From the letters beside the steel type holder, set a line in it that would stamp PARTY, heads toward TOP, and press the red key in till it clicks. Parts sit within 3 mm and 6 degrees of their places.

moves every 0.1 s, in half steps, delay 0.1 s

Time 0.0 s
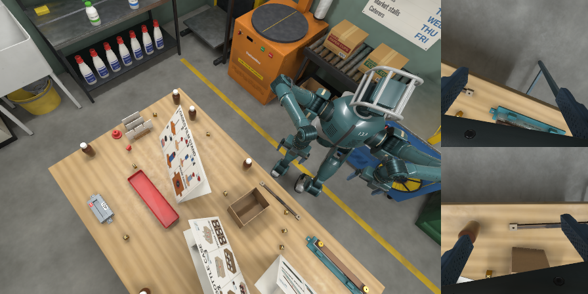C563 R601749365500600500582500443110e588705438 L679743328500600500582500443110e753700327

hold
R500494500 L500494500
R500482500e500482500 L500482500e500482500
R500466500e500464500 L500466500e500464500
R500452500e500454500 L500454500e500456500
R500448500e502456499 L500450500e498456501
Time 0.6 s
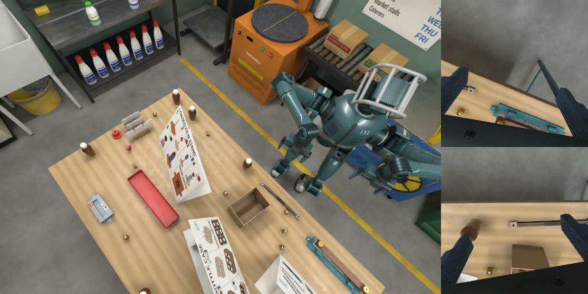C563 R601742366500600500582500443110e588699438 L679736328500600500582500443110e753694328

R500452500e502458499 L500452500e498458501
R500460500e500460500 L500460500e500460500
R500462500e500460500 L500462500e500460500
R500464500e498460501 L500464500e502460499
R500476500e497466502 L500474500e503464498
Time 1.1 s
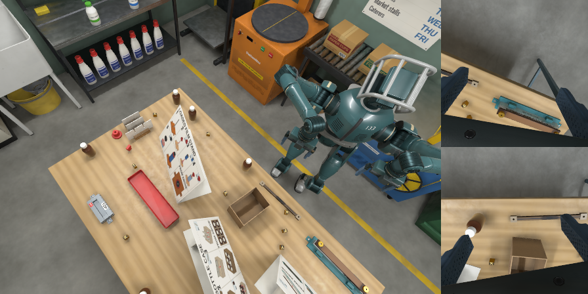C563 R601730366500600500582500443110e588688438 L679724328500600500582500443110e753682328

R500490500
hold
L500500500
hold
hold
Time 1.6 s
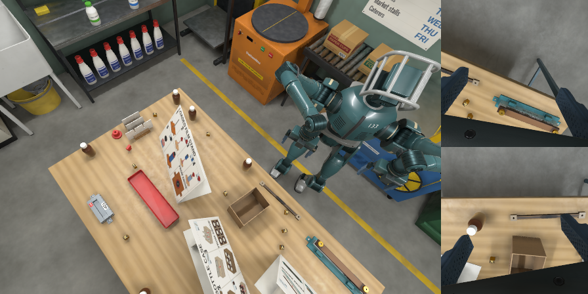C563 R601729365500600501582500443110e587685438 L679723328500600500582500443110e754680327

B501499501
B507496506
B516491515
B527484524
B537479533
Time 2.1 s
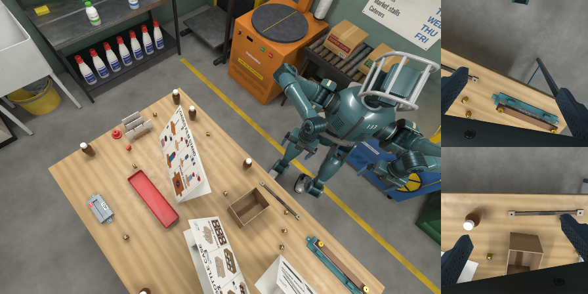C563 R598729358500600500585500447110e581685430 L677723324500600500585500447110e751680326

B545475539
B551472545
B555470548
B558469551
B556469550
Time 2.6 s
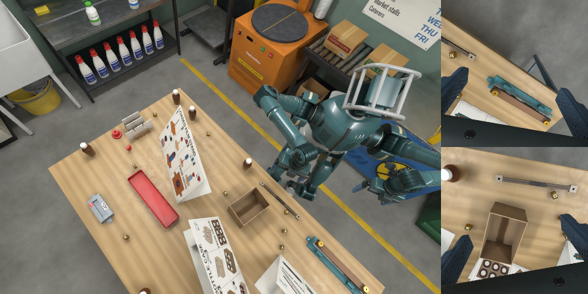C563 R584729330500600500592500460110e560685402 L668723308500600500592500460110e742680322

B554470549
B551472545
B545476539
B536480532
B526485524
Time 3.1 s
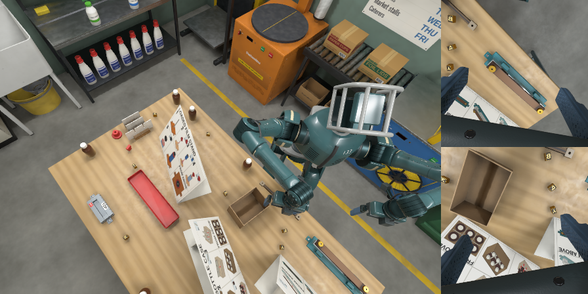C563 R575729293500600501597500477110e536685356 L661723286500600501597500477110e731680313

B516490515
B507496506
hold
hold
hold
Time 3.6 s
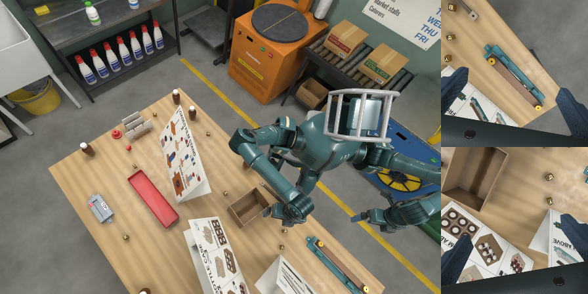C563 R574729288500600501598500479110e534685349 L660723283500600500598500479110e729680312

hold
hold
hold
hold
R509518499500522500460
R518536498500546500460
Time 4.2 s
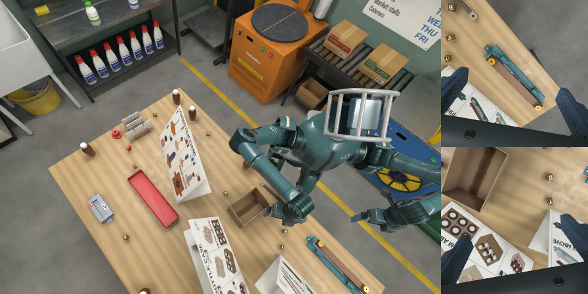C563 R575729288500600500597500477109e534685349 L660723284500600500598500479110e729680312

R527554497500568500460
R534564497500582500460e515492490
R536570496500588500460e520488487
R536568496499590498464e521490484
R534570497499590498500e523492480
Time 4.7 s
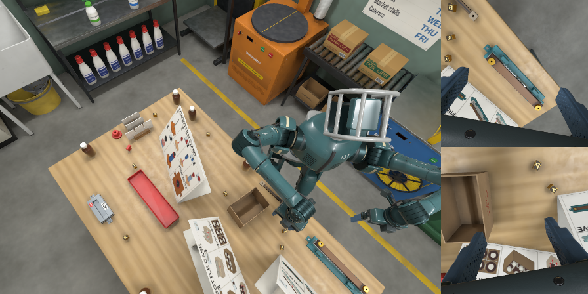C563 R583745287500600501560501420064e538684346 L660723284500600500598500479110e729680312

R534570497499590498500e525496476
R536570496500590500500e520510468
R536570496500592500500e520516465
R537570497499592498500e519522463
R534568497497590499500e515528461
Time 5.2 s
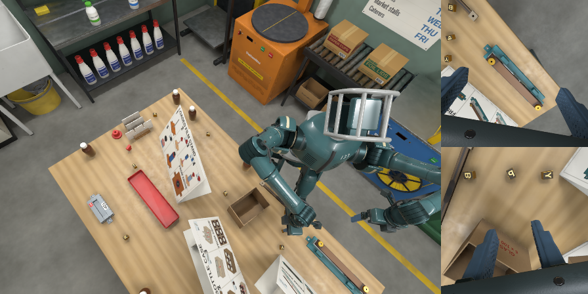C563 R591763286500600501488501401042e543685339 L660723283500600500598500480110e729680312

R534570497500590500500e521526460
R536570496500590500500e524528460
R536570496499590498500e527530461
R532566498499586498500e525530465
R523558499500574500500e518532469
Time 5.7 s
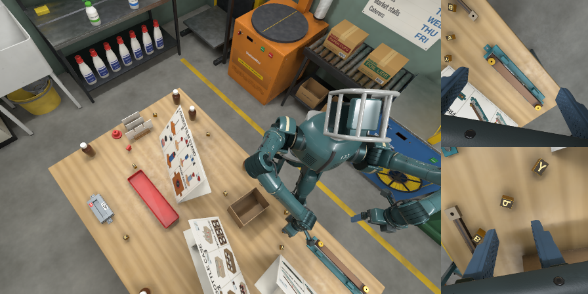C563 R601782285500600500418500443042e549693328 L660723283500600500598500479110e729680312

R513546498500558500500
R506526498500532500500
hold
R500500500497502499500
R500498500
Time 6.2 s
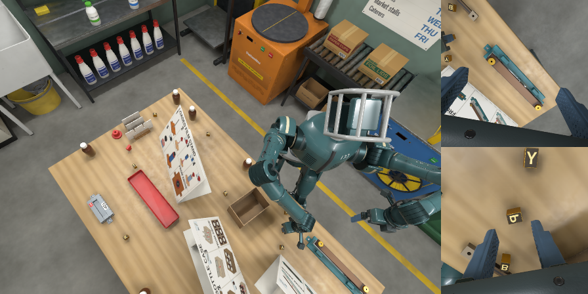C563 R604792285500600500402500482042e553697323 L660723284500600500598500479110e729680312

R500498500500500500500
hold
hold
R498524501e497518492 L500500500500500500460
R498548501500498500500e492542484 L500500500500500500460
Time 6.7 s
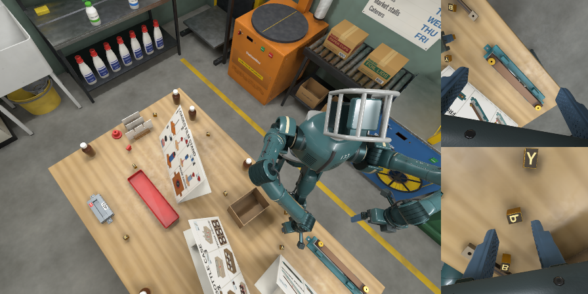C563 R604792285500600500402500482042e553697323 L660723283500600500598500479110e729680312

R498550501e492544484 L500500500500500500460
R500538500 L500500500500500500460
R500526500 L500500500500500500460
R500516500500500500460 L500500500500500500460
R500508500500500500460 L500500500500500500462
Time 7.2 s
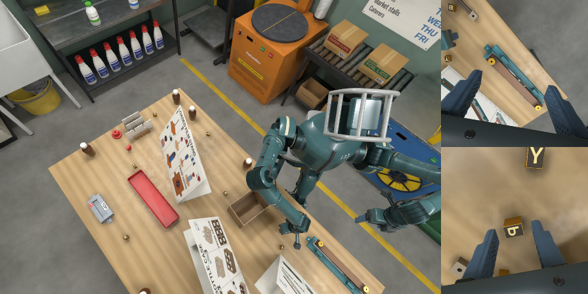C563 R604803286500600500402500482041e552706320 L660723284500600500598500479070e729680312

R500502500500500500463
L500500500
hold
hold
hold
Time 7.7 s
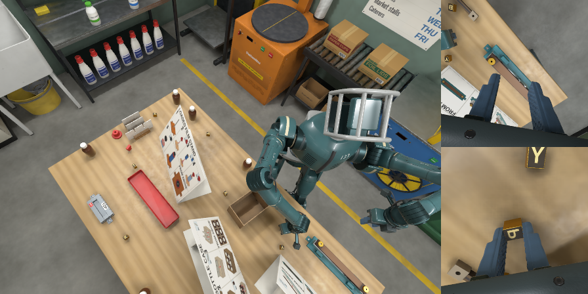C563 R604803286500600500402500482021e552706320 L660723284500600500598500479037e729680312

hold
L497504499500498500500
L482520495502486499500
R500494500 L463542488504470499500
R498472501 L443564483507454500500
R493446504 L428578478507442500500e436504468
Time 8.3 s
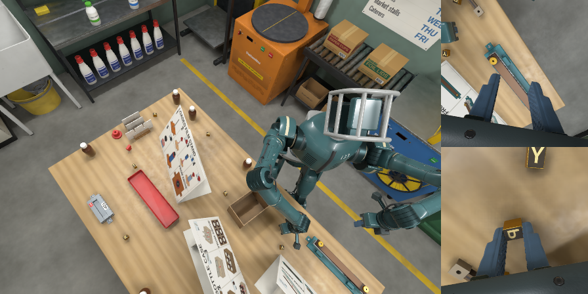C563 R604801286500600500402500482021e552705320 L653731281500600504600500500037e723680308

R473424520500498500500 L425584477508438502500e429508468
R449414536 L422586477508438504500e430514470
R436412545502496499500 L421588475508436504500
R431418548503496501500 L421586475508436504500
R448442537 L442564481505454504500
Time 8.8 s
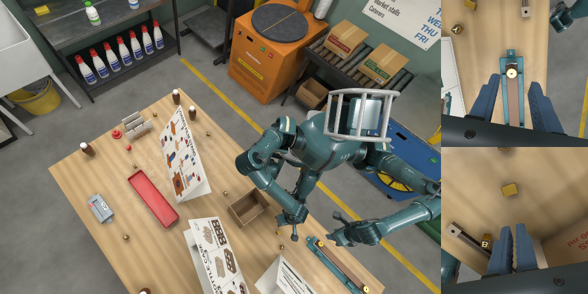C563 R593781293500600500402500480002e541695333 L634752275495599510586499551037e707683301

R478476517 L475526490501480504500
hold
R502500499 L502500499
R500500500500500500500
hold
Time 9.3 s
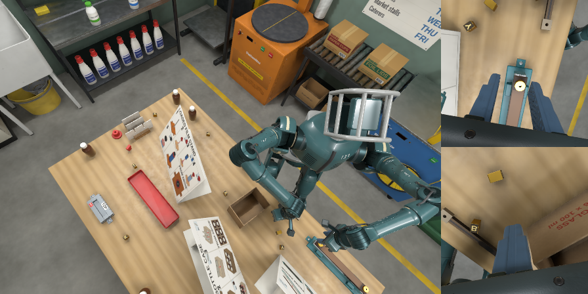C563 R588776297500600500402500479000e534693341 L629758274491599510578500563037e701687298

hold
R519512482500500500540 L522496507
R540524462500500500540 L549494516500502500500
R562536445500500500540 L575492523
R571542437500500500540 L588492528502504499500
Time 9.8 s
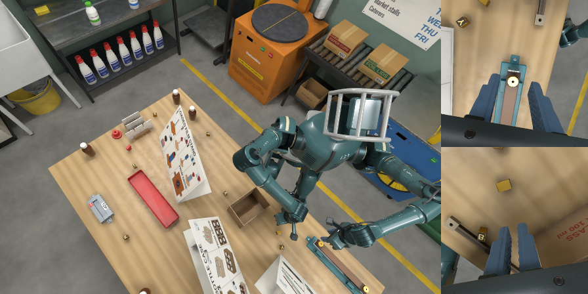C563 R594779291500600500402500479015e538694336 L636757276491599510578501562037e706686299

R560546446 L574500525e570494523
R542542462 L553512518e547498517
R520526480 L527510511
hold
R500502500 L500500500
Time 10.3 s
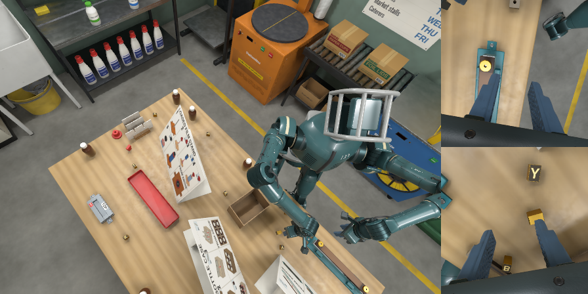C563 R606788281500600501402500479050e552701322 L650758281492599510579500561037e722685303

L500500500500502500500
R500500500 L500502500
hold
R498500501500502500486 L503500498
R491502501507518500500 L523494485
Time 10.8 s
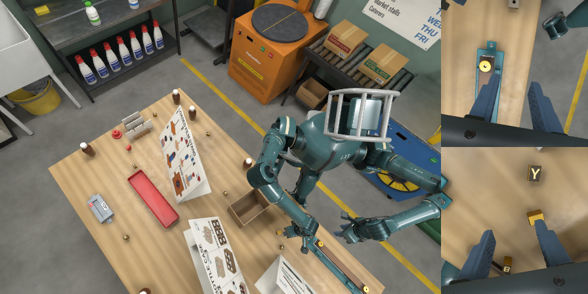C563 R605789281500600500402500480050e552701322 L651758281492599511580500561037e722685303

R482502502516538502500 L547488466
R473504503523558499500 L571482451
R470504505529570497500 L584482442e555532507
R469504504531576492500 L574492449e545534504
R471504503528576488500 L556506461
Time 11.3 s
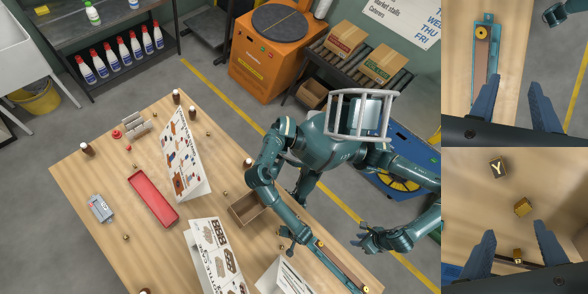C563 R599789282508597521406501534039e549705322 L668754268491599511580501561037e735692305

R472504502528576484500e464522514 L530508480
R474506500526576481500e451532523
R476508497521574477500e439546531
R478510495518572476500
R484512494513564477500
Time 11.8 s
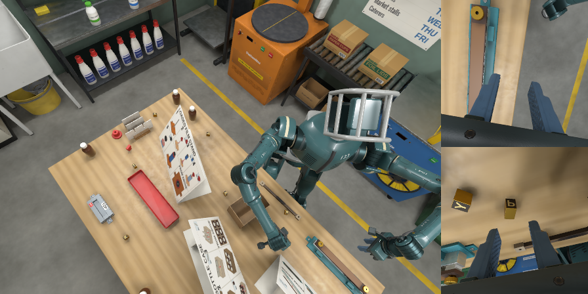C563 R592791281543587524451501587036e535714329 L672756266492599511580500561037e736693306

R492512496508548480500 L500500500
R496508498505526489500
R499504498501508497500
hold
R500500500
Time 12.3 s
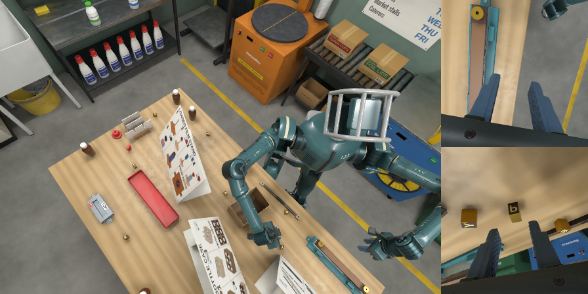C563 R591793281555582515473500596036e530717333 L672756266492599510580500561037e736693306

R501502502
R505514504500498500500
R511526505500496500500
R513532506500496500500
R513534506500496500500
R516532506
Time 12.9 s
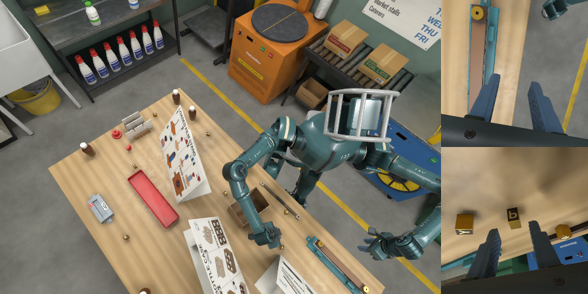C563 R593798282555582517470500596036e530720332 L672756266492599510580500561037e736693305

R518530505
R515522505
R509514503500500500464
hold
hold
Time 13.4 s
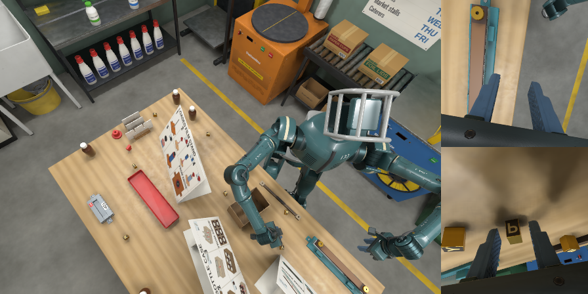C563 R597805283555582517469500595029e532723329 L672756266492599510580500561037e736693305

R500500500
hold
hold
R500498500
R500486500
R500474500501500504500
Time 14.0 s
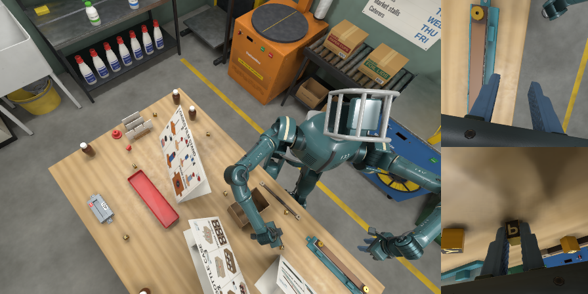C563 R597805283555582517469500595015e532723330 L672756266492599510580500561037e736693305

R500472500494504520500
R500478500488506539500e522440493
R500480500487506549500e528440491
R500482500486506552500e537452483
R498486501488506551500e543460479
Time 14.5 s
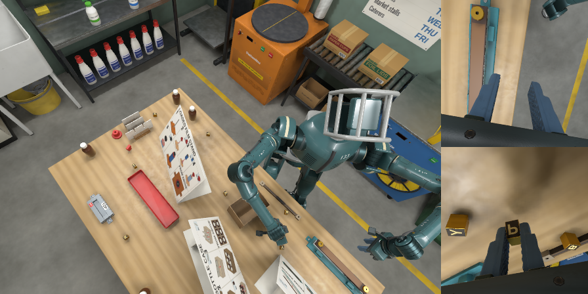C563 R597798283529595508473500596015e538709328 L672755266492599510580500561037e736693305

R500488500487508549500e553464475
R499490498487508549500e567462470
R497494499488508551500
R498498501489508553500
R501502502491508552500
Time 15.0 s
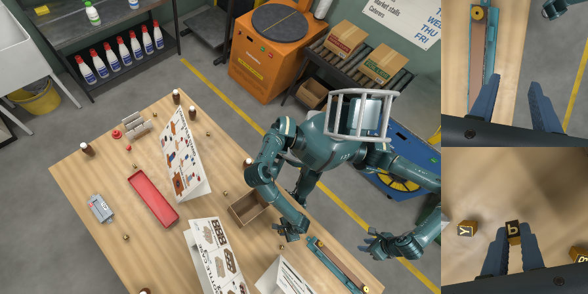C563 R596796283482598496480500598015e558699320 L672755266492599510580500561037e736693305

R500506500491508552500
R497510499491506552500e599518468
R500512500493506550500e582546468
R500514500493508550500e570566468
R500516500494508552500e565580471
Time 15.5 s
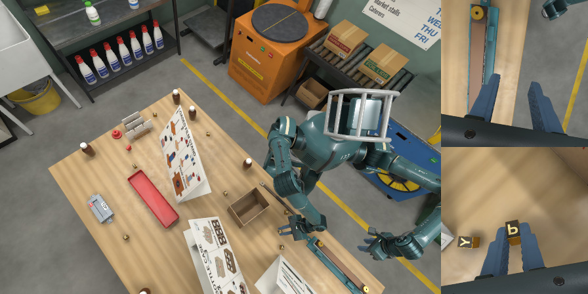C563 R596798283438578491486500599015e582707311 L672756266492599510580500561037e736693305

R500518500494506549500e558584479
R501520502495502529500e533564488
R499520503499500510500e506540494
R498512501
hold
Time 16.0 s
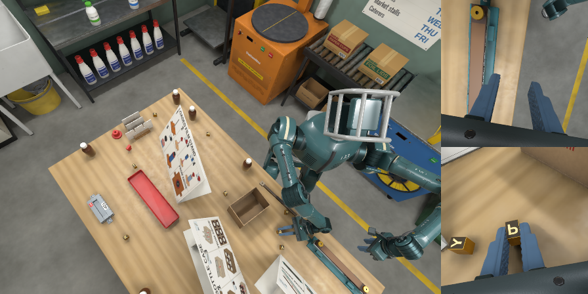C563 R596803283418557492490500599015e589721308 L672756266492599510580500561037e736693305

hold
R500500500
hold
R501502497500502500500
R501504497
R500506500
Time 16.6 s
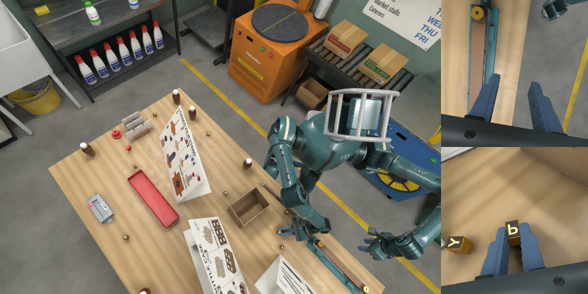C563 R596803283418557492491500600015e589721308 L672756266492599510580500561037e736693305

R500506500
R500500500
hold
hold
hold
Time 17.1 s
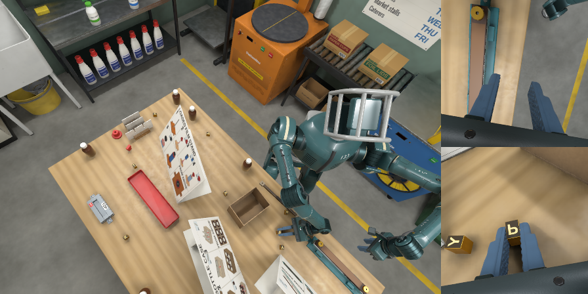C563 R596804283418557492490500600015e589722308 L672756266492599510580500561037e736693305

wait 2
R500500500500500500517
R502498499500500500521
R510488501
R520478501
R528466503
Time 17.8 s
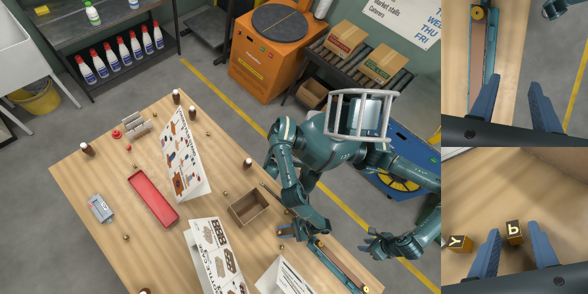C563 R597803283418557492491500600036e590721308 L672756266492599510580500561037e736693305

R534458504
R537458505
R531462503
R518476502
hold
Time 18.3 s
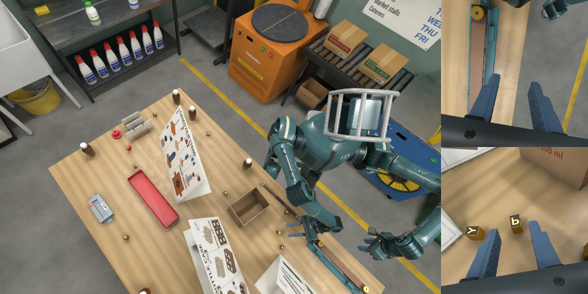C563 R606792284419558492490500600036e594715309 L672756266492599510580500561037e736693305

hold
hold
R497500495501482490506 L471516500501482502500
R493498493503464479500 L441534501504462502500
R487498492508450468500 L413548500505448504500
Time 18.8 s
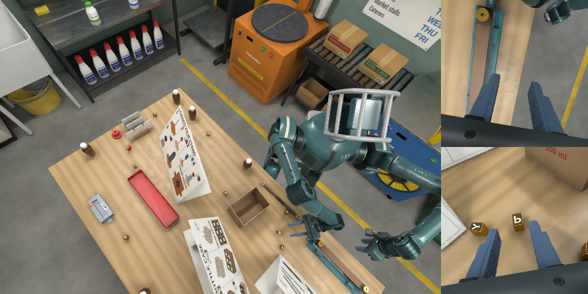C563 R605791283425563483478500597042e589711310 L666759266490599511571500571037e733693303

R486498490515438464500 L398558498506436508500e434498469
R489496491519434463500 L391564498504430509500e430506467
R489496495523432466500 L394564498502430511500e434520465
R489496498528432470500 L412560498501440509500e446520473
R488494501530434473500 L441552498500454507500
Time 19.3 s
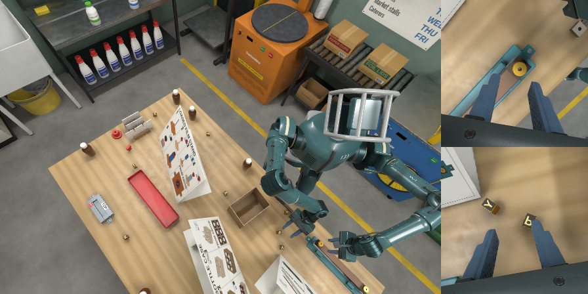C563 R602791281467587464426500567042e559702318 L639775265478597505519500598037e715696294

R488494503533434478500 L470532498501474504500
R486496504537432483500 L490510499499492503500
R483498507540432488500
R481500508539434491500
R486504507533442495500
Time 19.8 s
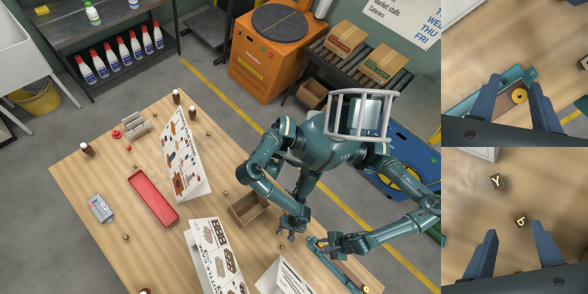C563 R598789283498599487401500511042e540707327 L635779265476597502507500600037e712697293

R488508508526454500500
R495506503516474502500
R498502501
hold
hold
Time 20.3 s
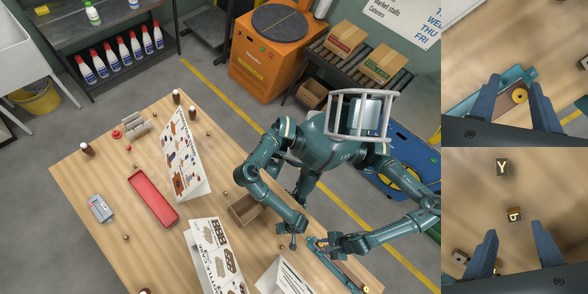C563 R597791284500600500401500490042e540710326 L635779265476597502508500600037e712697293

R497528499e504508495
R497554499e505520489
R498556501e504528488
R500542500e503522491
R500528500e504510495
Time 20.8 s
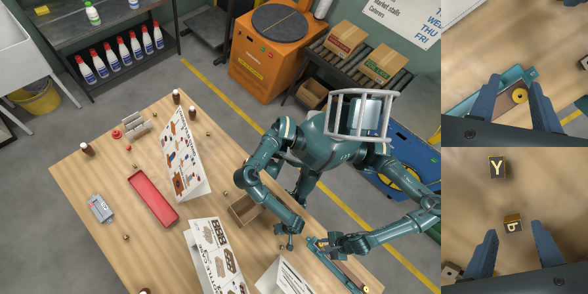C563 R596800284500600500401500490042e541713324 L635779265476597502508500600037e712697293

R500514500500500500460
R500506500500500500460
R500502500499500498460
hold
hold
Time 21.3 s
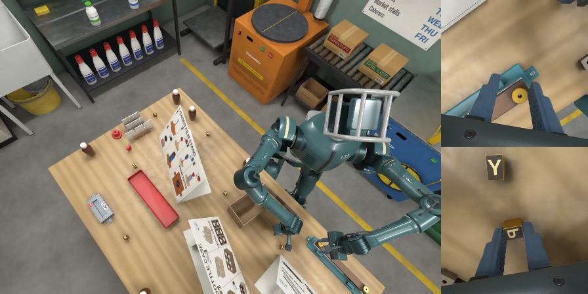C563 R596803284500600499401500490021e541715324 L635779265476597502508500600037e712697293

hold
R500496500
R498472501
R494442502 L496500501
R474416508 L474506500
R449402514503498501500 L447512499
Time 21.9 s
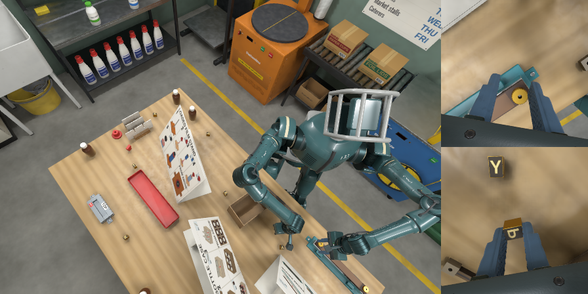C563 R594792284500600499401500490021e538710328 L633780265475597502508500600037e710698293

R434400520 L418520499
R429404520500498500500 L401524498500502500500
R428404521500498500500e457468569 L392526500e396528492
R428406521501498502500e465472566 L396526499500502500500
R427406520501498502500e470480563 L418532499
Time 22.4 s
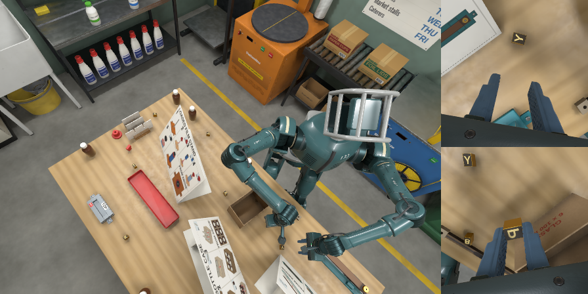C563 R575766290501600499401500488021e526701346 L608786265476597503509499600037e686705290

R427406520e474486558 L444534499497502499500
R429404520500498500500e479486555 L473520499
R429408520 L493506500498500501500
R437430517501498502500 L500500500
R453458512
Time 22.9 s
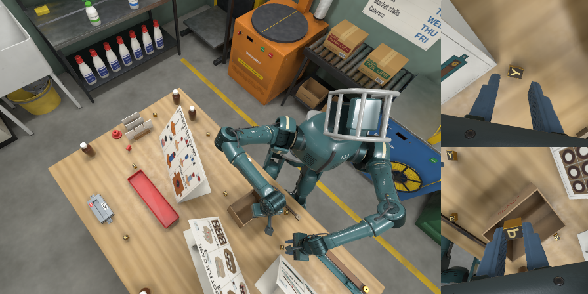C563 R556742295501600499401500486021e520699360 L600791265476597502510500600037e678709290

R473480506
hold
R500498500500500500500
R500500500
L500504500
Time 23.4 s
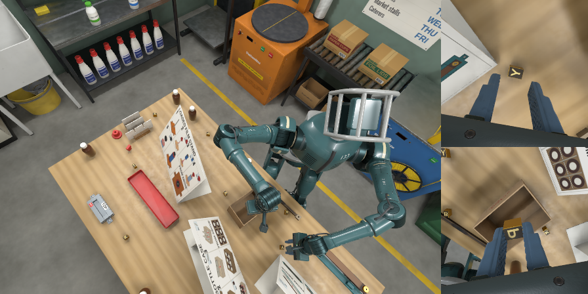C563 R553740296500600500401500486021e519699361 L600791265476597502510500600037e678709290

L498522501
L495542503500502500500
L495548503
L499540503
L500526500
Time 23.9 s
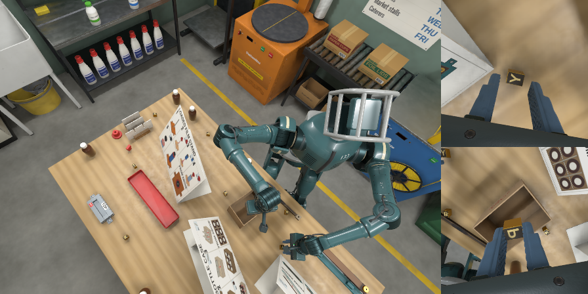C563 R553740296500600500401500486021e519699361 L599800266476597503510500599037e676715289

L500514500500500500464
L500508500
hold
hold
hold
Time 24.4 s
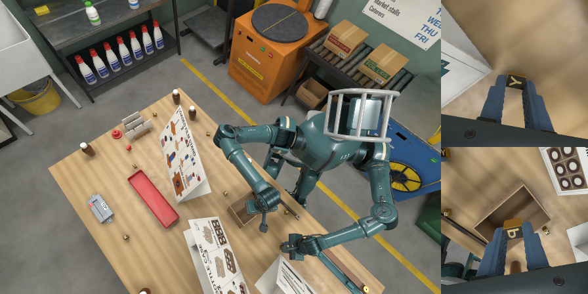C563 R553740296500600500401500486021e519699361 L599802265476597503510500599022e676716289

hold
L501494502
L504472502
L512446504499504496500
L543430515498510487500
L575430527497516481500
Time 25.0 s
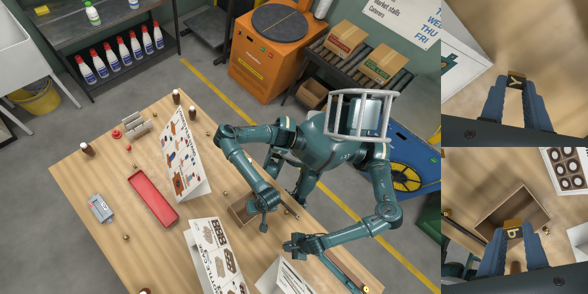C563 R553740296500600500401500486021e519699361 L602794266479598503513500599022e678712289

L596436533497518478500
L602446535497518478500e556430520
L588466531497514481500
L566486524496512483500
L537498512
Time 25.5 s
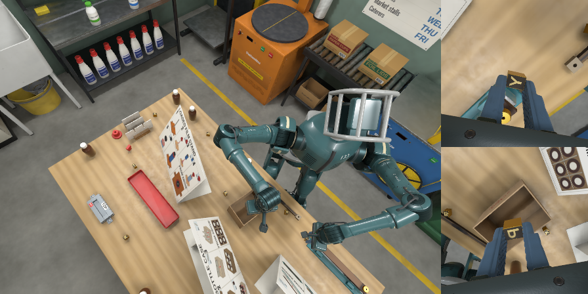C563 R553740296500600500401500486021e519699361 L625781275497600500527500596022e691694294

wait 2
L500500500
hold
B498499501
B493496504
B488493506
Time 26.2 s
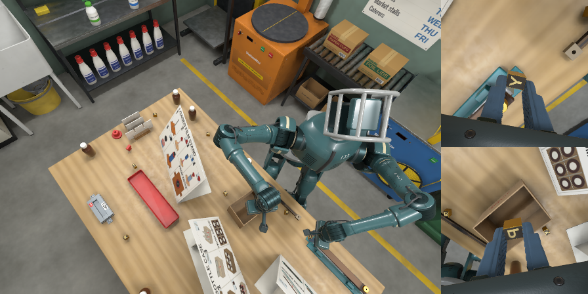C563 R553740296500600500401500486021e519699362 L628781276500600500529500596022e693692295

B484490508
B479488511
B475485514
B471483516
B466480518
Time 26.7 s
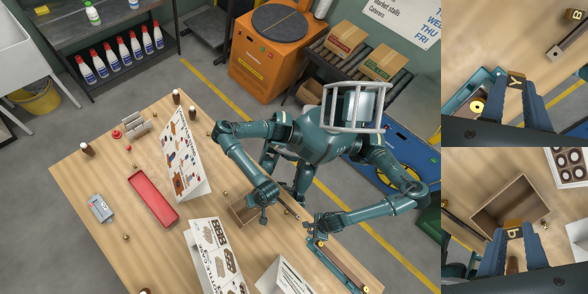C563 R553740304500600500402500482021e515699370 L628781287499600500525500597022e693692311

B462478520
B459475522
B455473524
B452471526
B450470528
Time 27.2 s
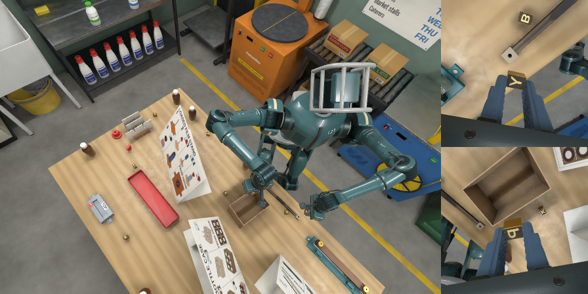C563 R551740321500600500404500474021e508699384 L628781310499600500517500599022e690692341

B447467529
B444466530
B441464532
B440464533
B439463533
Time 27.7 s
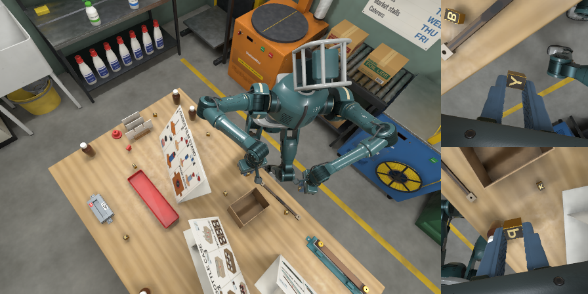C563 R546740344500600500407500463021e496699401 L624781342499600500505500600022e682692380

B438462534
B437461534
B436461534
B436461534
B438461534
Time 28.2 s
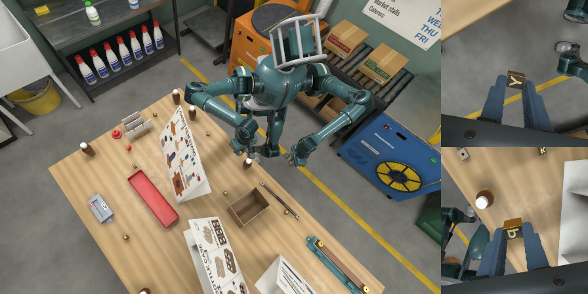C563 R538740366500600500412500452021e484699416 L616781373499600500494500600022e670692414

B439462534
B439463534
B440463533
B441464531
B444466530
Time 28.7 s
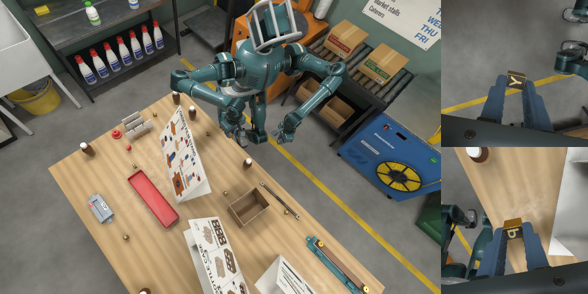C563 R527740389500600500419500441021e467699432 L603781407499600500481500598022e652692454

B446467529
B448469529
B451471527
B454472525
B458474523
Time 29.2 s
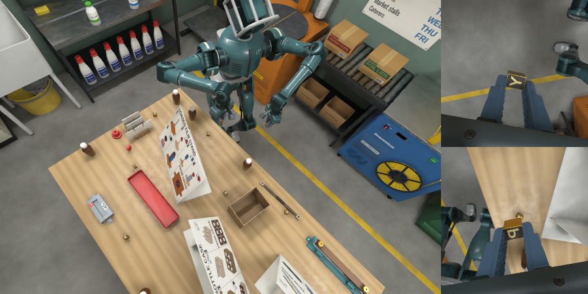C563 R514740410500600500427500432021e447699445 L587781436500600500470500595022e629692491

B462477521
R502500499 B465480518
B469482516
L500500500 B474485514
B478487512
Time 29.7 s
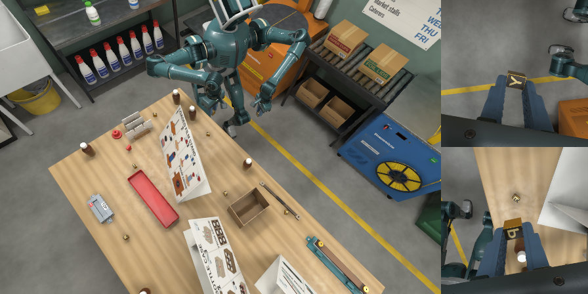C563 R505740421501600500432500427021e437699452 L576781453500600500463500593022e614692509

B482490510
B487492507
B492495504
hold
B499500501
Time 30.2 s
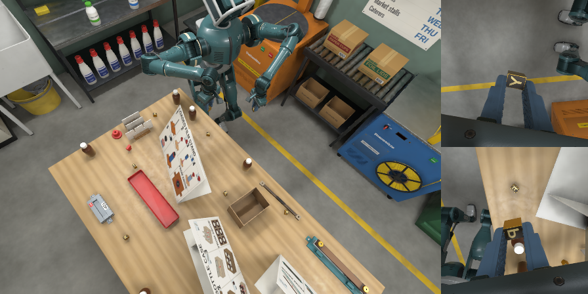C563 R501740425501600500434500425021e433699454 L571781459500600500460500592022e609692515

B498499503
B496498506
B494498508
B493497510
B492496511
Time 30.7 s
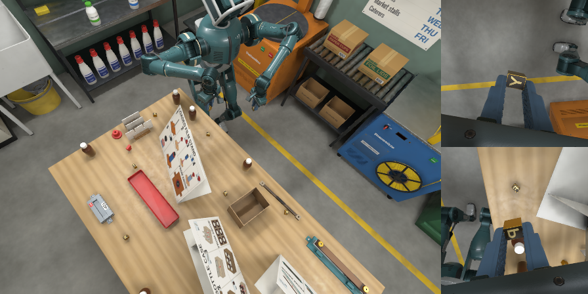C563 R502740426500600500435500424021e433699453 L572781461500600500459500591022e608693518

B491496512
B491496513
B491496513
B491496513
B491497512
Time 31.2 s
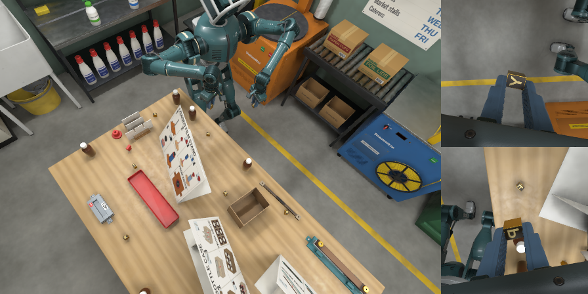C563 R504740429500600500438500421021e434699453 L572781467500600500455500589022e606692525

B492497511
B494497510
B495498508
B496498505
B498499503
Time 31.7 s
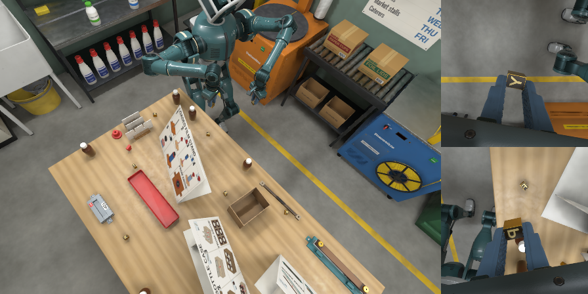C563 R505740431500600500442500419021e435699452 L572781472500600500451500587022e604692532

hold
hold
hold
hold
hold
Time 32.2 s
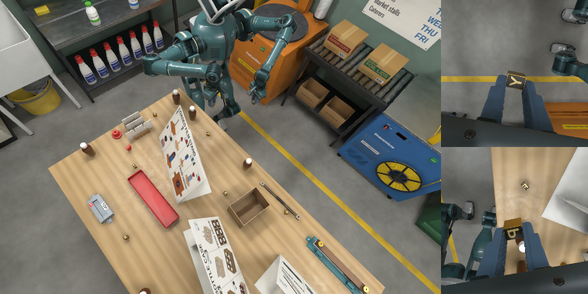C563 R506740432500600500442500419021e435699452 L572781472500600500451500587022e603692532

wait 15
B498500503
B494501510
B489501518
B484502526
B479502534
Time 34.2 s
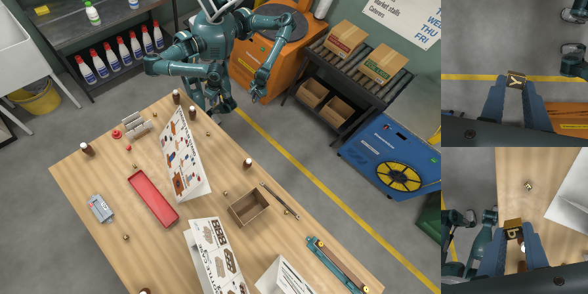C563 R508740434500600500444500417021e437699453 L573781476500600500448500586022e603693537

B474502541
B470502547
B466503554
B463503559
B460502564
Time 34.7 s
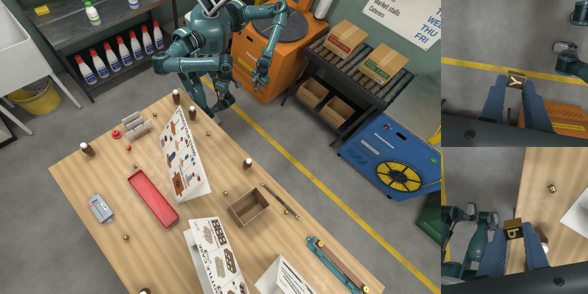C563 R521740449500600500458500409021e447699456 L578781501500600500435500576022e597693566

B457502569
B454502574
B452503577
B451503579
B449502582
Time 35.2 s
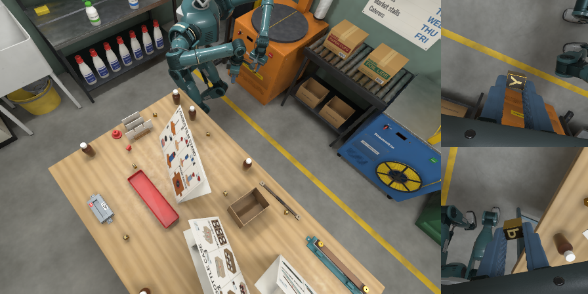C563 R537740480500600500487500401021e466699466 L576781547500600499416500554022e573693620

B448502583
B448502583
B449502583
B449502583
B450503581
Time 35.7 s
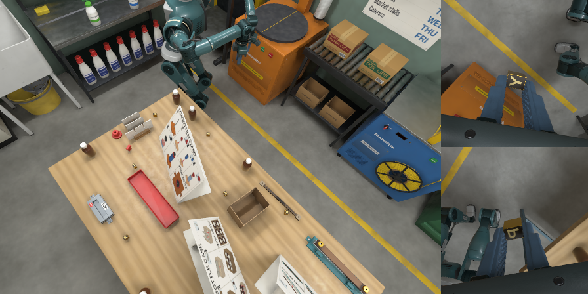C563 R543740517500600500518500402021e480699482 L560781593500600499403500525022e534693661

B452503577
B453502575
B456502571
B459503566
B462503561
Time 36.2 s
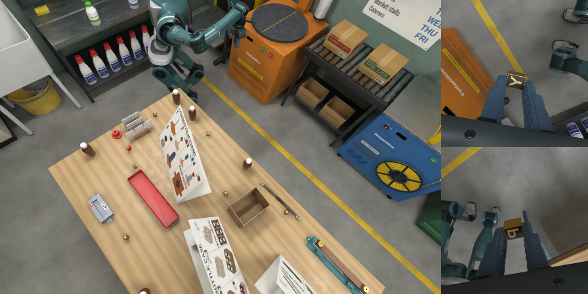C563 R539740550500600500545500411021e488699499 L534781628500600499400500497022e491692685

B466502555
B470502549
B474502543
B478502535
B482502528
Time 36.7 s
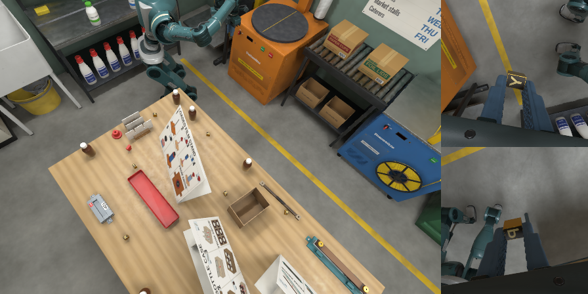C563 R531740571500600500561500421021e491699510 L511781647500600499403500478022e460692694

B487502521
B492501513
hold
B498498500
B495496498
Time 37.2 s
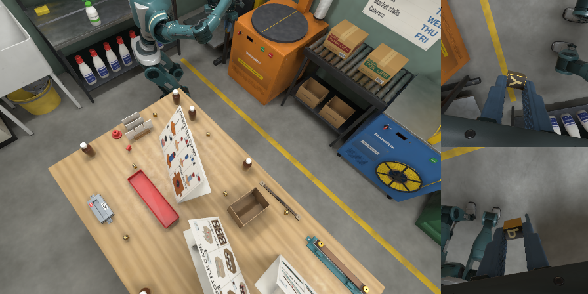C563 R528740577500600500566500424021e491699513 L504781651500600499404500472022e453692696

B489493496
B484490494
B480486493
B477483492
B473481491
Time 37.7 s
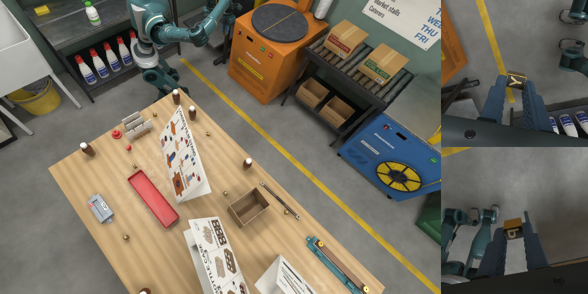C563 R523740569500600500564500423021e485699505 L500781643500600499403500474022e450693689

B469478489
B466476488
B462474487
B459471485
B456469484
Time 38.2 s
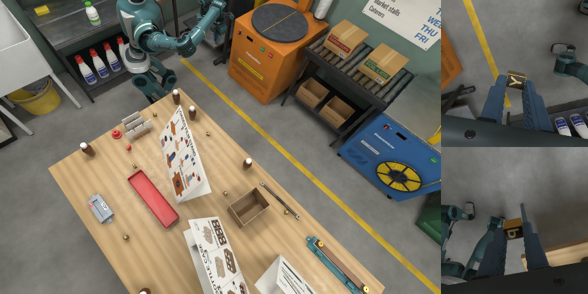C563 R510740546500600500561500421021e469699484 L490781621500600500402500478022e441693669

B454468484
B451466483
B449465482
B448464481
B446463481
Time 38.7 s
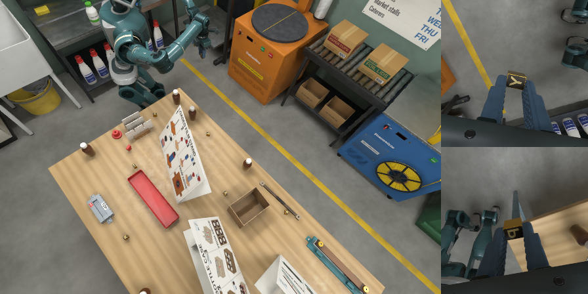C563 R487740514500600500556500417021e443699455 L473781590500600500401500484022e428693641

B445462481
B444461480
B444461480
B444462480
B446463481
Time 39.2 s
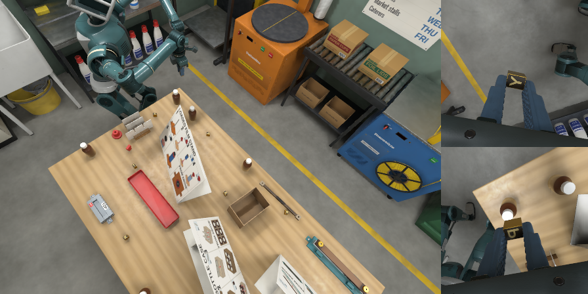C563 R456740474500600501549500413021e404699416 L448781552500600500400500493022e405692603

B446462481
B447463481
B448464481
B450465482
B452466483
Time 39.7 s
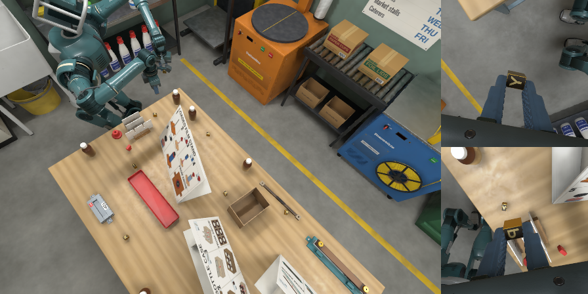C563 R430740445500600501543500410021e377699393 L426781523500600500400500499022e389692580

B454468484
B457471485
B460472486
B464474487
B467477488
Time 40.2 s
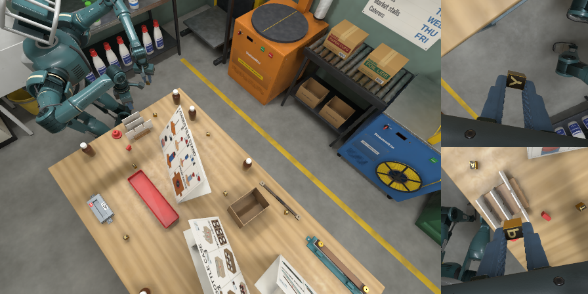C563 R403740420500600500538500407021e347699371 L404781497500600500400500505022e370692556

B471480489
B474482491
B478484493
B482487494
B487491495
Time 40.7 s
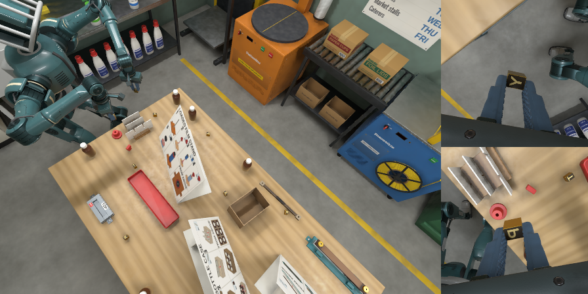C563 R385740404500600500534500406021e328699358 L389781482500600500400500509022e358692542

B492494497
B496497498
hold
hold
R499502496500502500500 L497500499498498501500
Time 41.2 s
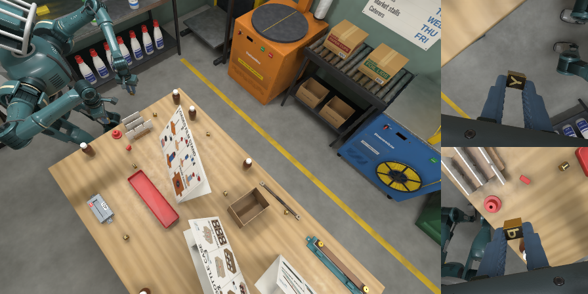C563 R380740400500600500533500406021e322699354 L386781478500600500401500510022e355692538

R498514472500510500500 L486504493493488500500
R497530445500518500500 L472510487486478500500
R495544417500528500500 L460518479477464498500
R493552399500534500500 L453524476473456499500
R491558388500536500500 L462526479476460497500
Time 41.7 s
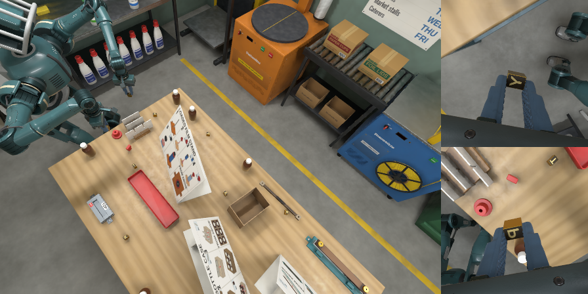C563 R380746389500600500520500402021e318704349 L380783475501599489400501494022e353691541

R493558387500536500500 L477524487481470496500
R494558386498538501500e458538477 L488516493490484499500
R495558391498538501500e462532482 L496504498e502504503
R495558391499538498500e467532486 L500500500500500500500
R494558389499538498500
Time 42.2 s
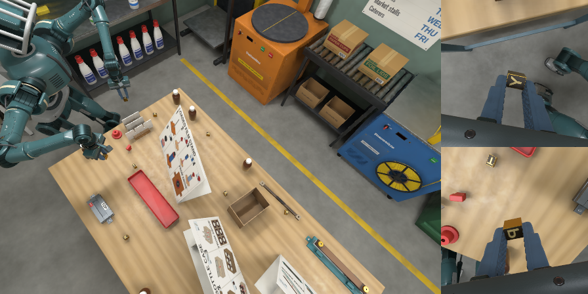C563 R378763356500600501482501402021e304718341 L374788472507597477404500471022e352689542

R494556389500536500500
R494558389498536501500
R495558391497536499500
R495556391499538498500
R495558391499538498500
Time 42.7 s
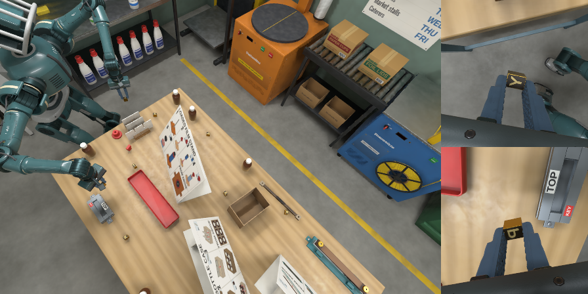C563 R376778329500600500452500412021e302723340 L374788472507597477404500471022e352689542

R495558395499536498500
R497554416499530498500
R500548442499522498500
R503528472499512498500
hold
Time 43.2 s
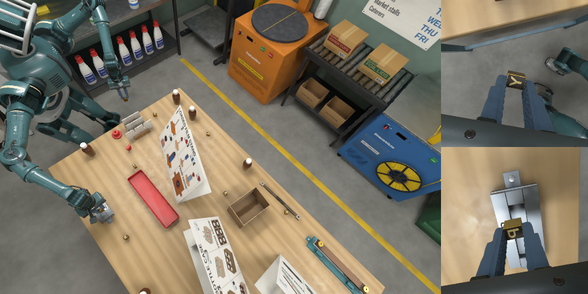C563 R374794303500600500427500431021e311726342 L374788472507597477404500471022e352689542

hold
R501500502500500500500
hold
hold
R501502502
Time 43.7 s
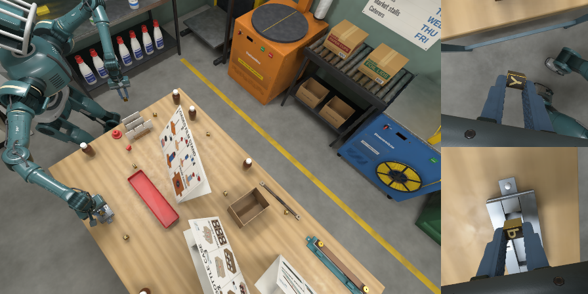C563 R374794303500600500427500432021e311726342 L374788472507597477404500471022e352689542

R498508501501500502500
R497512502
R497512499
R499510498500502500500
R502510499
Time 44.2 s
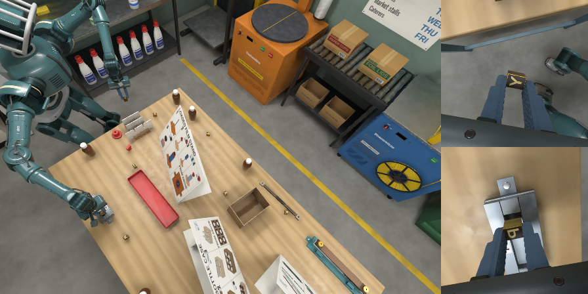C563 R374797303500600500427500432021e312726342 L374788472507597477404500471022e352689542

R502510499
R500510500
R500510500
R502508499
R503506498
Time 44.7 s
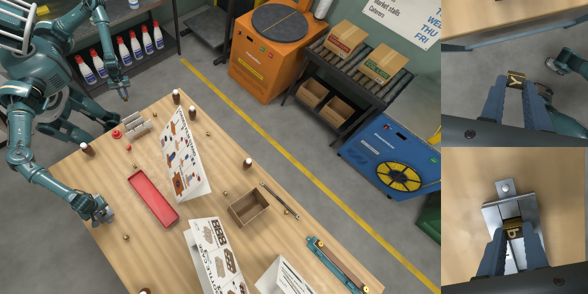C563 R374800303500600501426500432021e313728343 L374788472507597477404500471022e352689542

R503504498
R503502498
R505502497500500500511
hold
hold
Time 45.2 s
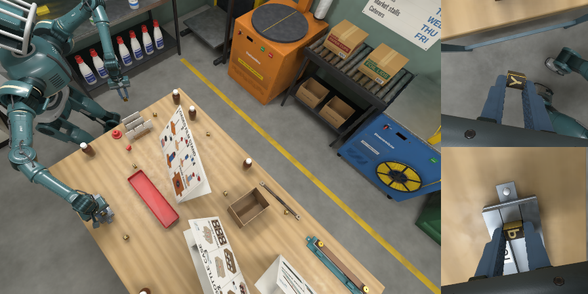C563 R375800302499600500426500432032e315728343 L374788472507597477404500471022e352689542

R499500498
hold
hold
hold
R498470501500500500503
R502436506500502500510
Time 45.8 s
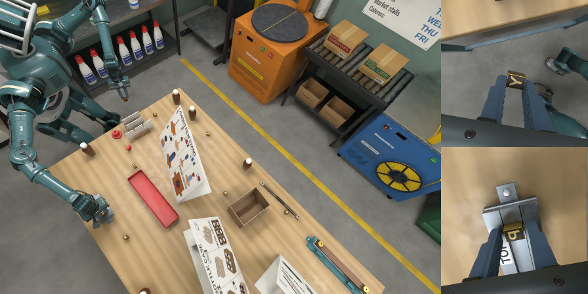C563 R375800302499600500426500432032e314727343 L374788472507597477404500471022e352689542

R508414531500506500500
R516410557500510500500
R523426583500512500500
R531450604501514502500
R533474615501514502500
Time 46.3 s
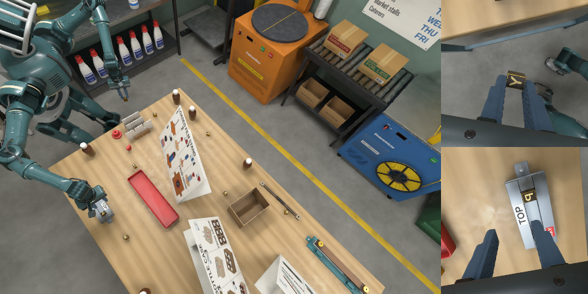C563 R379779316500600500421500438042e308722341 L374788472507597477404500471022e352690542

R534488621500512500500
R534496621500512500500
R536500623501512502500
R537502622503512501500
R537502622502512499500
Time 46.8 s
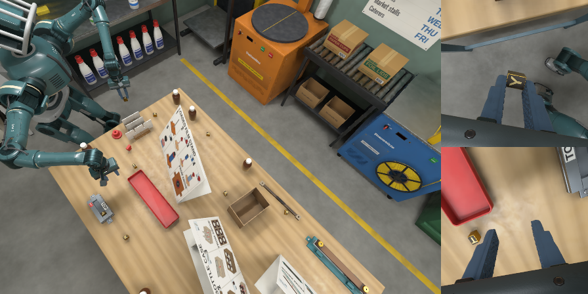C563 R387777345500600499415499447042e313720343 L374788472507597477404500471022e352689542

R534502621503512501500e552478528
R536500623503512501500
R536500623500514500500
R534502621500514500500
R533500619502512499500
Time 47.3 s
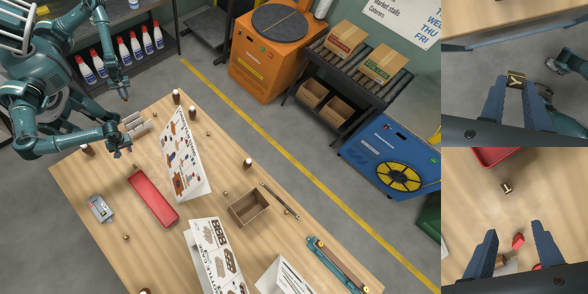C563 R398777382500600499409499459042e331714354 L374788472507597477404500471022e352689542

R535500618502512499500e567484561
R536500620500512500500e566482571
R536500623500512500500e565490577
R534500621502512499500e560494580
R535502618502512499500
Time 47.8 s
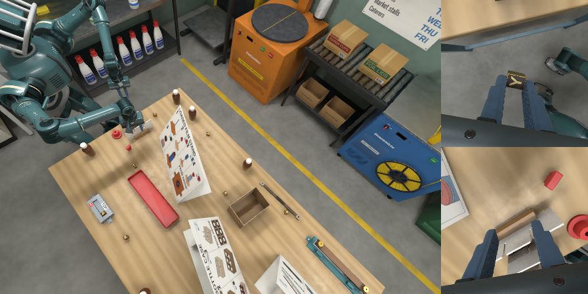C563 R407777415500600499405499470042e349711374 L374788472507597477404500471022e352689542

R535504618500512500500
R534512617500512500500
R533530612502512499500
R530548600502512499500
R522560569500510500500
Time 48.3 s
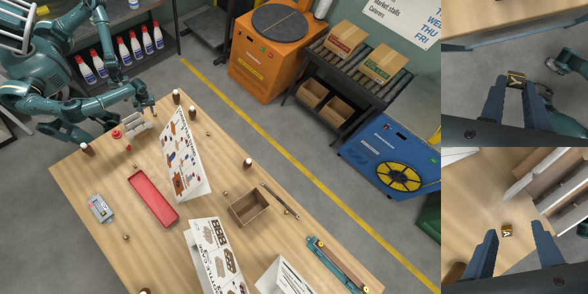C563 R416780443499600500402499480042e359714396 L374788472507597477404500471022e352689542

R511560536499508498500
R505540511
hold
R500500500502500499500
hold
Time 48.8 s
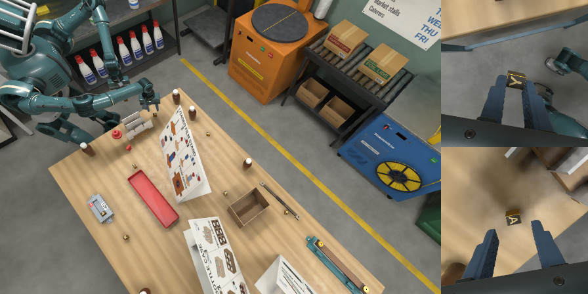C563 R419792453500600499401500486042e363721407 L374788472507597477404500471022e352689542

R501504497
R502526496500502500500
R504548495500504500500
R502550496
R502538499
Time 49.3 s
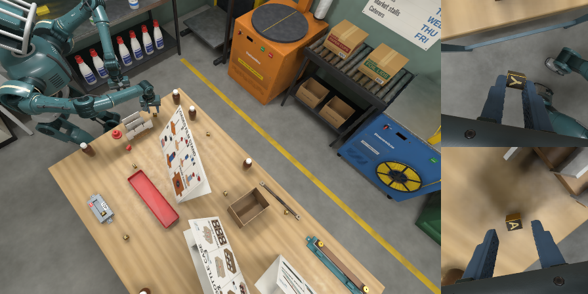C563 R419798453500600500401500488042e363725407 L374788472507597477404500471022e352689542

R500526500
R500516500502500499460
R500508500502500499460
R500502500500500500460
hold
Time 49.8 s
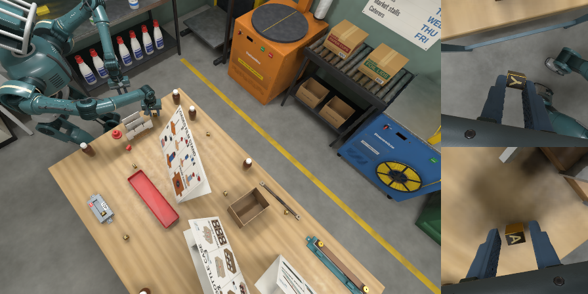C563 R419803453500600501401500488027e363727407 L374788472507597477404500471022e352689542

hold
hold
R500496500500498500500
R500472500500494500500
R497442499500484500500
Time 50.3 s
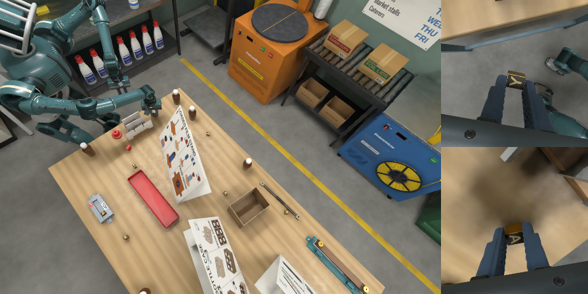C563 R419803453500600500401500486021e363727407 L374788472507597477404500471022e352689542

R491414494500456500500
R482398488500430500500
R463398477499418498500
R446408466499414498500
R430428455498414501500e463450422
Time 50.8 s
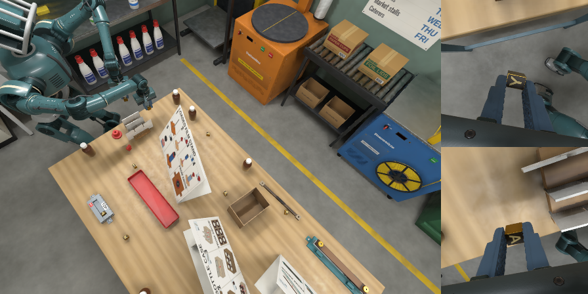C563 R413779449501600500422501437021e360715399 L374788472507597477404500471022e352689542

R417450447498416501500
R407472442498416501500
R403486440499416503500
R403496440499414503500
R403502440498416501500
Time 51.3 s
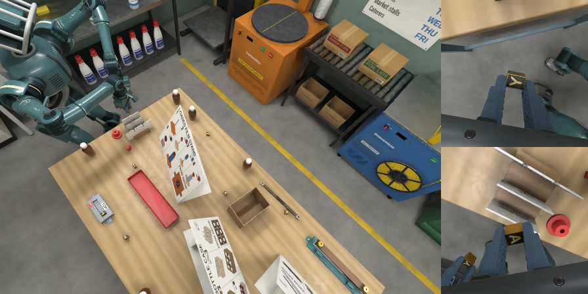C563 R390768434501600501491501400021e348707375 L374788472507597477404500471022e352689542

R403512440498416501500
R403522440498414501500
R411542446499414503500e434532436
R423560453499418503500e440532449
R449566469498432501500e461532466
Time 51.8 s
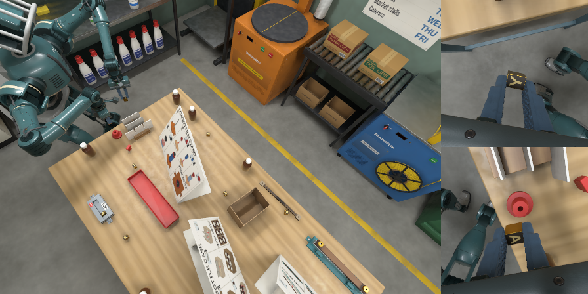C563 R363777418500600500571500429021e328715352 L374788472507597477404500471022e352690542

R475558483500448500500
R492536496500470500500
R497512499
hold
hold
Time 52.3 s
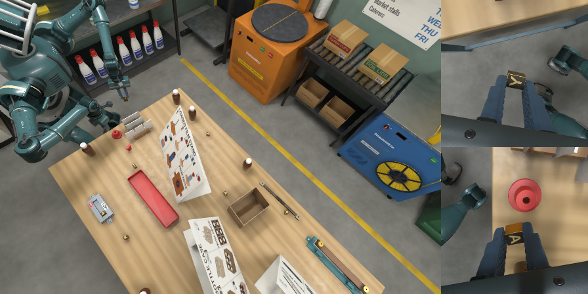C563 R360785416501600500586500449021e326719349 L374788472507597477404500471022e352690542

hold
B497498503
B493496509
B488493517
B483490523
B477486530
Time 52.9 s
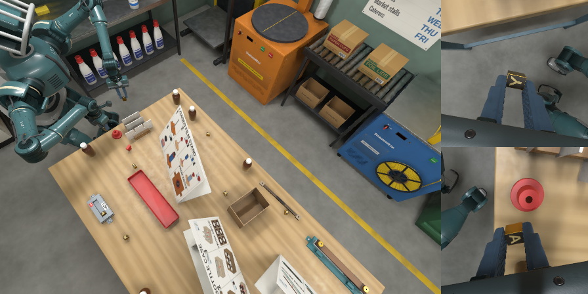C563 R358785417500600500588500452021e326719349 L371788473508597477405500468022e344690543

B473483536
B469480542
B465477548
B461475553
R499500498 B457472558
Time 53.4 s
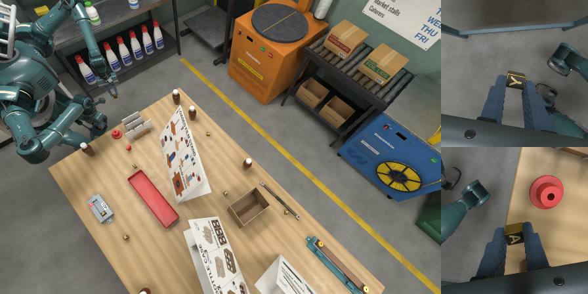C563 R350785419500600500594500466021e329719348 L353788477511597478411500454022e314690542

B454470563
B451468568
B448465572
B446463575
B444462578
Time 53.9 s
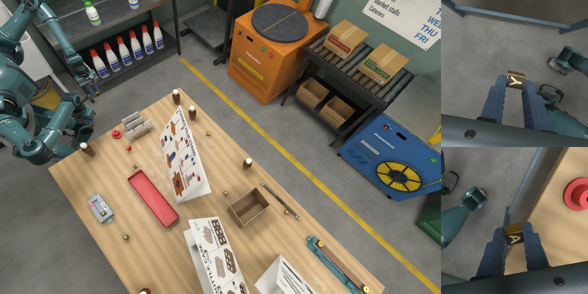C563 R335785421500600500600500491021e333719346 L324788478516597482426500433022e269690530

B442461581
B441460582
B440458584
B440458584
B439458585
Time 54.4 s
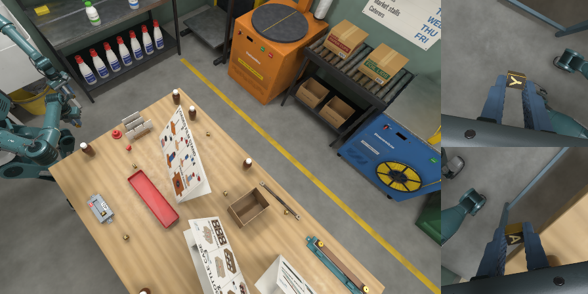C563 R318785418500600501598500522021e339719347 L290788469521597488450500413022e221690501

B439459584
B440459584
B441459583
B443460580
B444462578
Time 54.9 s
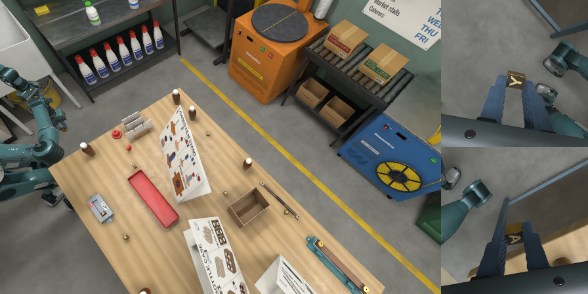C563 R302785410500600501586500551021e344719348 L259788450524597495480500402022e184690459

B446464574
B448466571
B451467567
B455470563
B458473558
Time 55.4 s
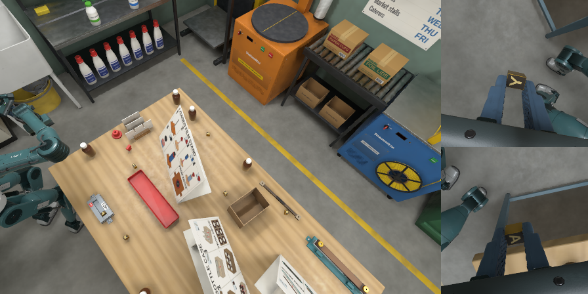C563 R291785399500600501569500572021e348719351 L239788426524597502507500400022e164690416

B461475553
B465478547
B470481541
B474484536
B479487529
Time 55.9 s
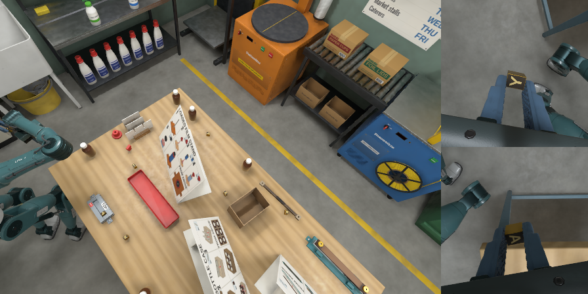C563 R285785391500600501556500583021e350719353 L230788408524597506523500403022e158690390

B483490522
B488493515
B493496509
B497498501
B492495489
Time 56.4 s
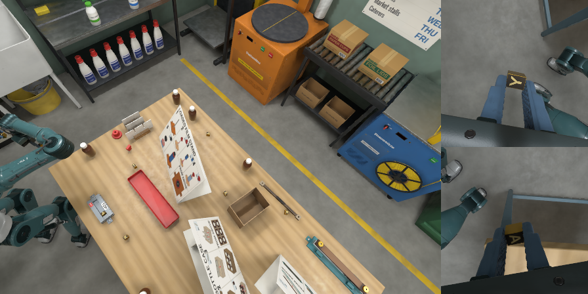C563 R284785387500600501549500587021e351719354 L227788400523597508531500405022e157690376

B483489475
B471483460
B462477447
B455474438
B451472432
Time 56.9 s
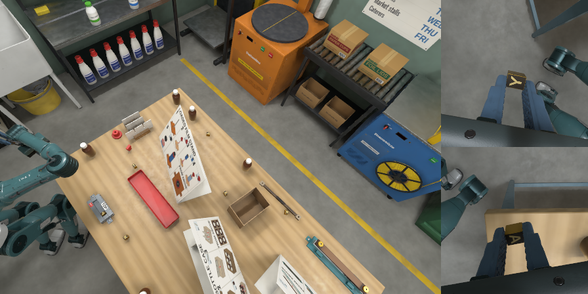C563 R300785369500600500559500581021e362719329 L245788389524597505520500402022e173690373

B448471428
B448471428
B450472432
B456475439
B463479448
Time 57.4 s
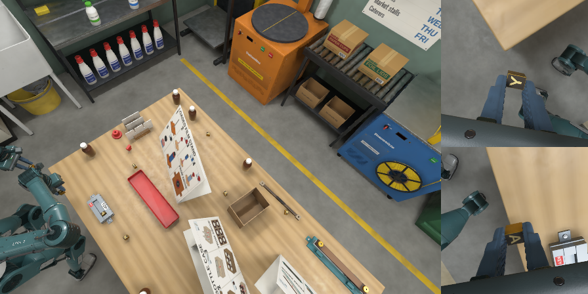C563 R329785320499600501578500563021e379719264 L281788353524597499494500400022e208690356

B472483460
B482489474
B493495488
B504497494
B516492490
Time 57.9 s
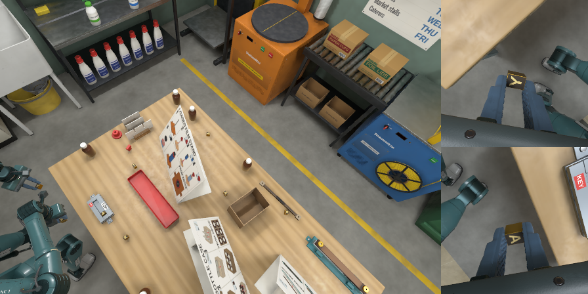C563 R339785292500600501586500552021e381719231 L296788331524597496481500402022e223690345

B526484480
B536477472
B543472466
B549469461
B552467459
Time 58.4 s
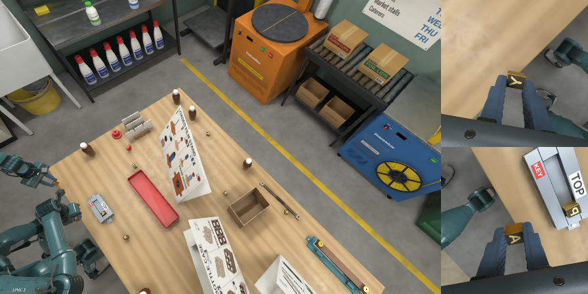C563 R357785294500600501589500545021e395719230 L318788337523597494473500404022e246690356

B554465457
B552466459
B548469462
B542473466
B535479472
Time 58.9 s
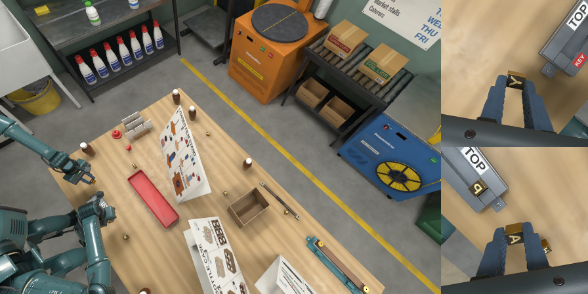C563 R397785291500600501596500529021e425719220 L365788340522597490457500410022e301690371

B526485480
B514491489
hold
hold
hold
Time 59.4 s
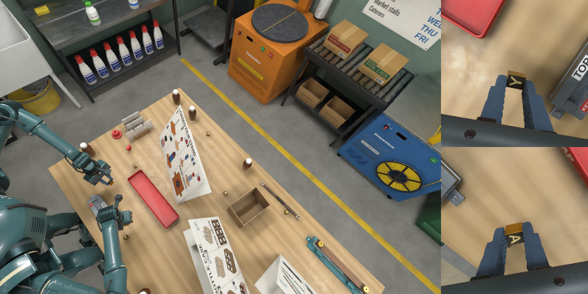C563 R409785289500600501597500524021e431719217 L379788339521597488452500412022e314690373

hold
hold
hold
hold
R469504515500490500500 L494498520500494500500
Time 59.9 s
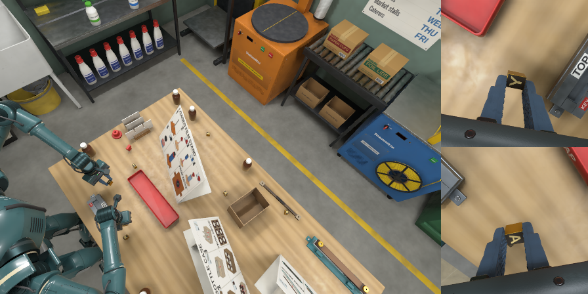C563 R408785289500600501597500524021e431719218 L379788339521597489453500412022e313690373

R437508532500478500500 L490496543500488500500e472510526
R408510546499468498500 L484494566500482500500e451530549
R391512553498462501500 L481498577500478500500e440544559
R386514556498460501500 L484508566500482500500e452544546
R388518555500460500500 L488514547500486500500e468536531
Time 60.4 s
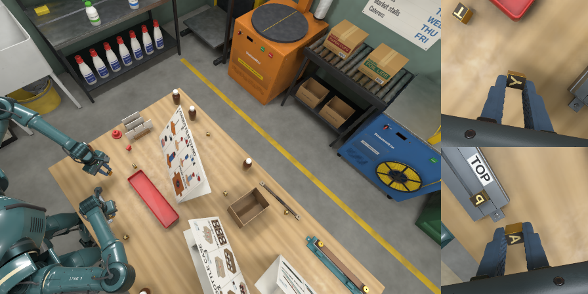C563 R384788301501600500586500552021e432716246 L375788355523597492467500406022e302697384

R409530543501466502500 L494510523500492500500e486520514
R439538531501472502500 Le496508505
R469526515 L502500499
R491508504500496500500
R500500500
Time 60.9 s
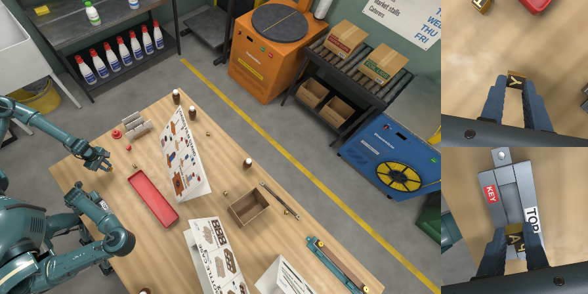C563 R370794308500600500574500568021e428719265 L374790358523597493470500405022e300700386

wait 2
R504504499
R508506497
R509506496
R508506494
R507508496
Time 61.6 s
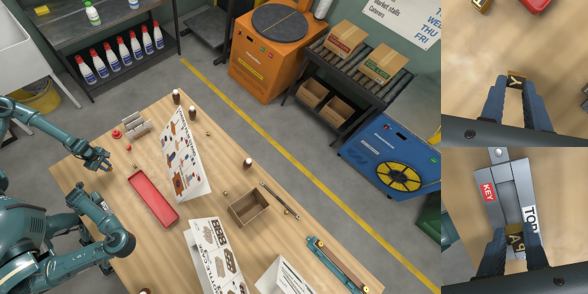C563 R371795307500600500574500568021e428720263 L374790358523597492470500405022e300700386

R505508497
R503510498
R502512499
R500512500
R501510502
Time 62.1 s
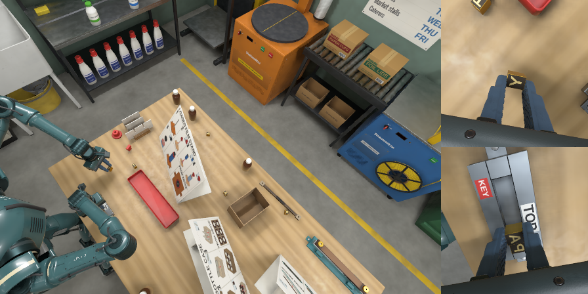C563 R372798306500600500574500568021e429722263 L374790358523597493470500405022e300700386

R502508499
R505504497
R507502496
R505502497
R505502497500500500511
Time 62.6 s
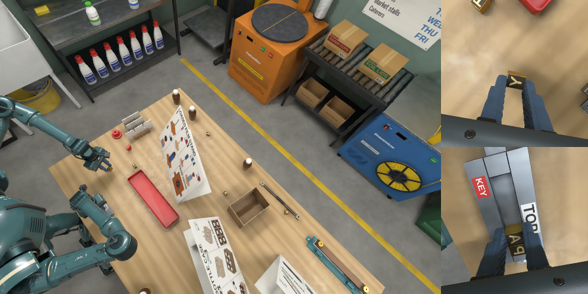C563 R373800306500600500574500568021e429723261 L374790358523597493470500405022e300700386

hold
R502500499
hold
hold
hold
R502476499502510499500
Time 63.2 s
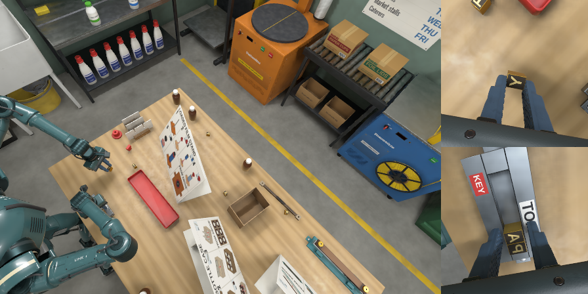C563 R373800305500600500574500568032e430723261 L374790358523597492470500405022e300700386

R504452495502524499510
R514454486500552500500e505470468
R527470475501580502500e511480447
R537482469501592502500e510490438
R539490465500594500500
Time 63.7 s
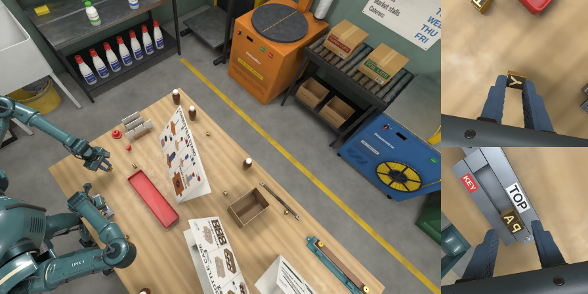C563 R378791302500600501596500528042e432717250 L374790358523597492470500405022e300700386

R537494466500594500500
R537496466500594500500
R539498465498594501500
R539498465498594501500e501502432
R539498465500594500500e496500433
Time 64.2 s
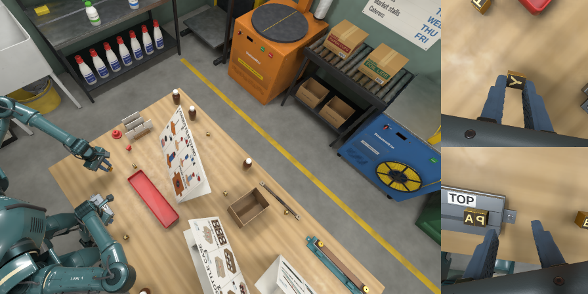C563 R388790292500600500582500443042e433719232 L374790358523597492470500405022e299700386

R539498465500592500500e491504436
R539498465500592500500
R539498465500594500500
R539498465500594500500
R539498465500594500500
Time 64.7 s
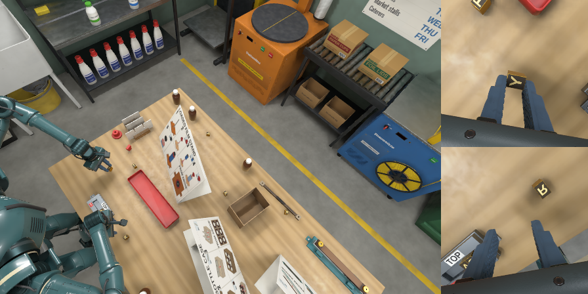C563 R398789283500600501518501402042e431721217 L374790358523597492470500405022e300700386

R539500465500594500500e480510444
R538504467500590500500e480510451
R530512476500576500500e485512462
R519516482500560500500e489510476
R509510492500534500500
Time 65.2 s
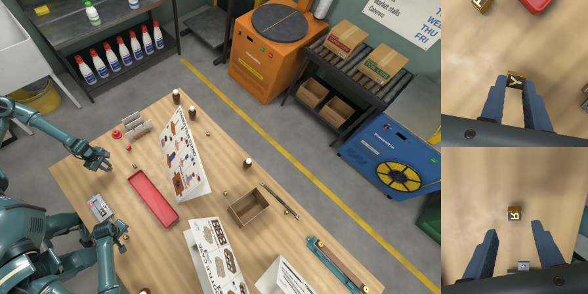C563 R408791274500600501435501424042e425725201 L374790358523597493470500405022e300700386

hold
hold
hold
R499524503498500501500
R496548505498502501500
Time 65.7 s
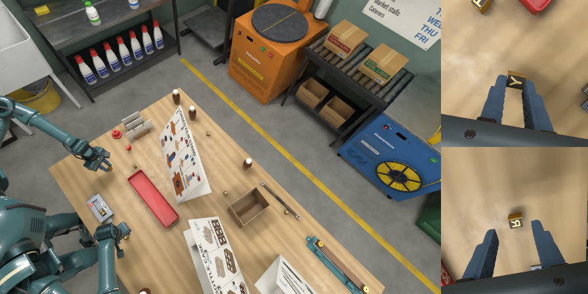C563 R409791274500600501428501431042e425725201 L374790358523597492470500405022e300700386

R495552503
R498540501
R500526500
R500514500500500500460
R500506500500500500460
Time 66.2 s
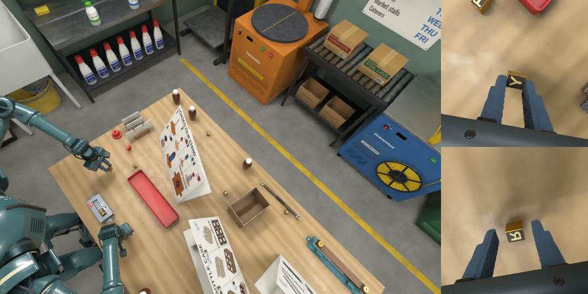C563 R408803274500600500427500431041e427728205 L374790358523597493470500405022e300700386

R500502500500500500463
hold
hold
hold
R500496500500498500500
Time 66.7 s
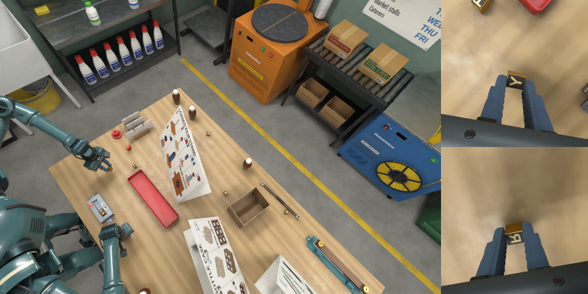C563 R408803274500600500427500431021e427728205 L374790358523597492470500405022e300700386

R500474500500490500500
R497450502500476500500
R488442510500448500500
R476448521500420500500e509474528
R466460532500408500500e515470545
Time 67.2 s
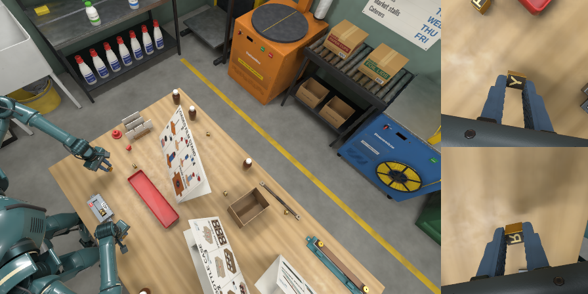C563 R406793276500600500450500413021e427726204 L374790358523597493470500405022e300700386

R459472536500406500500e519474557
R454482540500406500500e520480566
R454488543500406500500e516478576
R452494544500406500500e512482580
R450496545500406500500e511488579
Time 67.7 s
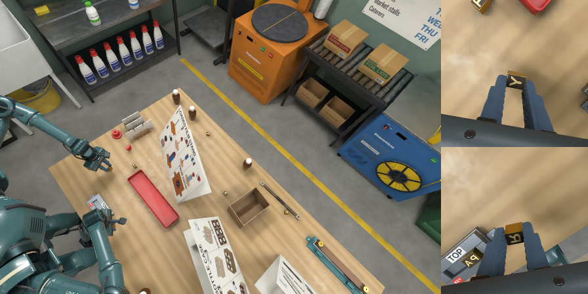C563 R395787286500600499535499407021e431719221 L374790358523597493470500405022e300700386

R452498544501406502500e504488579
R453500545501408502500
R452500544500406500500
R451500542500406500500
R454502543501408502500e486498576
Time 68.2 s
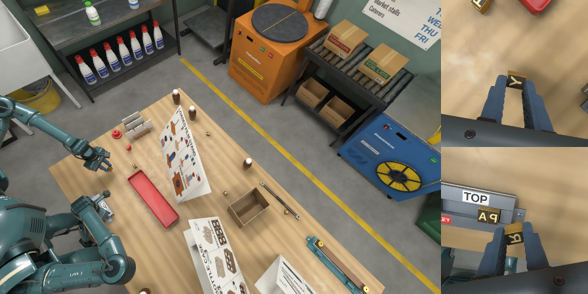C563 R380787299500600499597499477021e432716248 L374790358523597493470500405022e300700386

R454506543501408502500e485500572
R454514543500406500500e482506574
R457520540500408500500e480514571
R470526527500422500500e488516547
R484530515501440502500
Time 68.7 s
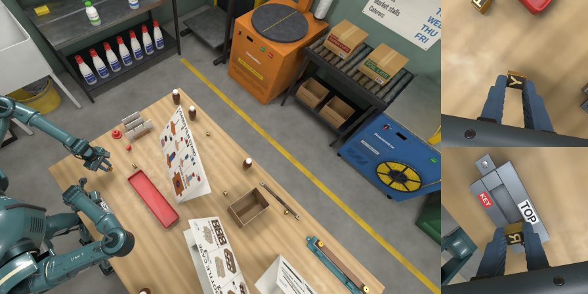C563 R369790309500600499586500551021e428717264 L374789358523597492470500405022e300700386

R493520504501466502500
R498506501
hold
hold
R502500499
R505504497
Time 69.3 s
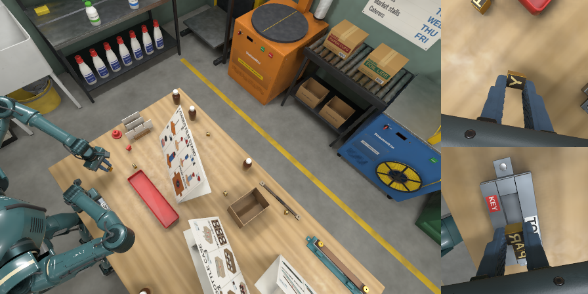C563 R368794310500600500573500568021e427720267 L374790358523597492470500405022e300700386

R506508494500502500500
R506508494
R505508497
R503510498
R503512498
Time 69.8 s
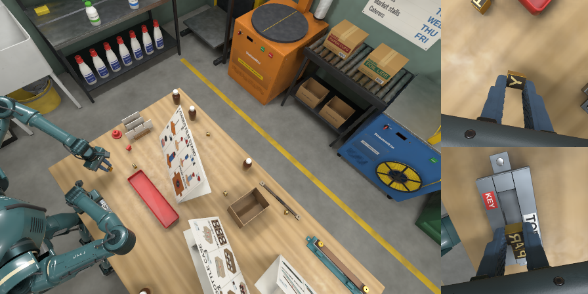C563 R369796309500600500574500568021e427721266 L374790358523597492470500405022e300700386

R502510499
R500510500502500499500
R500510500
R502510499
R503506498
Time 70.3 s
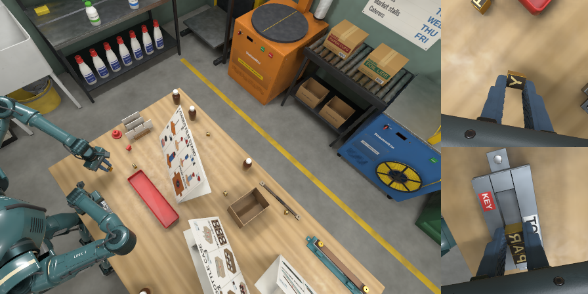C563 R370799309500600500574500568021e428723266 L374790358523597492470500405022e300700386

R502502496
R502502496
R503502498500500500511
R503500498
hold
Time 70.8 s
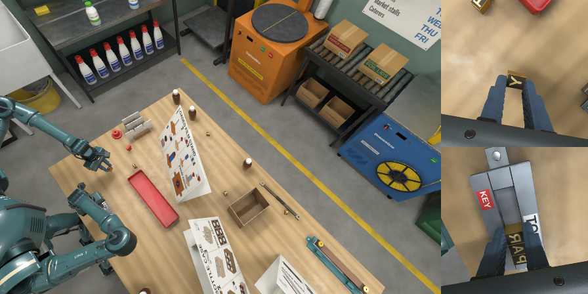C563 R370800308500600500574500568025e428723265 L374790358523597492470500405022e300700386

hold
hold
hold
R502470506500492500500 L473496510500496500500e468510514
R510442519500478500504 L445492522500492500500e436516526
R529448558499450498500 L417490533500488500500e401526532
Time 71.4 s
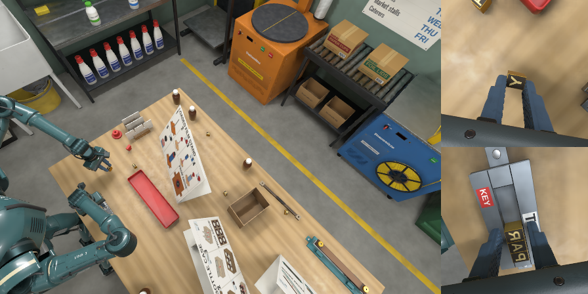C563 R371796309500600500570500571032e428720264 L371789359523597493472500404022e293702389

R550470594499424498500 L404490540500488500500e382534528
R559486612498414501500 L414502537500488500500e391540519
R562492615498412501500 L438512526501490502500e427532510
R563496614500410500500 L467512512e466516503
R563498614502410499500 L489504505e490502499
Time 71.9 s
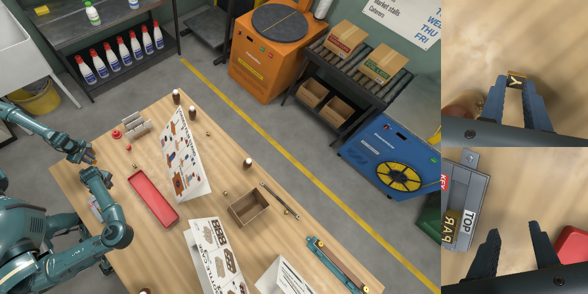C563 R383789332499600499515501599036e425720272 L351789367524597496481500402022e271709393

R563498617502410499500
R559500612502414499500 L500500500
R550508594502424499500
R538518568502440499500
R521516536503468498500
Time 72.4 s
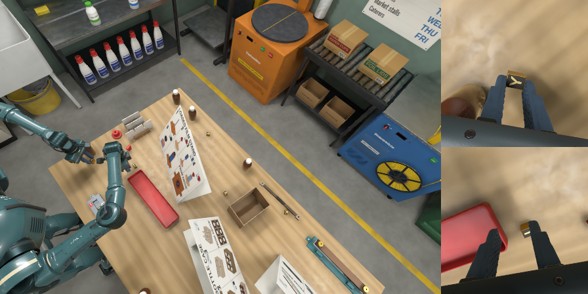C563 R400790363499600499436500577036e411727291 L350789368523597496482500402022e270710393

R508508512503488498500
hold
R500500500
hold
hold
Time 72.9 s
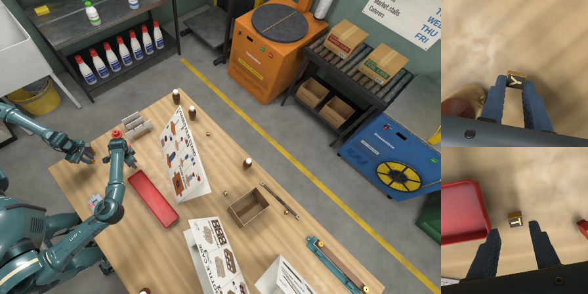C563 R402791366500600500429500571036e411728292 L350789368523597496482500402022e270710393

hold
R498500501
hold
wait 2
R501526502
R502550503
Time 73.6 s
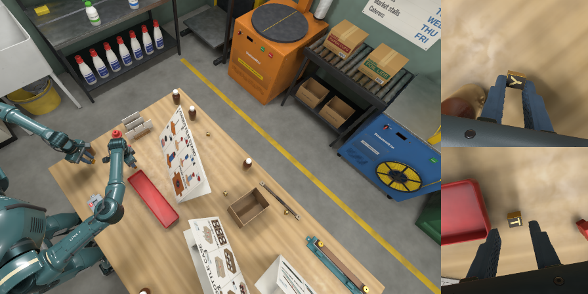C563 R402793366500600500429500571036e410729292 L350789368523597496482500402022e270710393

R503554501
R501540502
R500528500
R500516500500500500464
hold
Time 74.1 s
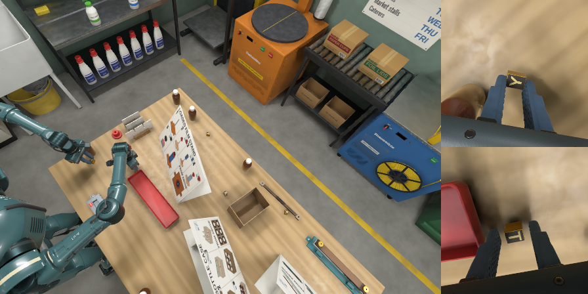C563 R402803367500600500429500571036e409734293 L350789368523597496482500402022e270710393

hold
hold
R500496500500502500500
R500472500500506500500
R496446493500514500500
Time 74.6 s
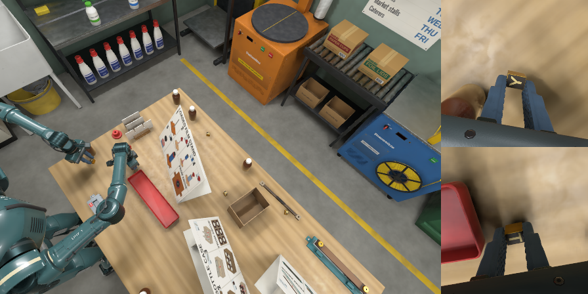C563 R402801366500600500431500572021e409733293 L350789368523597496482500402022e270710393

R479430468500538500500
R459432441498562501500
R445452421498574501500
R435476409498576501500e537462447
R432492404498576501500
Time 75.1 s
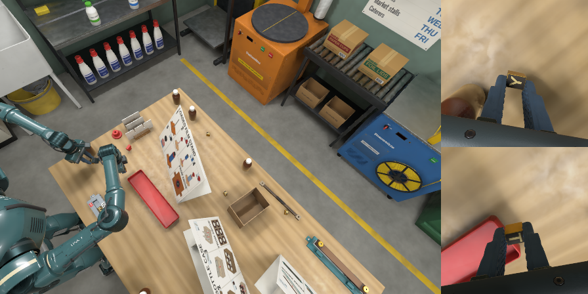C563 R391787351500600500477500597021e419722282 L350789368523597496482500402022e270710393

R432498401498574501500
R433500403498574501500
R433502403498576501500
R432508404498576501500
R435516409498574501500
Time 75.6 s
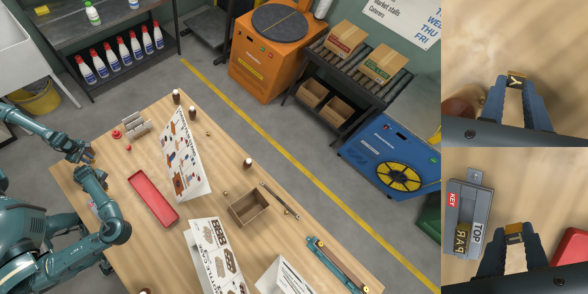C563 R373787324500600500545500589021e424717272 L350789368523597496482500402022e270710393

R451528429500562500500e501498497
R469538456500546500500e499506506
R484528479498526501500
hold
hold
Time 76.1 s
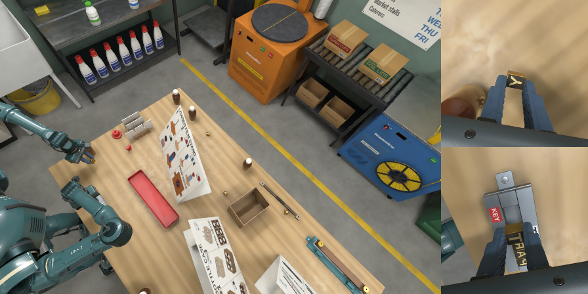C563 R365794314500600499574500568021e424718272 L350789368523597496482500402022e270710393

hold
R500502500
R503506498
R504508495
R504510495503498501500
R502510496
R502510496
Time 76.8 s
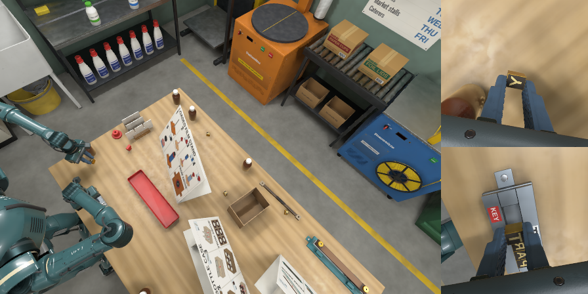C563 R366795313500600500573500568021e425719271 L350789368523597496482500402022e270710393

R503510498
R504510499
R502510499
R500510500
R500510500
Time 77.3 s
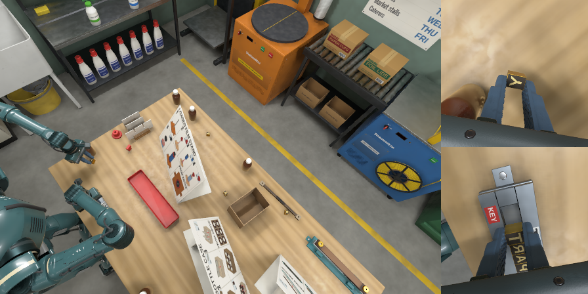C563 R367798312500600500573500568021e425721271 L350789368523597496482500402022e270710393

R503508498
R506504494
R506500494
R504500495500500500511
hold
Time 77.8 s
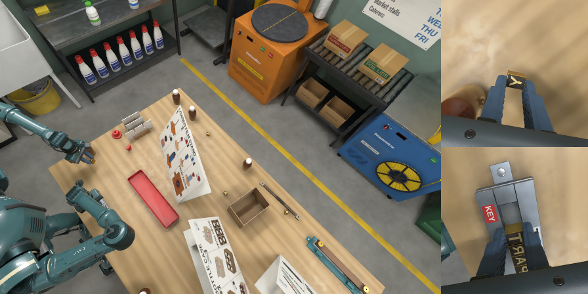C563 R368800311500600500573500568021e426722270 L350789368523597496482500402022e270710393

hold
hold
hold
hold
R502474499500502500500
R507448496500506500510 L501500494500502500500
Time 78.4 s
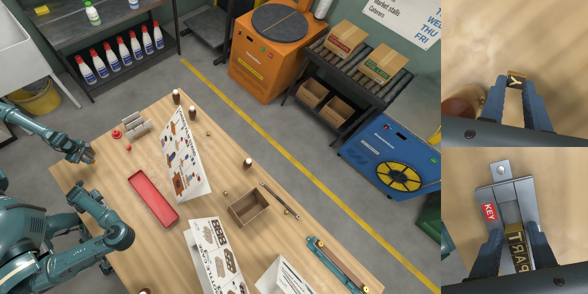C563 R368799311500600500573500568032e426722269 L350789368523597496482500402022e270710393

R531436477500516500500 L507500471499510498500
R557436455500524500500 L515500442497520499500
R574444442498528501500e525470383 L523500411500530500500
R580454435498530501500e516480375 L527500391500538500500
R582458436499530498500e507490373 L528502383500540500500
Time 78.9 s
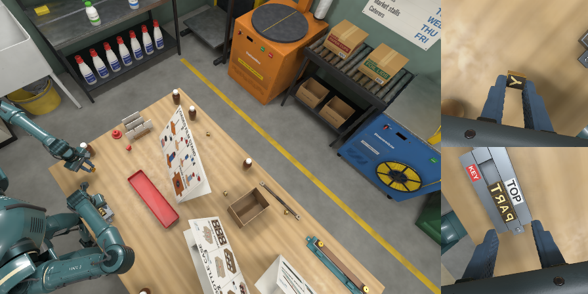C563 R383782300499600500586500550042e431713244 L354790350522597491461500408022e283708392

R579462438499528498500 L528502383499540498500
R564478448497524499500 L528502383499540498500
R547494462497518499500 L527504389499540498500e603496461
R526502481497510499500 L521514409500534500500
R508502494500504500500 L515520435498526501500
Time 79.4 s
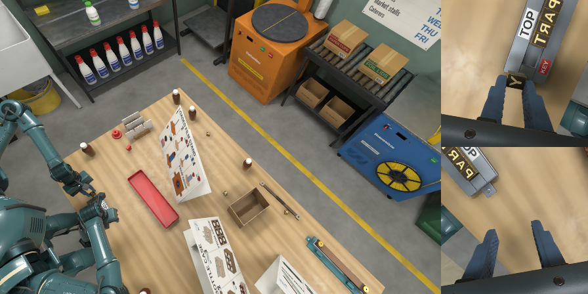C563 R398777288500600500594500533042e431715221 L361792320517597484431500428022e310706384

L508514468497514499500
L503504491
R500500500 L500500500
hold
hold
hold
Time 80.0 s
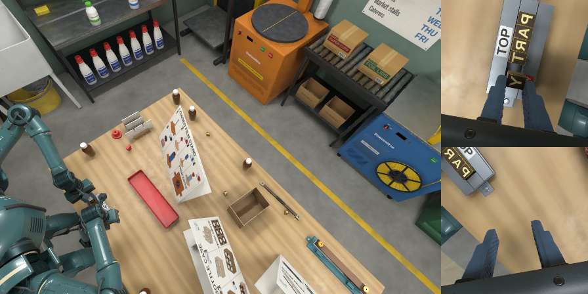C563 R398777288500600500595500532042e431715221 L362794316517597481426500432022e314708382

L500502500
L503504498
L505508497503500501500
L507510496
L505510497
L503510498
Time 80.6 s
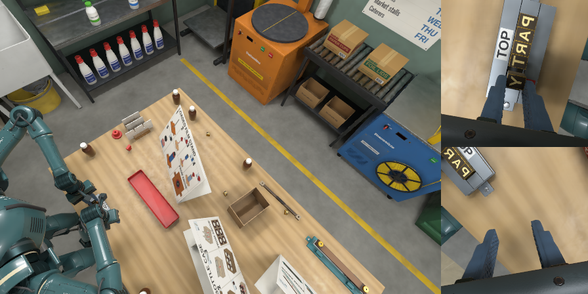C563 R398777288500600500595500532042e431715221 L363796315516597483426500432022e317709381

L502510499
L500510500
L500510500
L501508497
L502506496
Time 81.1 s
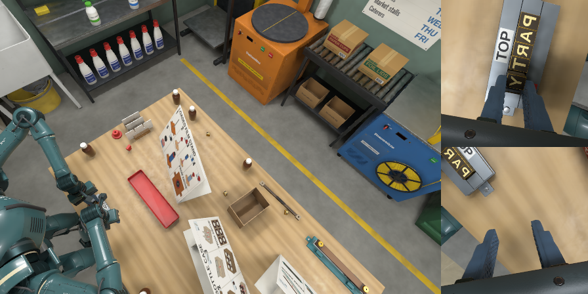C563 R398777288500600500595500532042e431715221 L364798315516597483427500432022e318711381

L502504496
L502502496
L503500498500500500511
L503500498
hold
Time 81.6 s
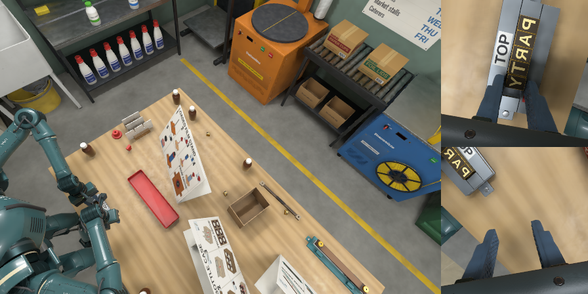C563 R398777288500600500595500532042e431715221 L364799314516597483427500432033e319712380

hold
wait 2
L499474503500498500500
L504450514501496502518
L516450549504492502500
L528466587506488506500e457482519
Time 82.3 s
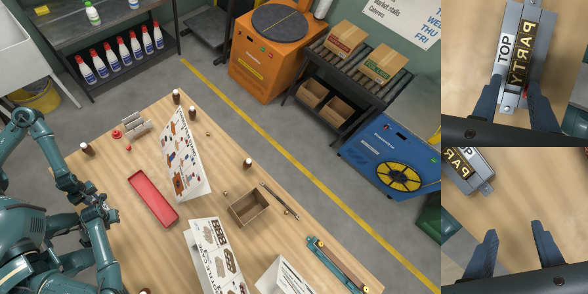C563 R398777288500600500595500532042e431715221 L365792316516597484428500431042e315707382

L536482608506488508500e462492518
L538492612506486508500e469506518
L536496613507486507500e478510514
L536498613507486507500
L536498613507486507500
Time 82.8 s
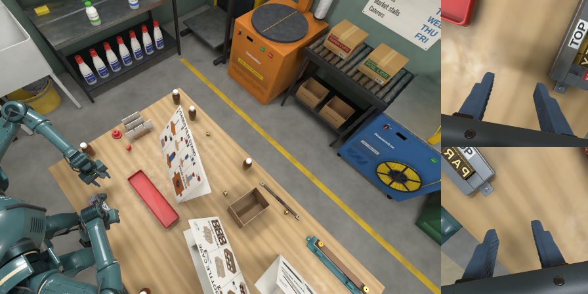C563 R398777288500600500595500532042e431715221 L374788343512599490436500423051e307708386

L536496613507486507500
L538494612507486507500
L538496612506486508500
L537498610506486508500
L534500607507486507500
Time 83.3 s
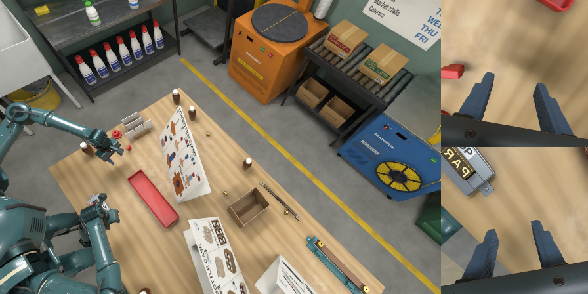C563 R398777288500600500595500532042e431715221 L384787373505600496447499415051e309712386

L528508587506490506500
L521516561505492504500
L511514531
hold
hold
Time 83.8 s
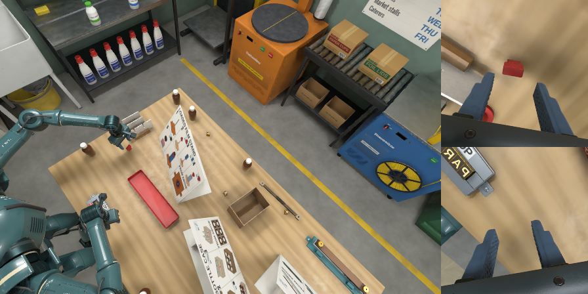C563 R398777288500600500595500532042e431715221 L390790393500600500455500411051e317719383

hold
L504522499500496500500
L509542499501494502500
L506548498
L502538499500498500500
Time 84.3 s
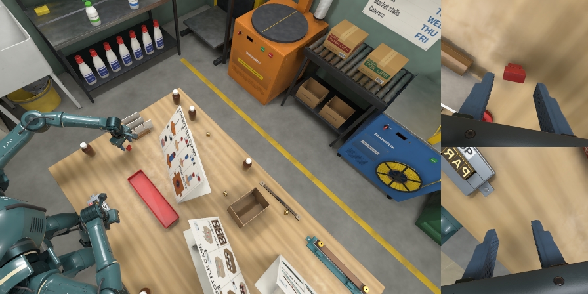C563 R398777288500600500595500532042e431715221 L391795393500600500457500410051e319722382

L500524500e503506498
L500516500500500500460
L503506501500500500460
L500502500500500500460
L500500500500500500460
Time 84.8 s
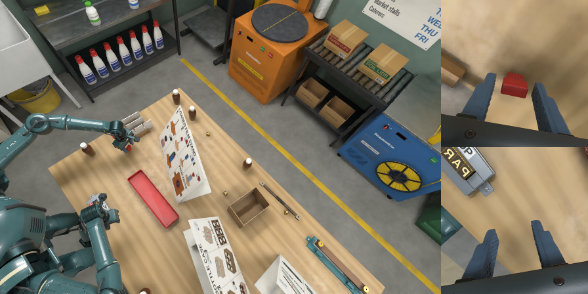C563 R398777288500600500595500532042e431715221 L391801393500600500458500409042e320724382

hold
hold
L499496498
L498472497500502500500
L495450489500504500500
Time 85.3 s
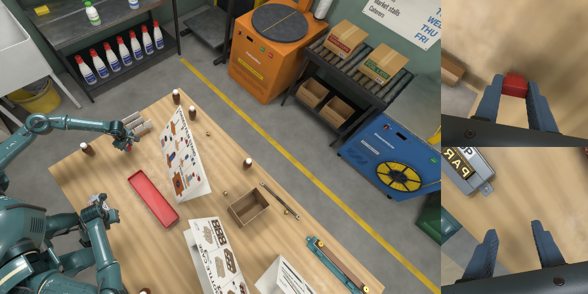C563 R398777288500600500595500532042e431715221 L391800393499600500457500410029e320724382

L484452453499508498500
L469466417500512500500
L461480397500514500500
L458490393498514501500
L457494392498516501500e487470499
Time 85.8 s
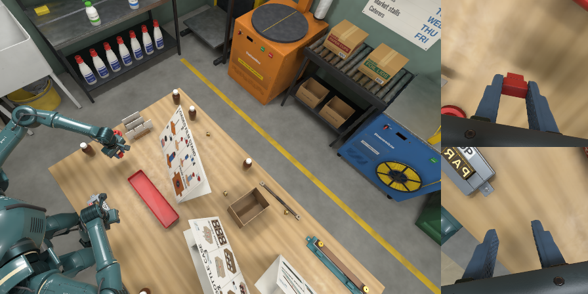C563 R398777288500600500595500532042e431715221 L383790372500600500448500415029e312712385

L457494392498516501500e496470493
L458494389498514501500e504472488
L459496391498514501500e512476485
L459496391500516500500
L459494391500516500500
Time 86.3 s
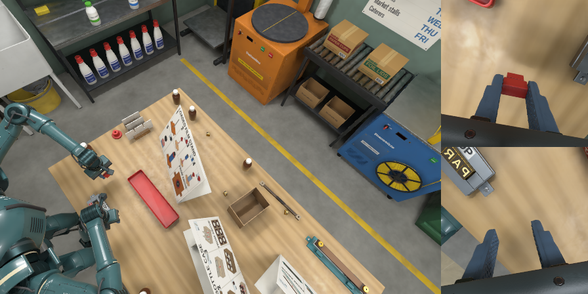C563 R398777288500600500595500532042e431715221 L373788345500600500437500422029e313706382

L459494391498514501500
L459498395498514501500
L468508416498512501500
L478516441500510500500e530496473
L487514470e518498483
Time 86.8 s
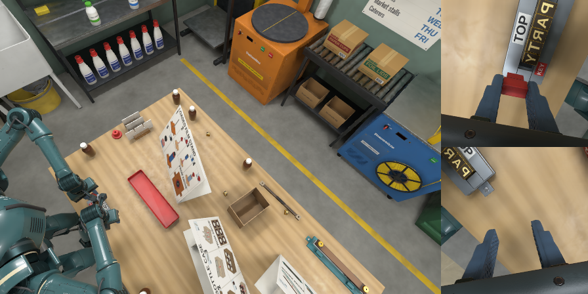C563 R398777288500600500595500532042e431715221 L363789319500600500428500431029e321702375

L496506491e505500497
Le500498500
hold
hold
hold
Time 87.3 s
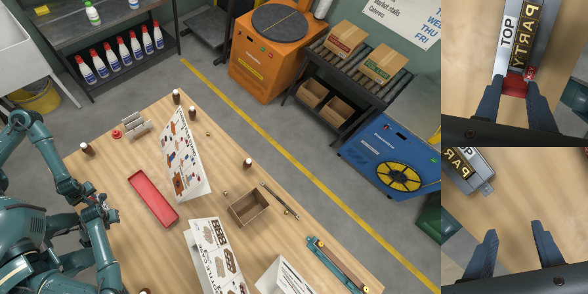C563 R398777288500600500595500532042e431715221 L362790317500600500427500432029e324701372

L501502497
L503506493
L504510495497500499500
L503510498
L502510499
L502512499
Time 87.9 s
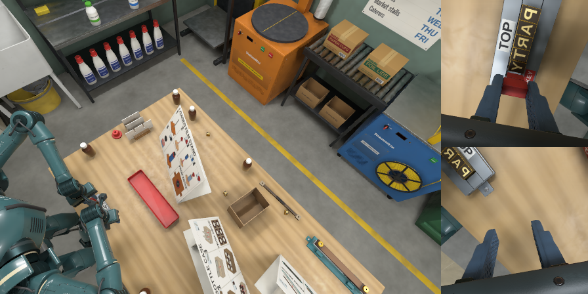C563 R398777288500600500595500532042e431715221 L363792316500600499427499432029e325703372

L500512500
L500512500
L500510500
L500510500
L500512500
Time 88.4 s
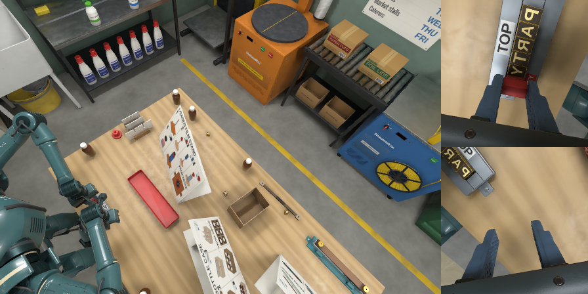C563 R398777288500600500595500532042e431715221 L363795316500600499427500432029e326705372

L500512500
L500510500
L500510500
L500514500
L500518500
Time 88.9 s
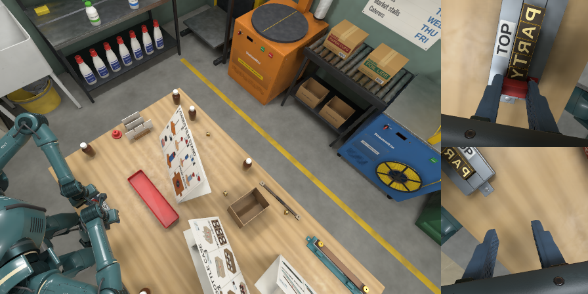C563 R398777288500600500595500532042e431715221 L363797316500600499427500432029e327706372

L500520500
L500524500500502500500
L501500502500500500500
L500500500
hold
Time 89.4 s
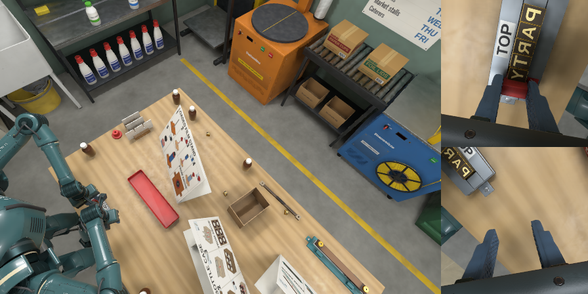C563 R398777288500600500595500532042e431715221 L363798316500600500427500432029e327706372

hold
hold
hold
L497498499
L497496499
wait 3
L497494499
hold
hold
L500500500
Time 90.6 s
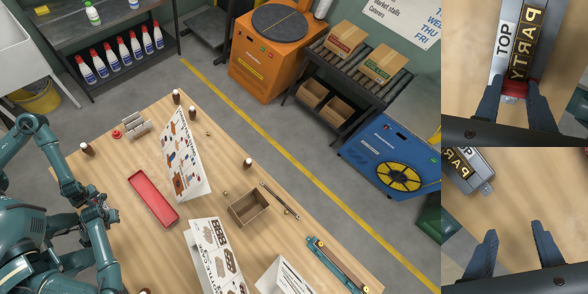C563 R398777288500600500595500532042e431715221 L363797316500600500427500432029e327706372

hold
hold
L500502500
L500500500
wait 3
R515496483500510500500 L500500500500500500511
R533494464500522500500
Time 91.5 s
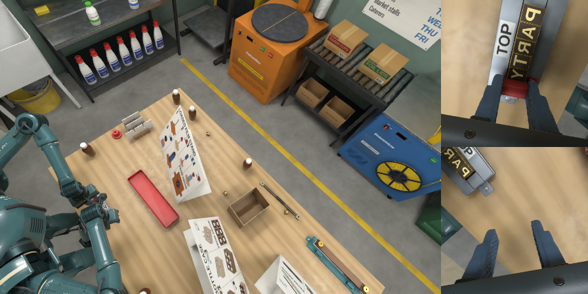C563 R398777288500600500595500532042e431715221 L363797316500600500427500432029e327706372

R555492445500532500500
R564492436499538498500 L500496500500500500504
R555500445499534498500 L502468499
R538510460500526500500 L508438490
R519510478500514500500 L528424470
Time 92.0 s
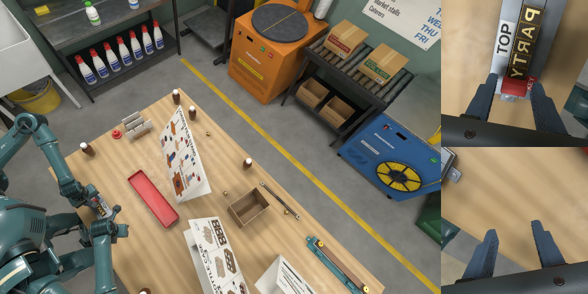C563 R411776275500600500600500505042e425722201 L363795316500600500427500432042e326705372

R507506493 L550426448501502502500
R502502499 L551448443
L542472451
L526490473
L509498492
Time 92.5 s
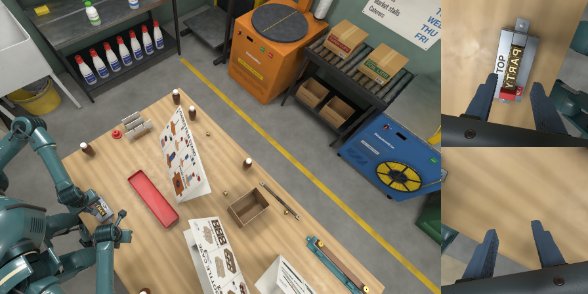C563 R413777272500600500600500499042e423724197 L373779304499600500426500432042e332699362

hold
hold
L481512522500498500503
L461524543501498497500
L454534550e463498541
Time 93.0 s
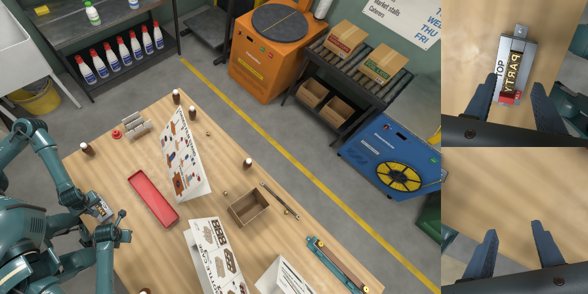C563 R413777272500600500600500499042e423724197 L372780306500600500427500432045e330700365

L457538548500500500500
L467542536
L478542524
L487542513
L496540505
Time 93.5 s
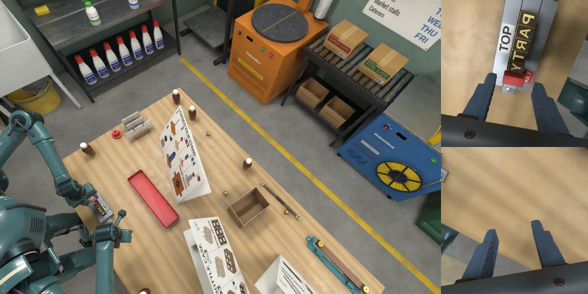C563 R413777272500600500600500499042e423724197 L363791316500600500427500432045e325703372

L500532500
L502520499
L500512500
L500508500
L500504500
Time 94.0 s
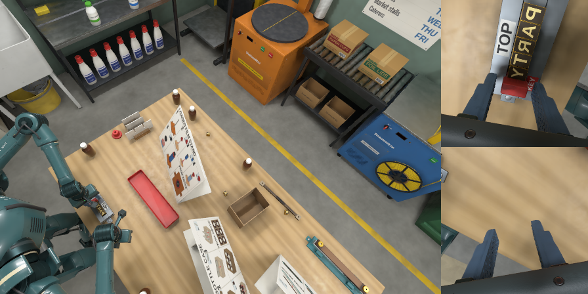C563 R413777272500600500600500499042e423724197 L362798316500600500427500432045e327706372

hold
L500500500500500500460
L500500500500500500460
L500500500500500500460
hold
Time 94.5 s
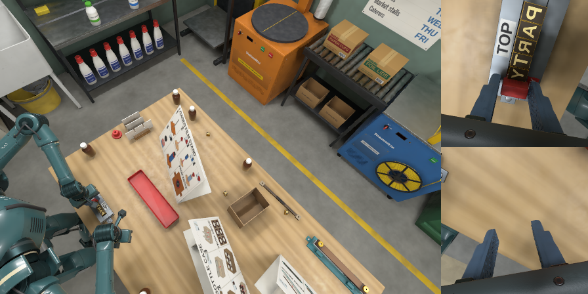C563 R413777272500600500600500499042e423724197 L362798316500600500427500432030e327706372

hold
L500496500
L500492500
L500488500
L500484500
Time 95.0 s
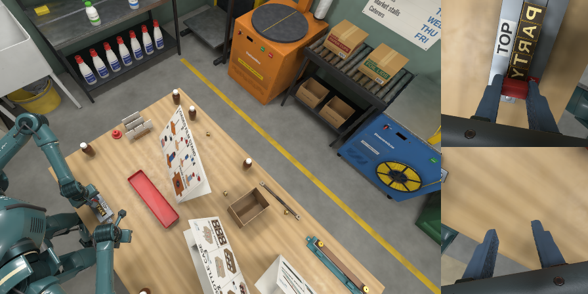C563 R413777272500600500600500499042e423724197 L362797316500600500427500432029e327706372

L500480500
L500476500
L498478501
L498484501
hold
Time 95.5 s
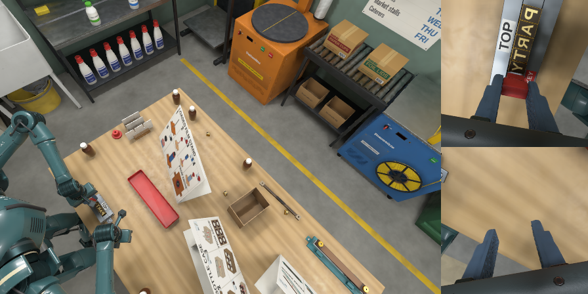C563 R413777272500600500600500499042e423724197 L362791316500600500427501432029e324703372

L500498500
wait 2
L500502500
L500506500
L502510499
L502512499
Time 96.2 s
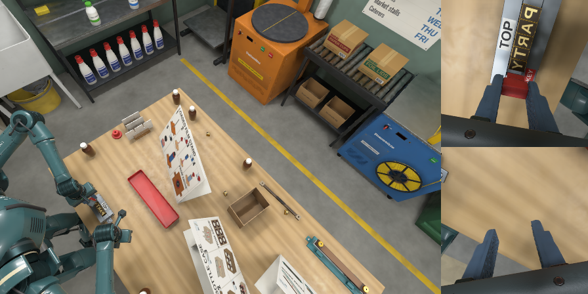C563 R413777272500600500600500499042e423724197 L362791316500600500427500432029e325703372

L502512499
L500510500
L500510500
L500512500
L500512500e503500498
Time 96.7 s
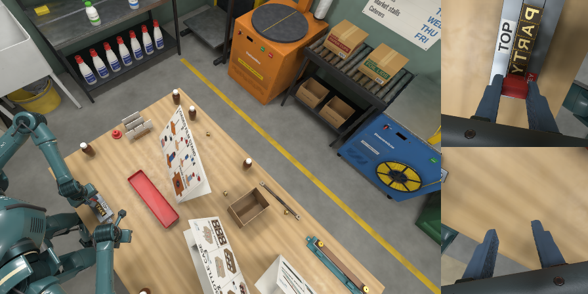C563 R413777272500600500600500499042e423724197 L362795316500600500427500432029e326705372

L500512500e503500498
L500510500e505504497
L500512500e504506499
L500512500e503506501
L500512500e503506501
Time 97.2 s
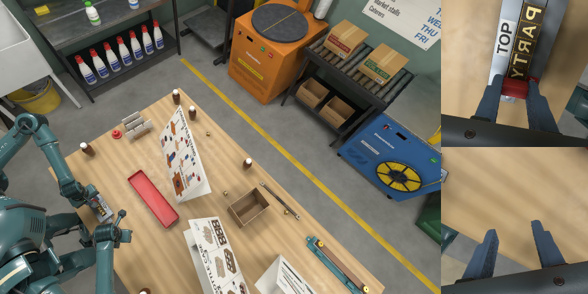C563 R413777272500600500600500499042e423724197 L362798316500600500427500432029e327706372

L500512500e504508499
L500516500498500501500e504510499
L500520500
L500522500
L500526500
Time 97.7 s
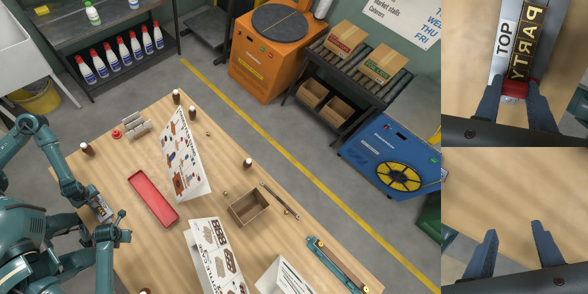C563 R413777272500600500600500499042e423724197 L362798316500600500427500432029e327706372

L500500500
hold
hold
hold
hold
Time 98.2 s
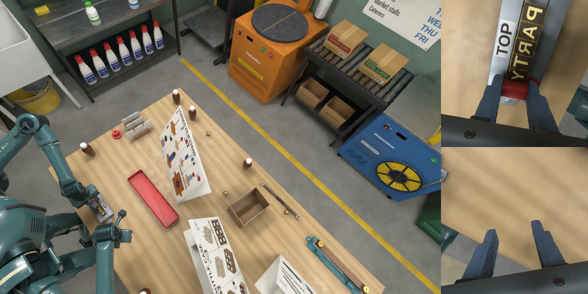C563 R413777272500600500600500499042e423724197 L363799316500600500427500432029e327707372

R500502500
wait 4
L500500500
hold
hold
hold
L500500500500500500515
hold
hold
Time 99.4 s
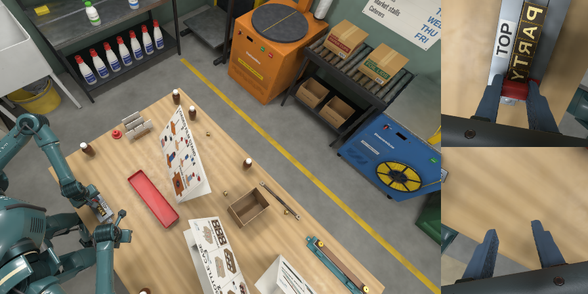C563 R413777272500600500600500499042e423724197 L363799316500600500427500432037e327707372

hold
L500496500
L500488500
L500476500
L500464500
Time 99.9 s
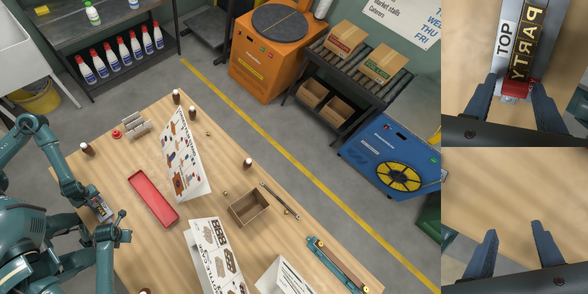C563 R413777272500600500600500499042e423724197 L363797316500600500427500432044e327706372

L506452494
L524442475
L539442457
L547452448
L543466450
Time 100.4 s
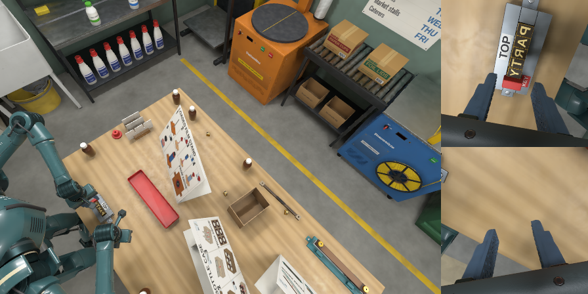C563 R413777272500600500600500499042e423724197 L367784311500600500427500432044e327700369

L532480465
L518490481
L507496493500500500500
hold
L500500500
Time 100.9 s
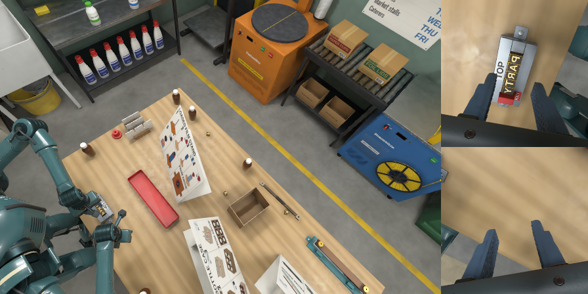C563 R413777272500600500600500499042e423724197 L374779303500600500427500432044e333700361

hold
hold
hold
hold
hold
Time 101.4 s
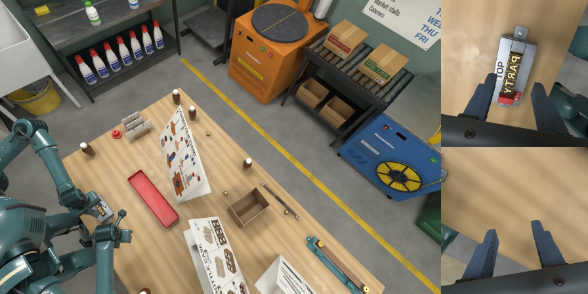C563 R413777272500600500600500499042e423724197 L374779303500600500427500432044e333700361

hold
hold
hold
hold
hold
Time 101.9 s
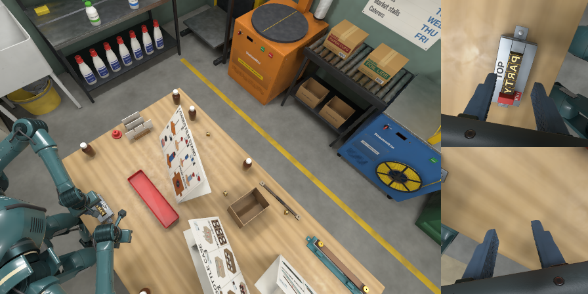C563 R413777272500600500600500499042e423724197 L374779303500600500427500432044e333700361

done
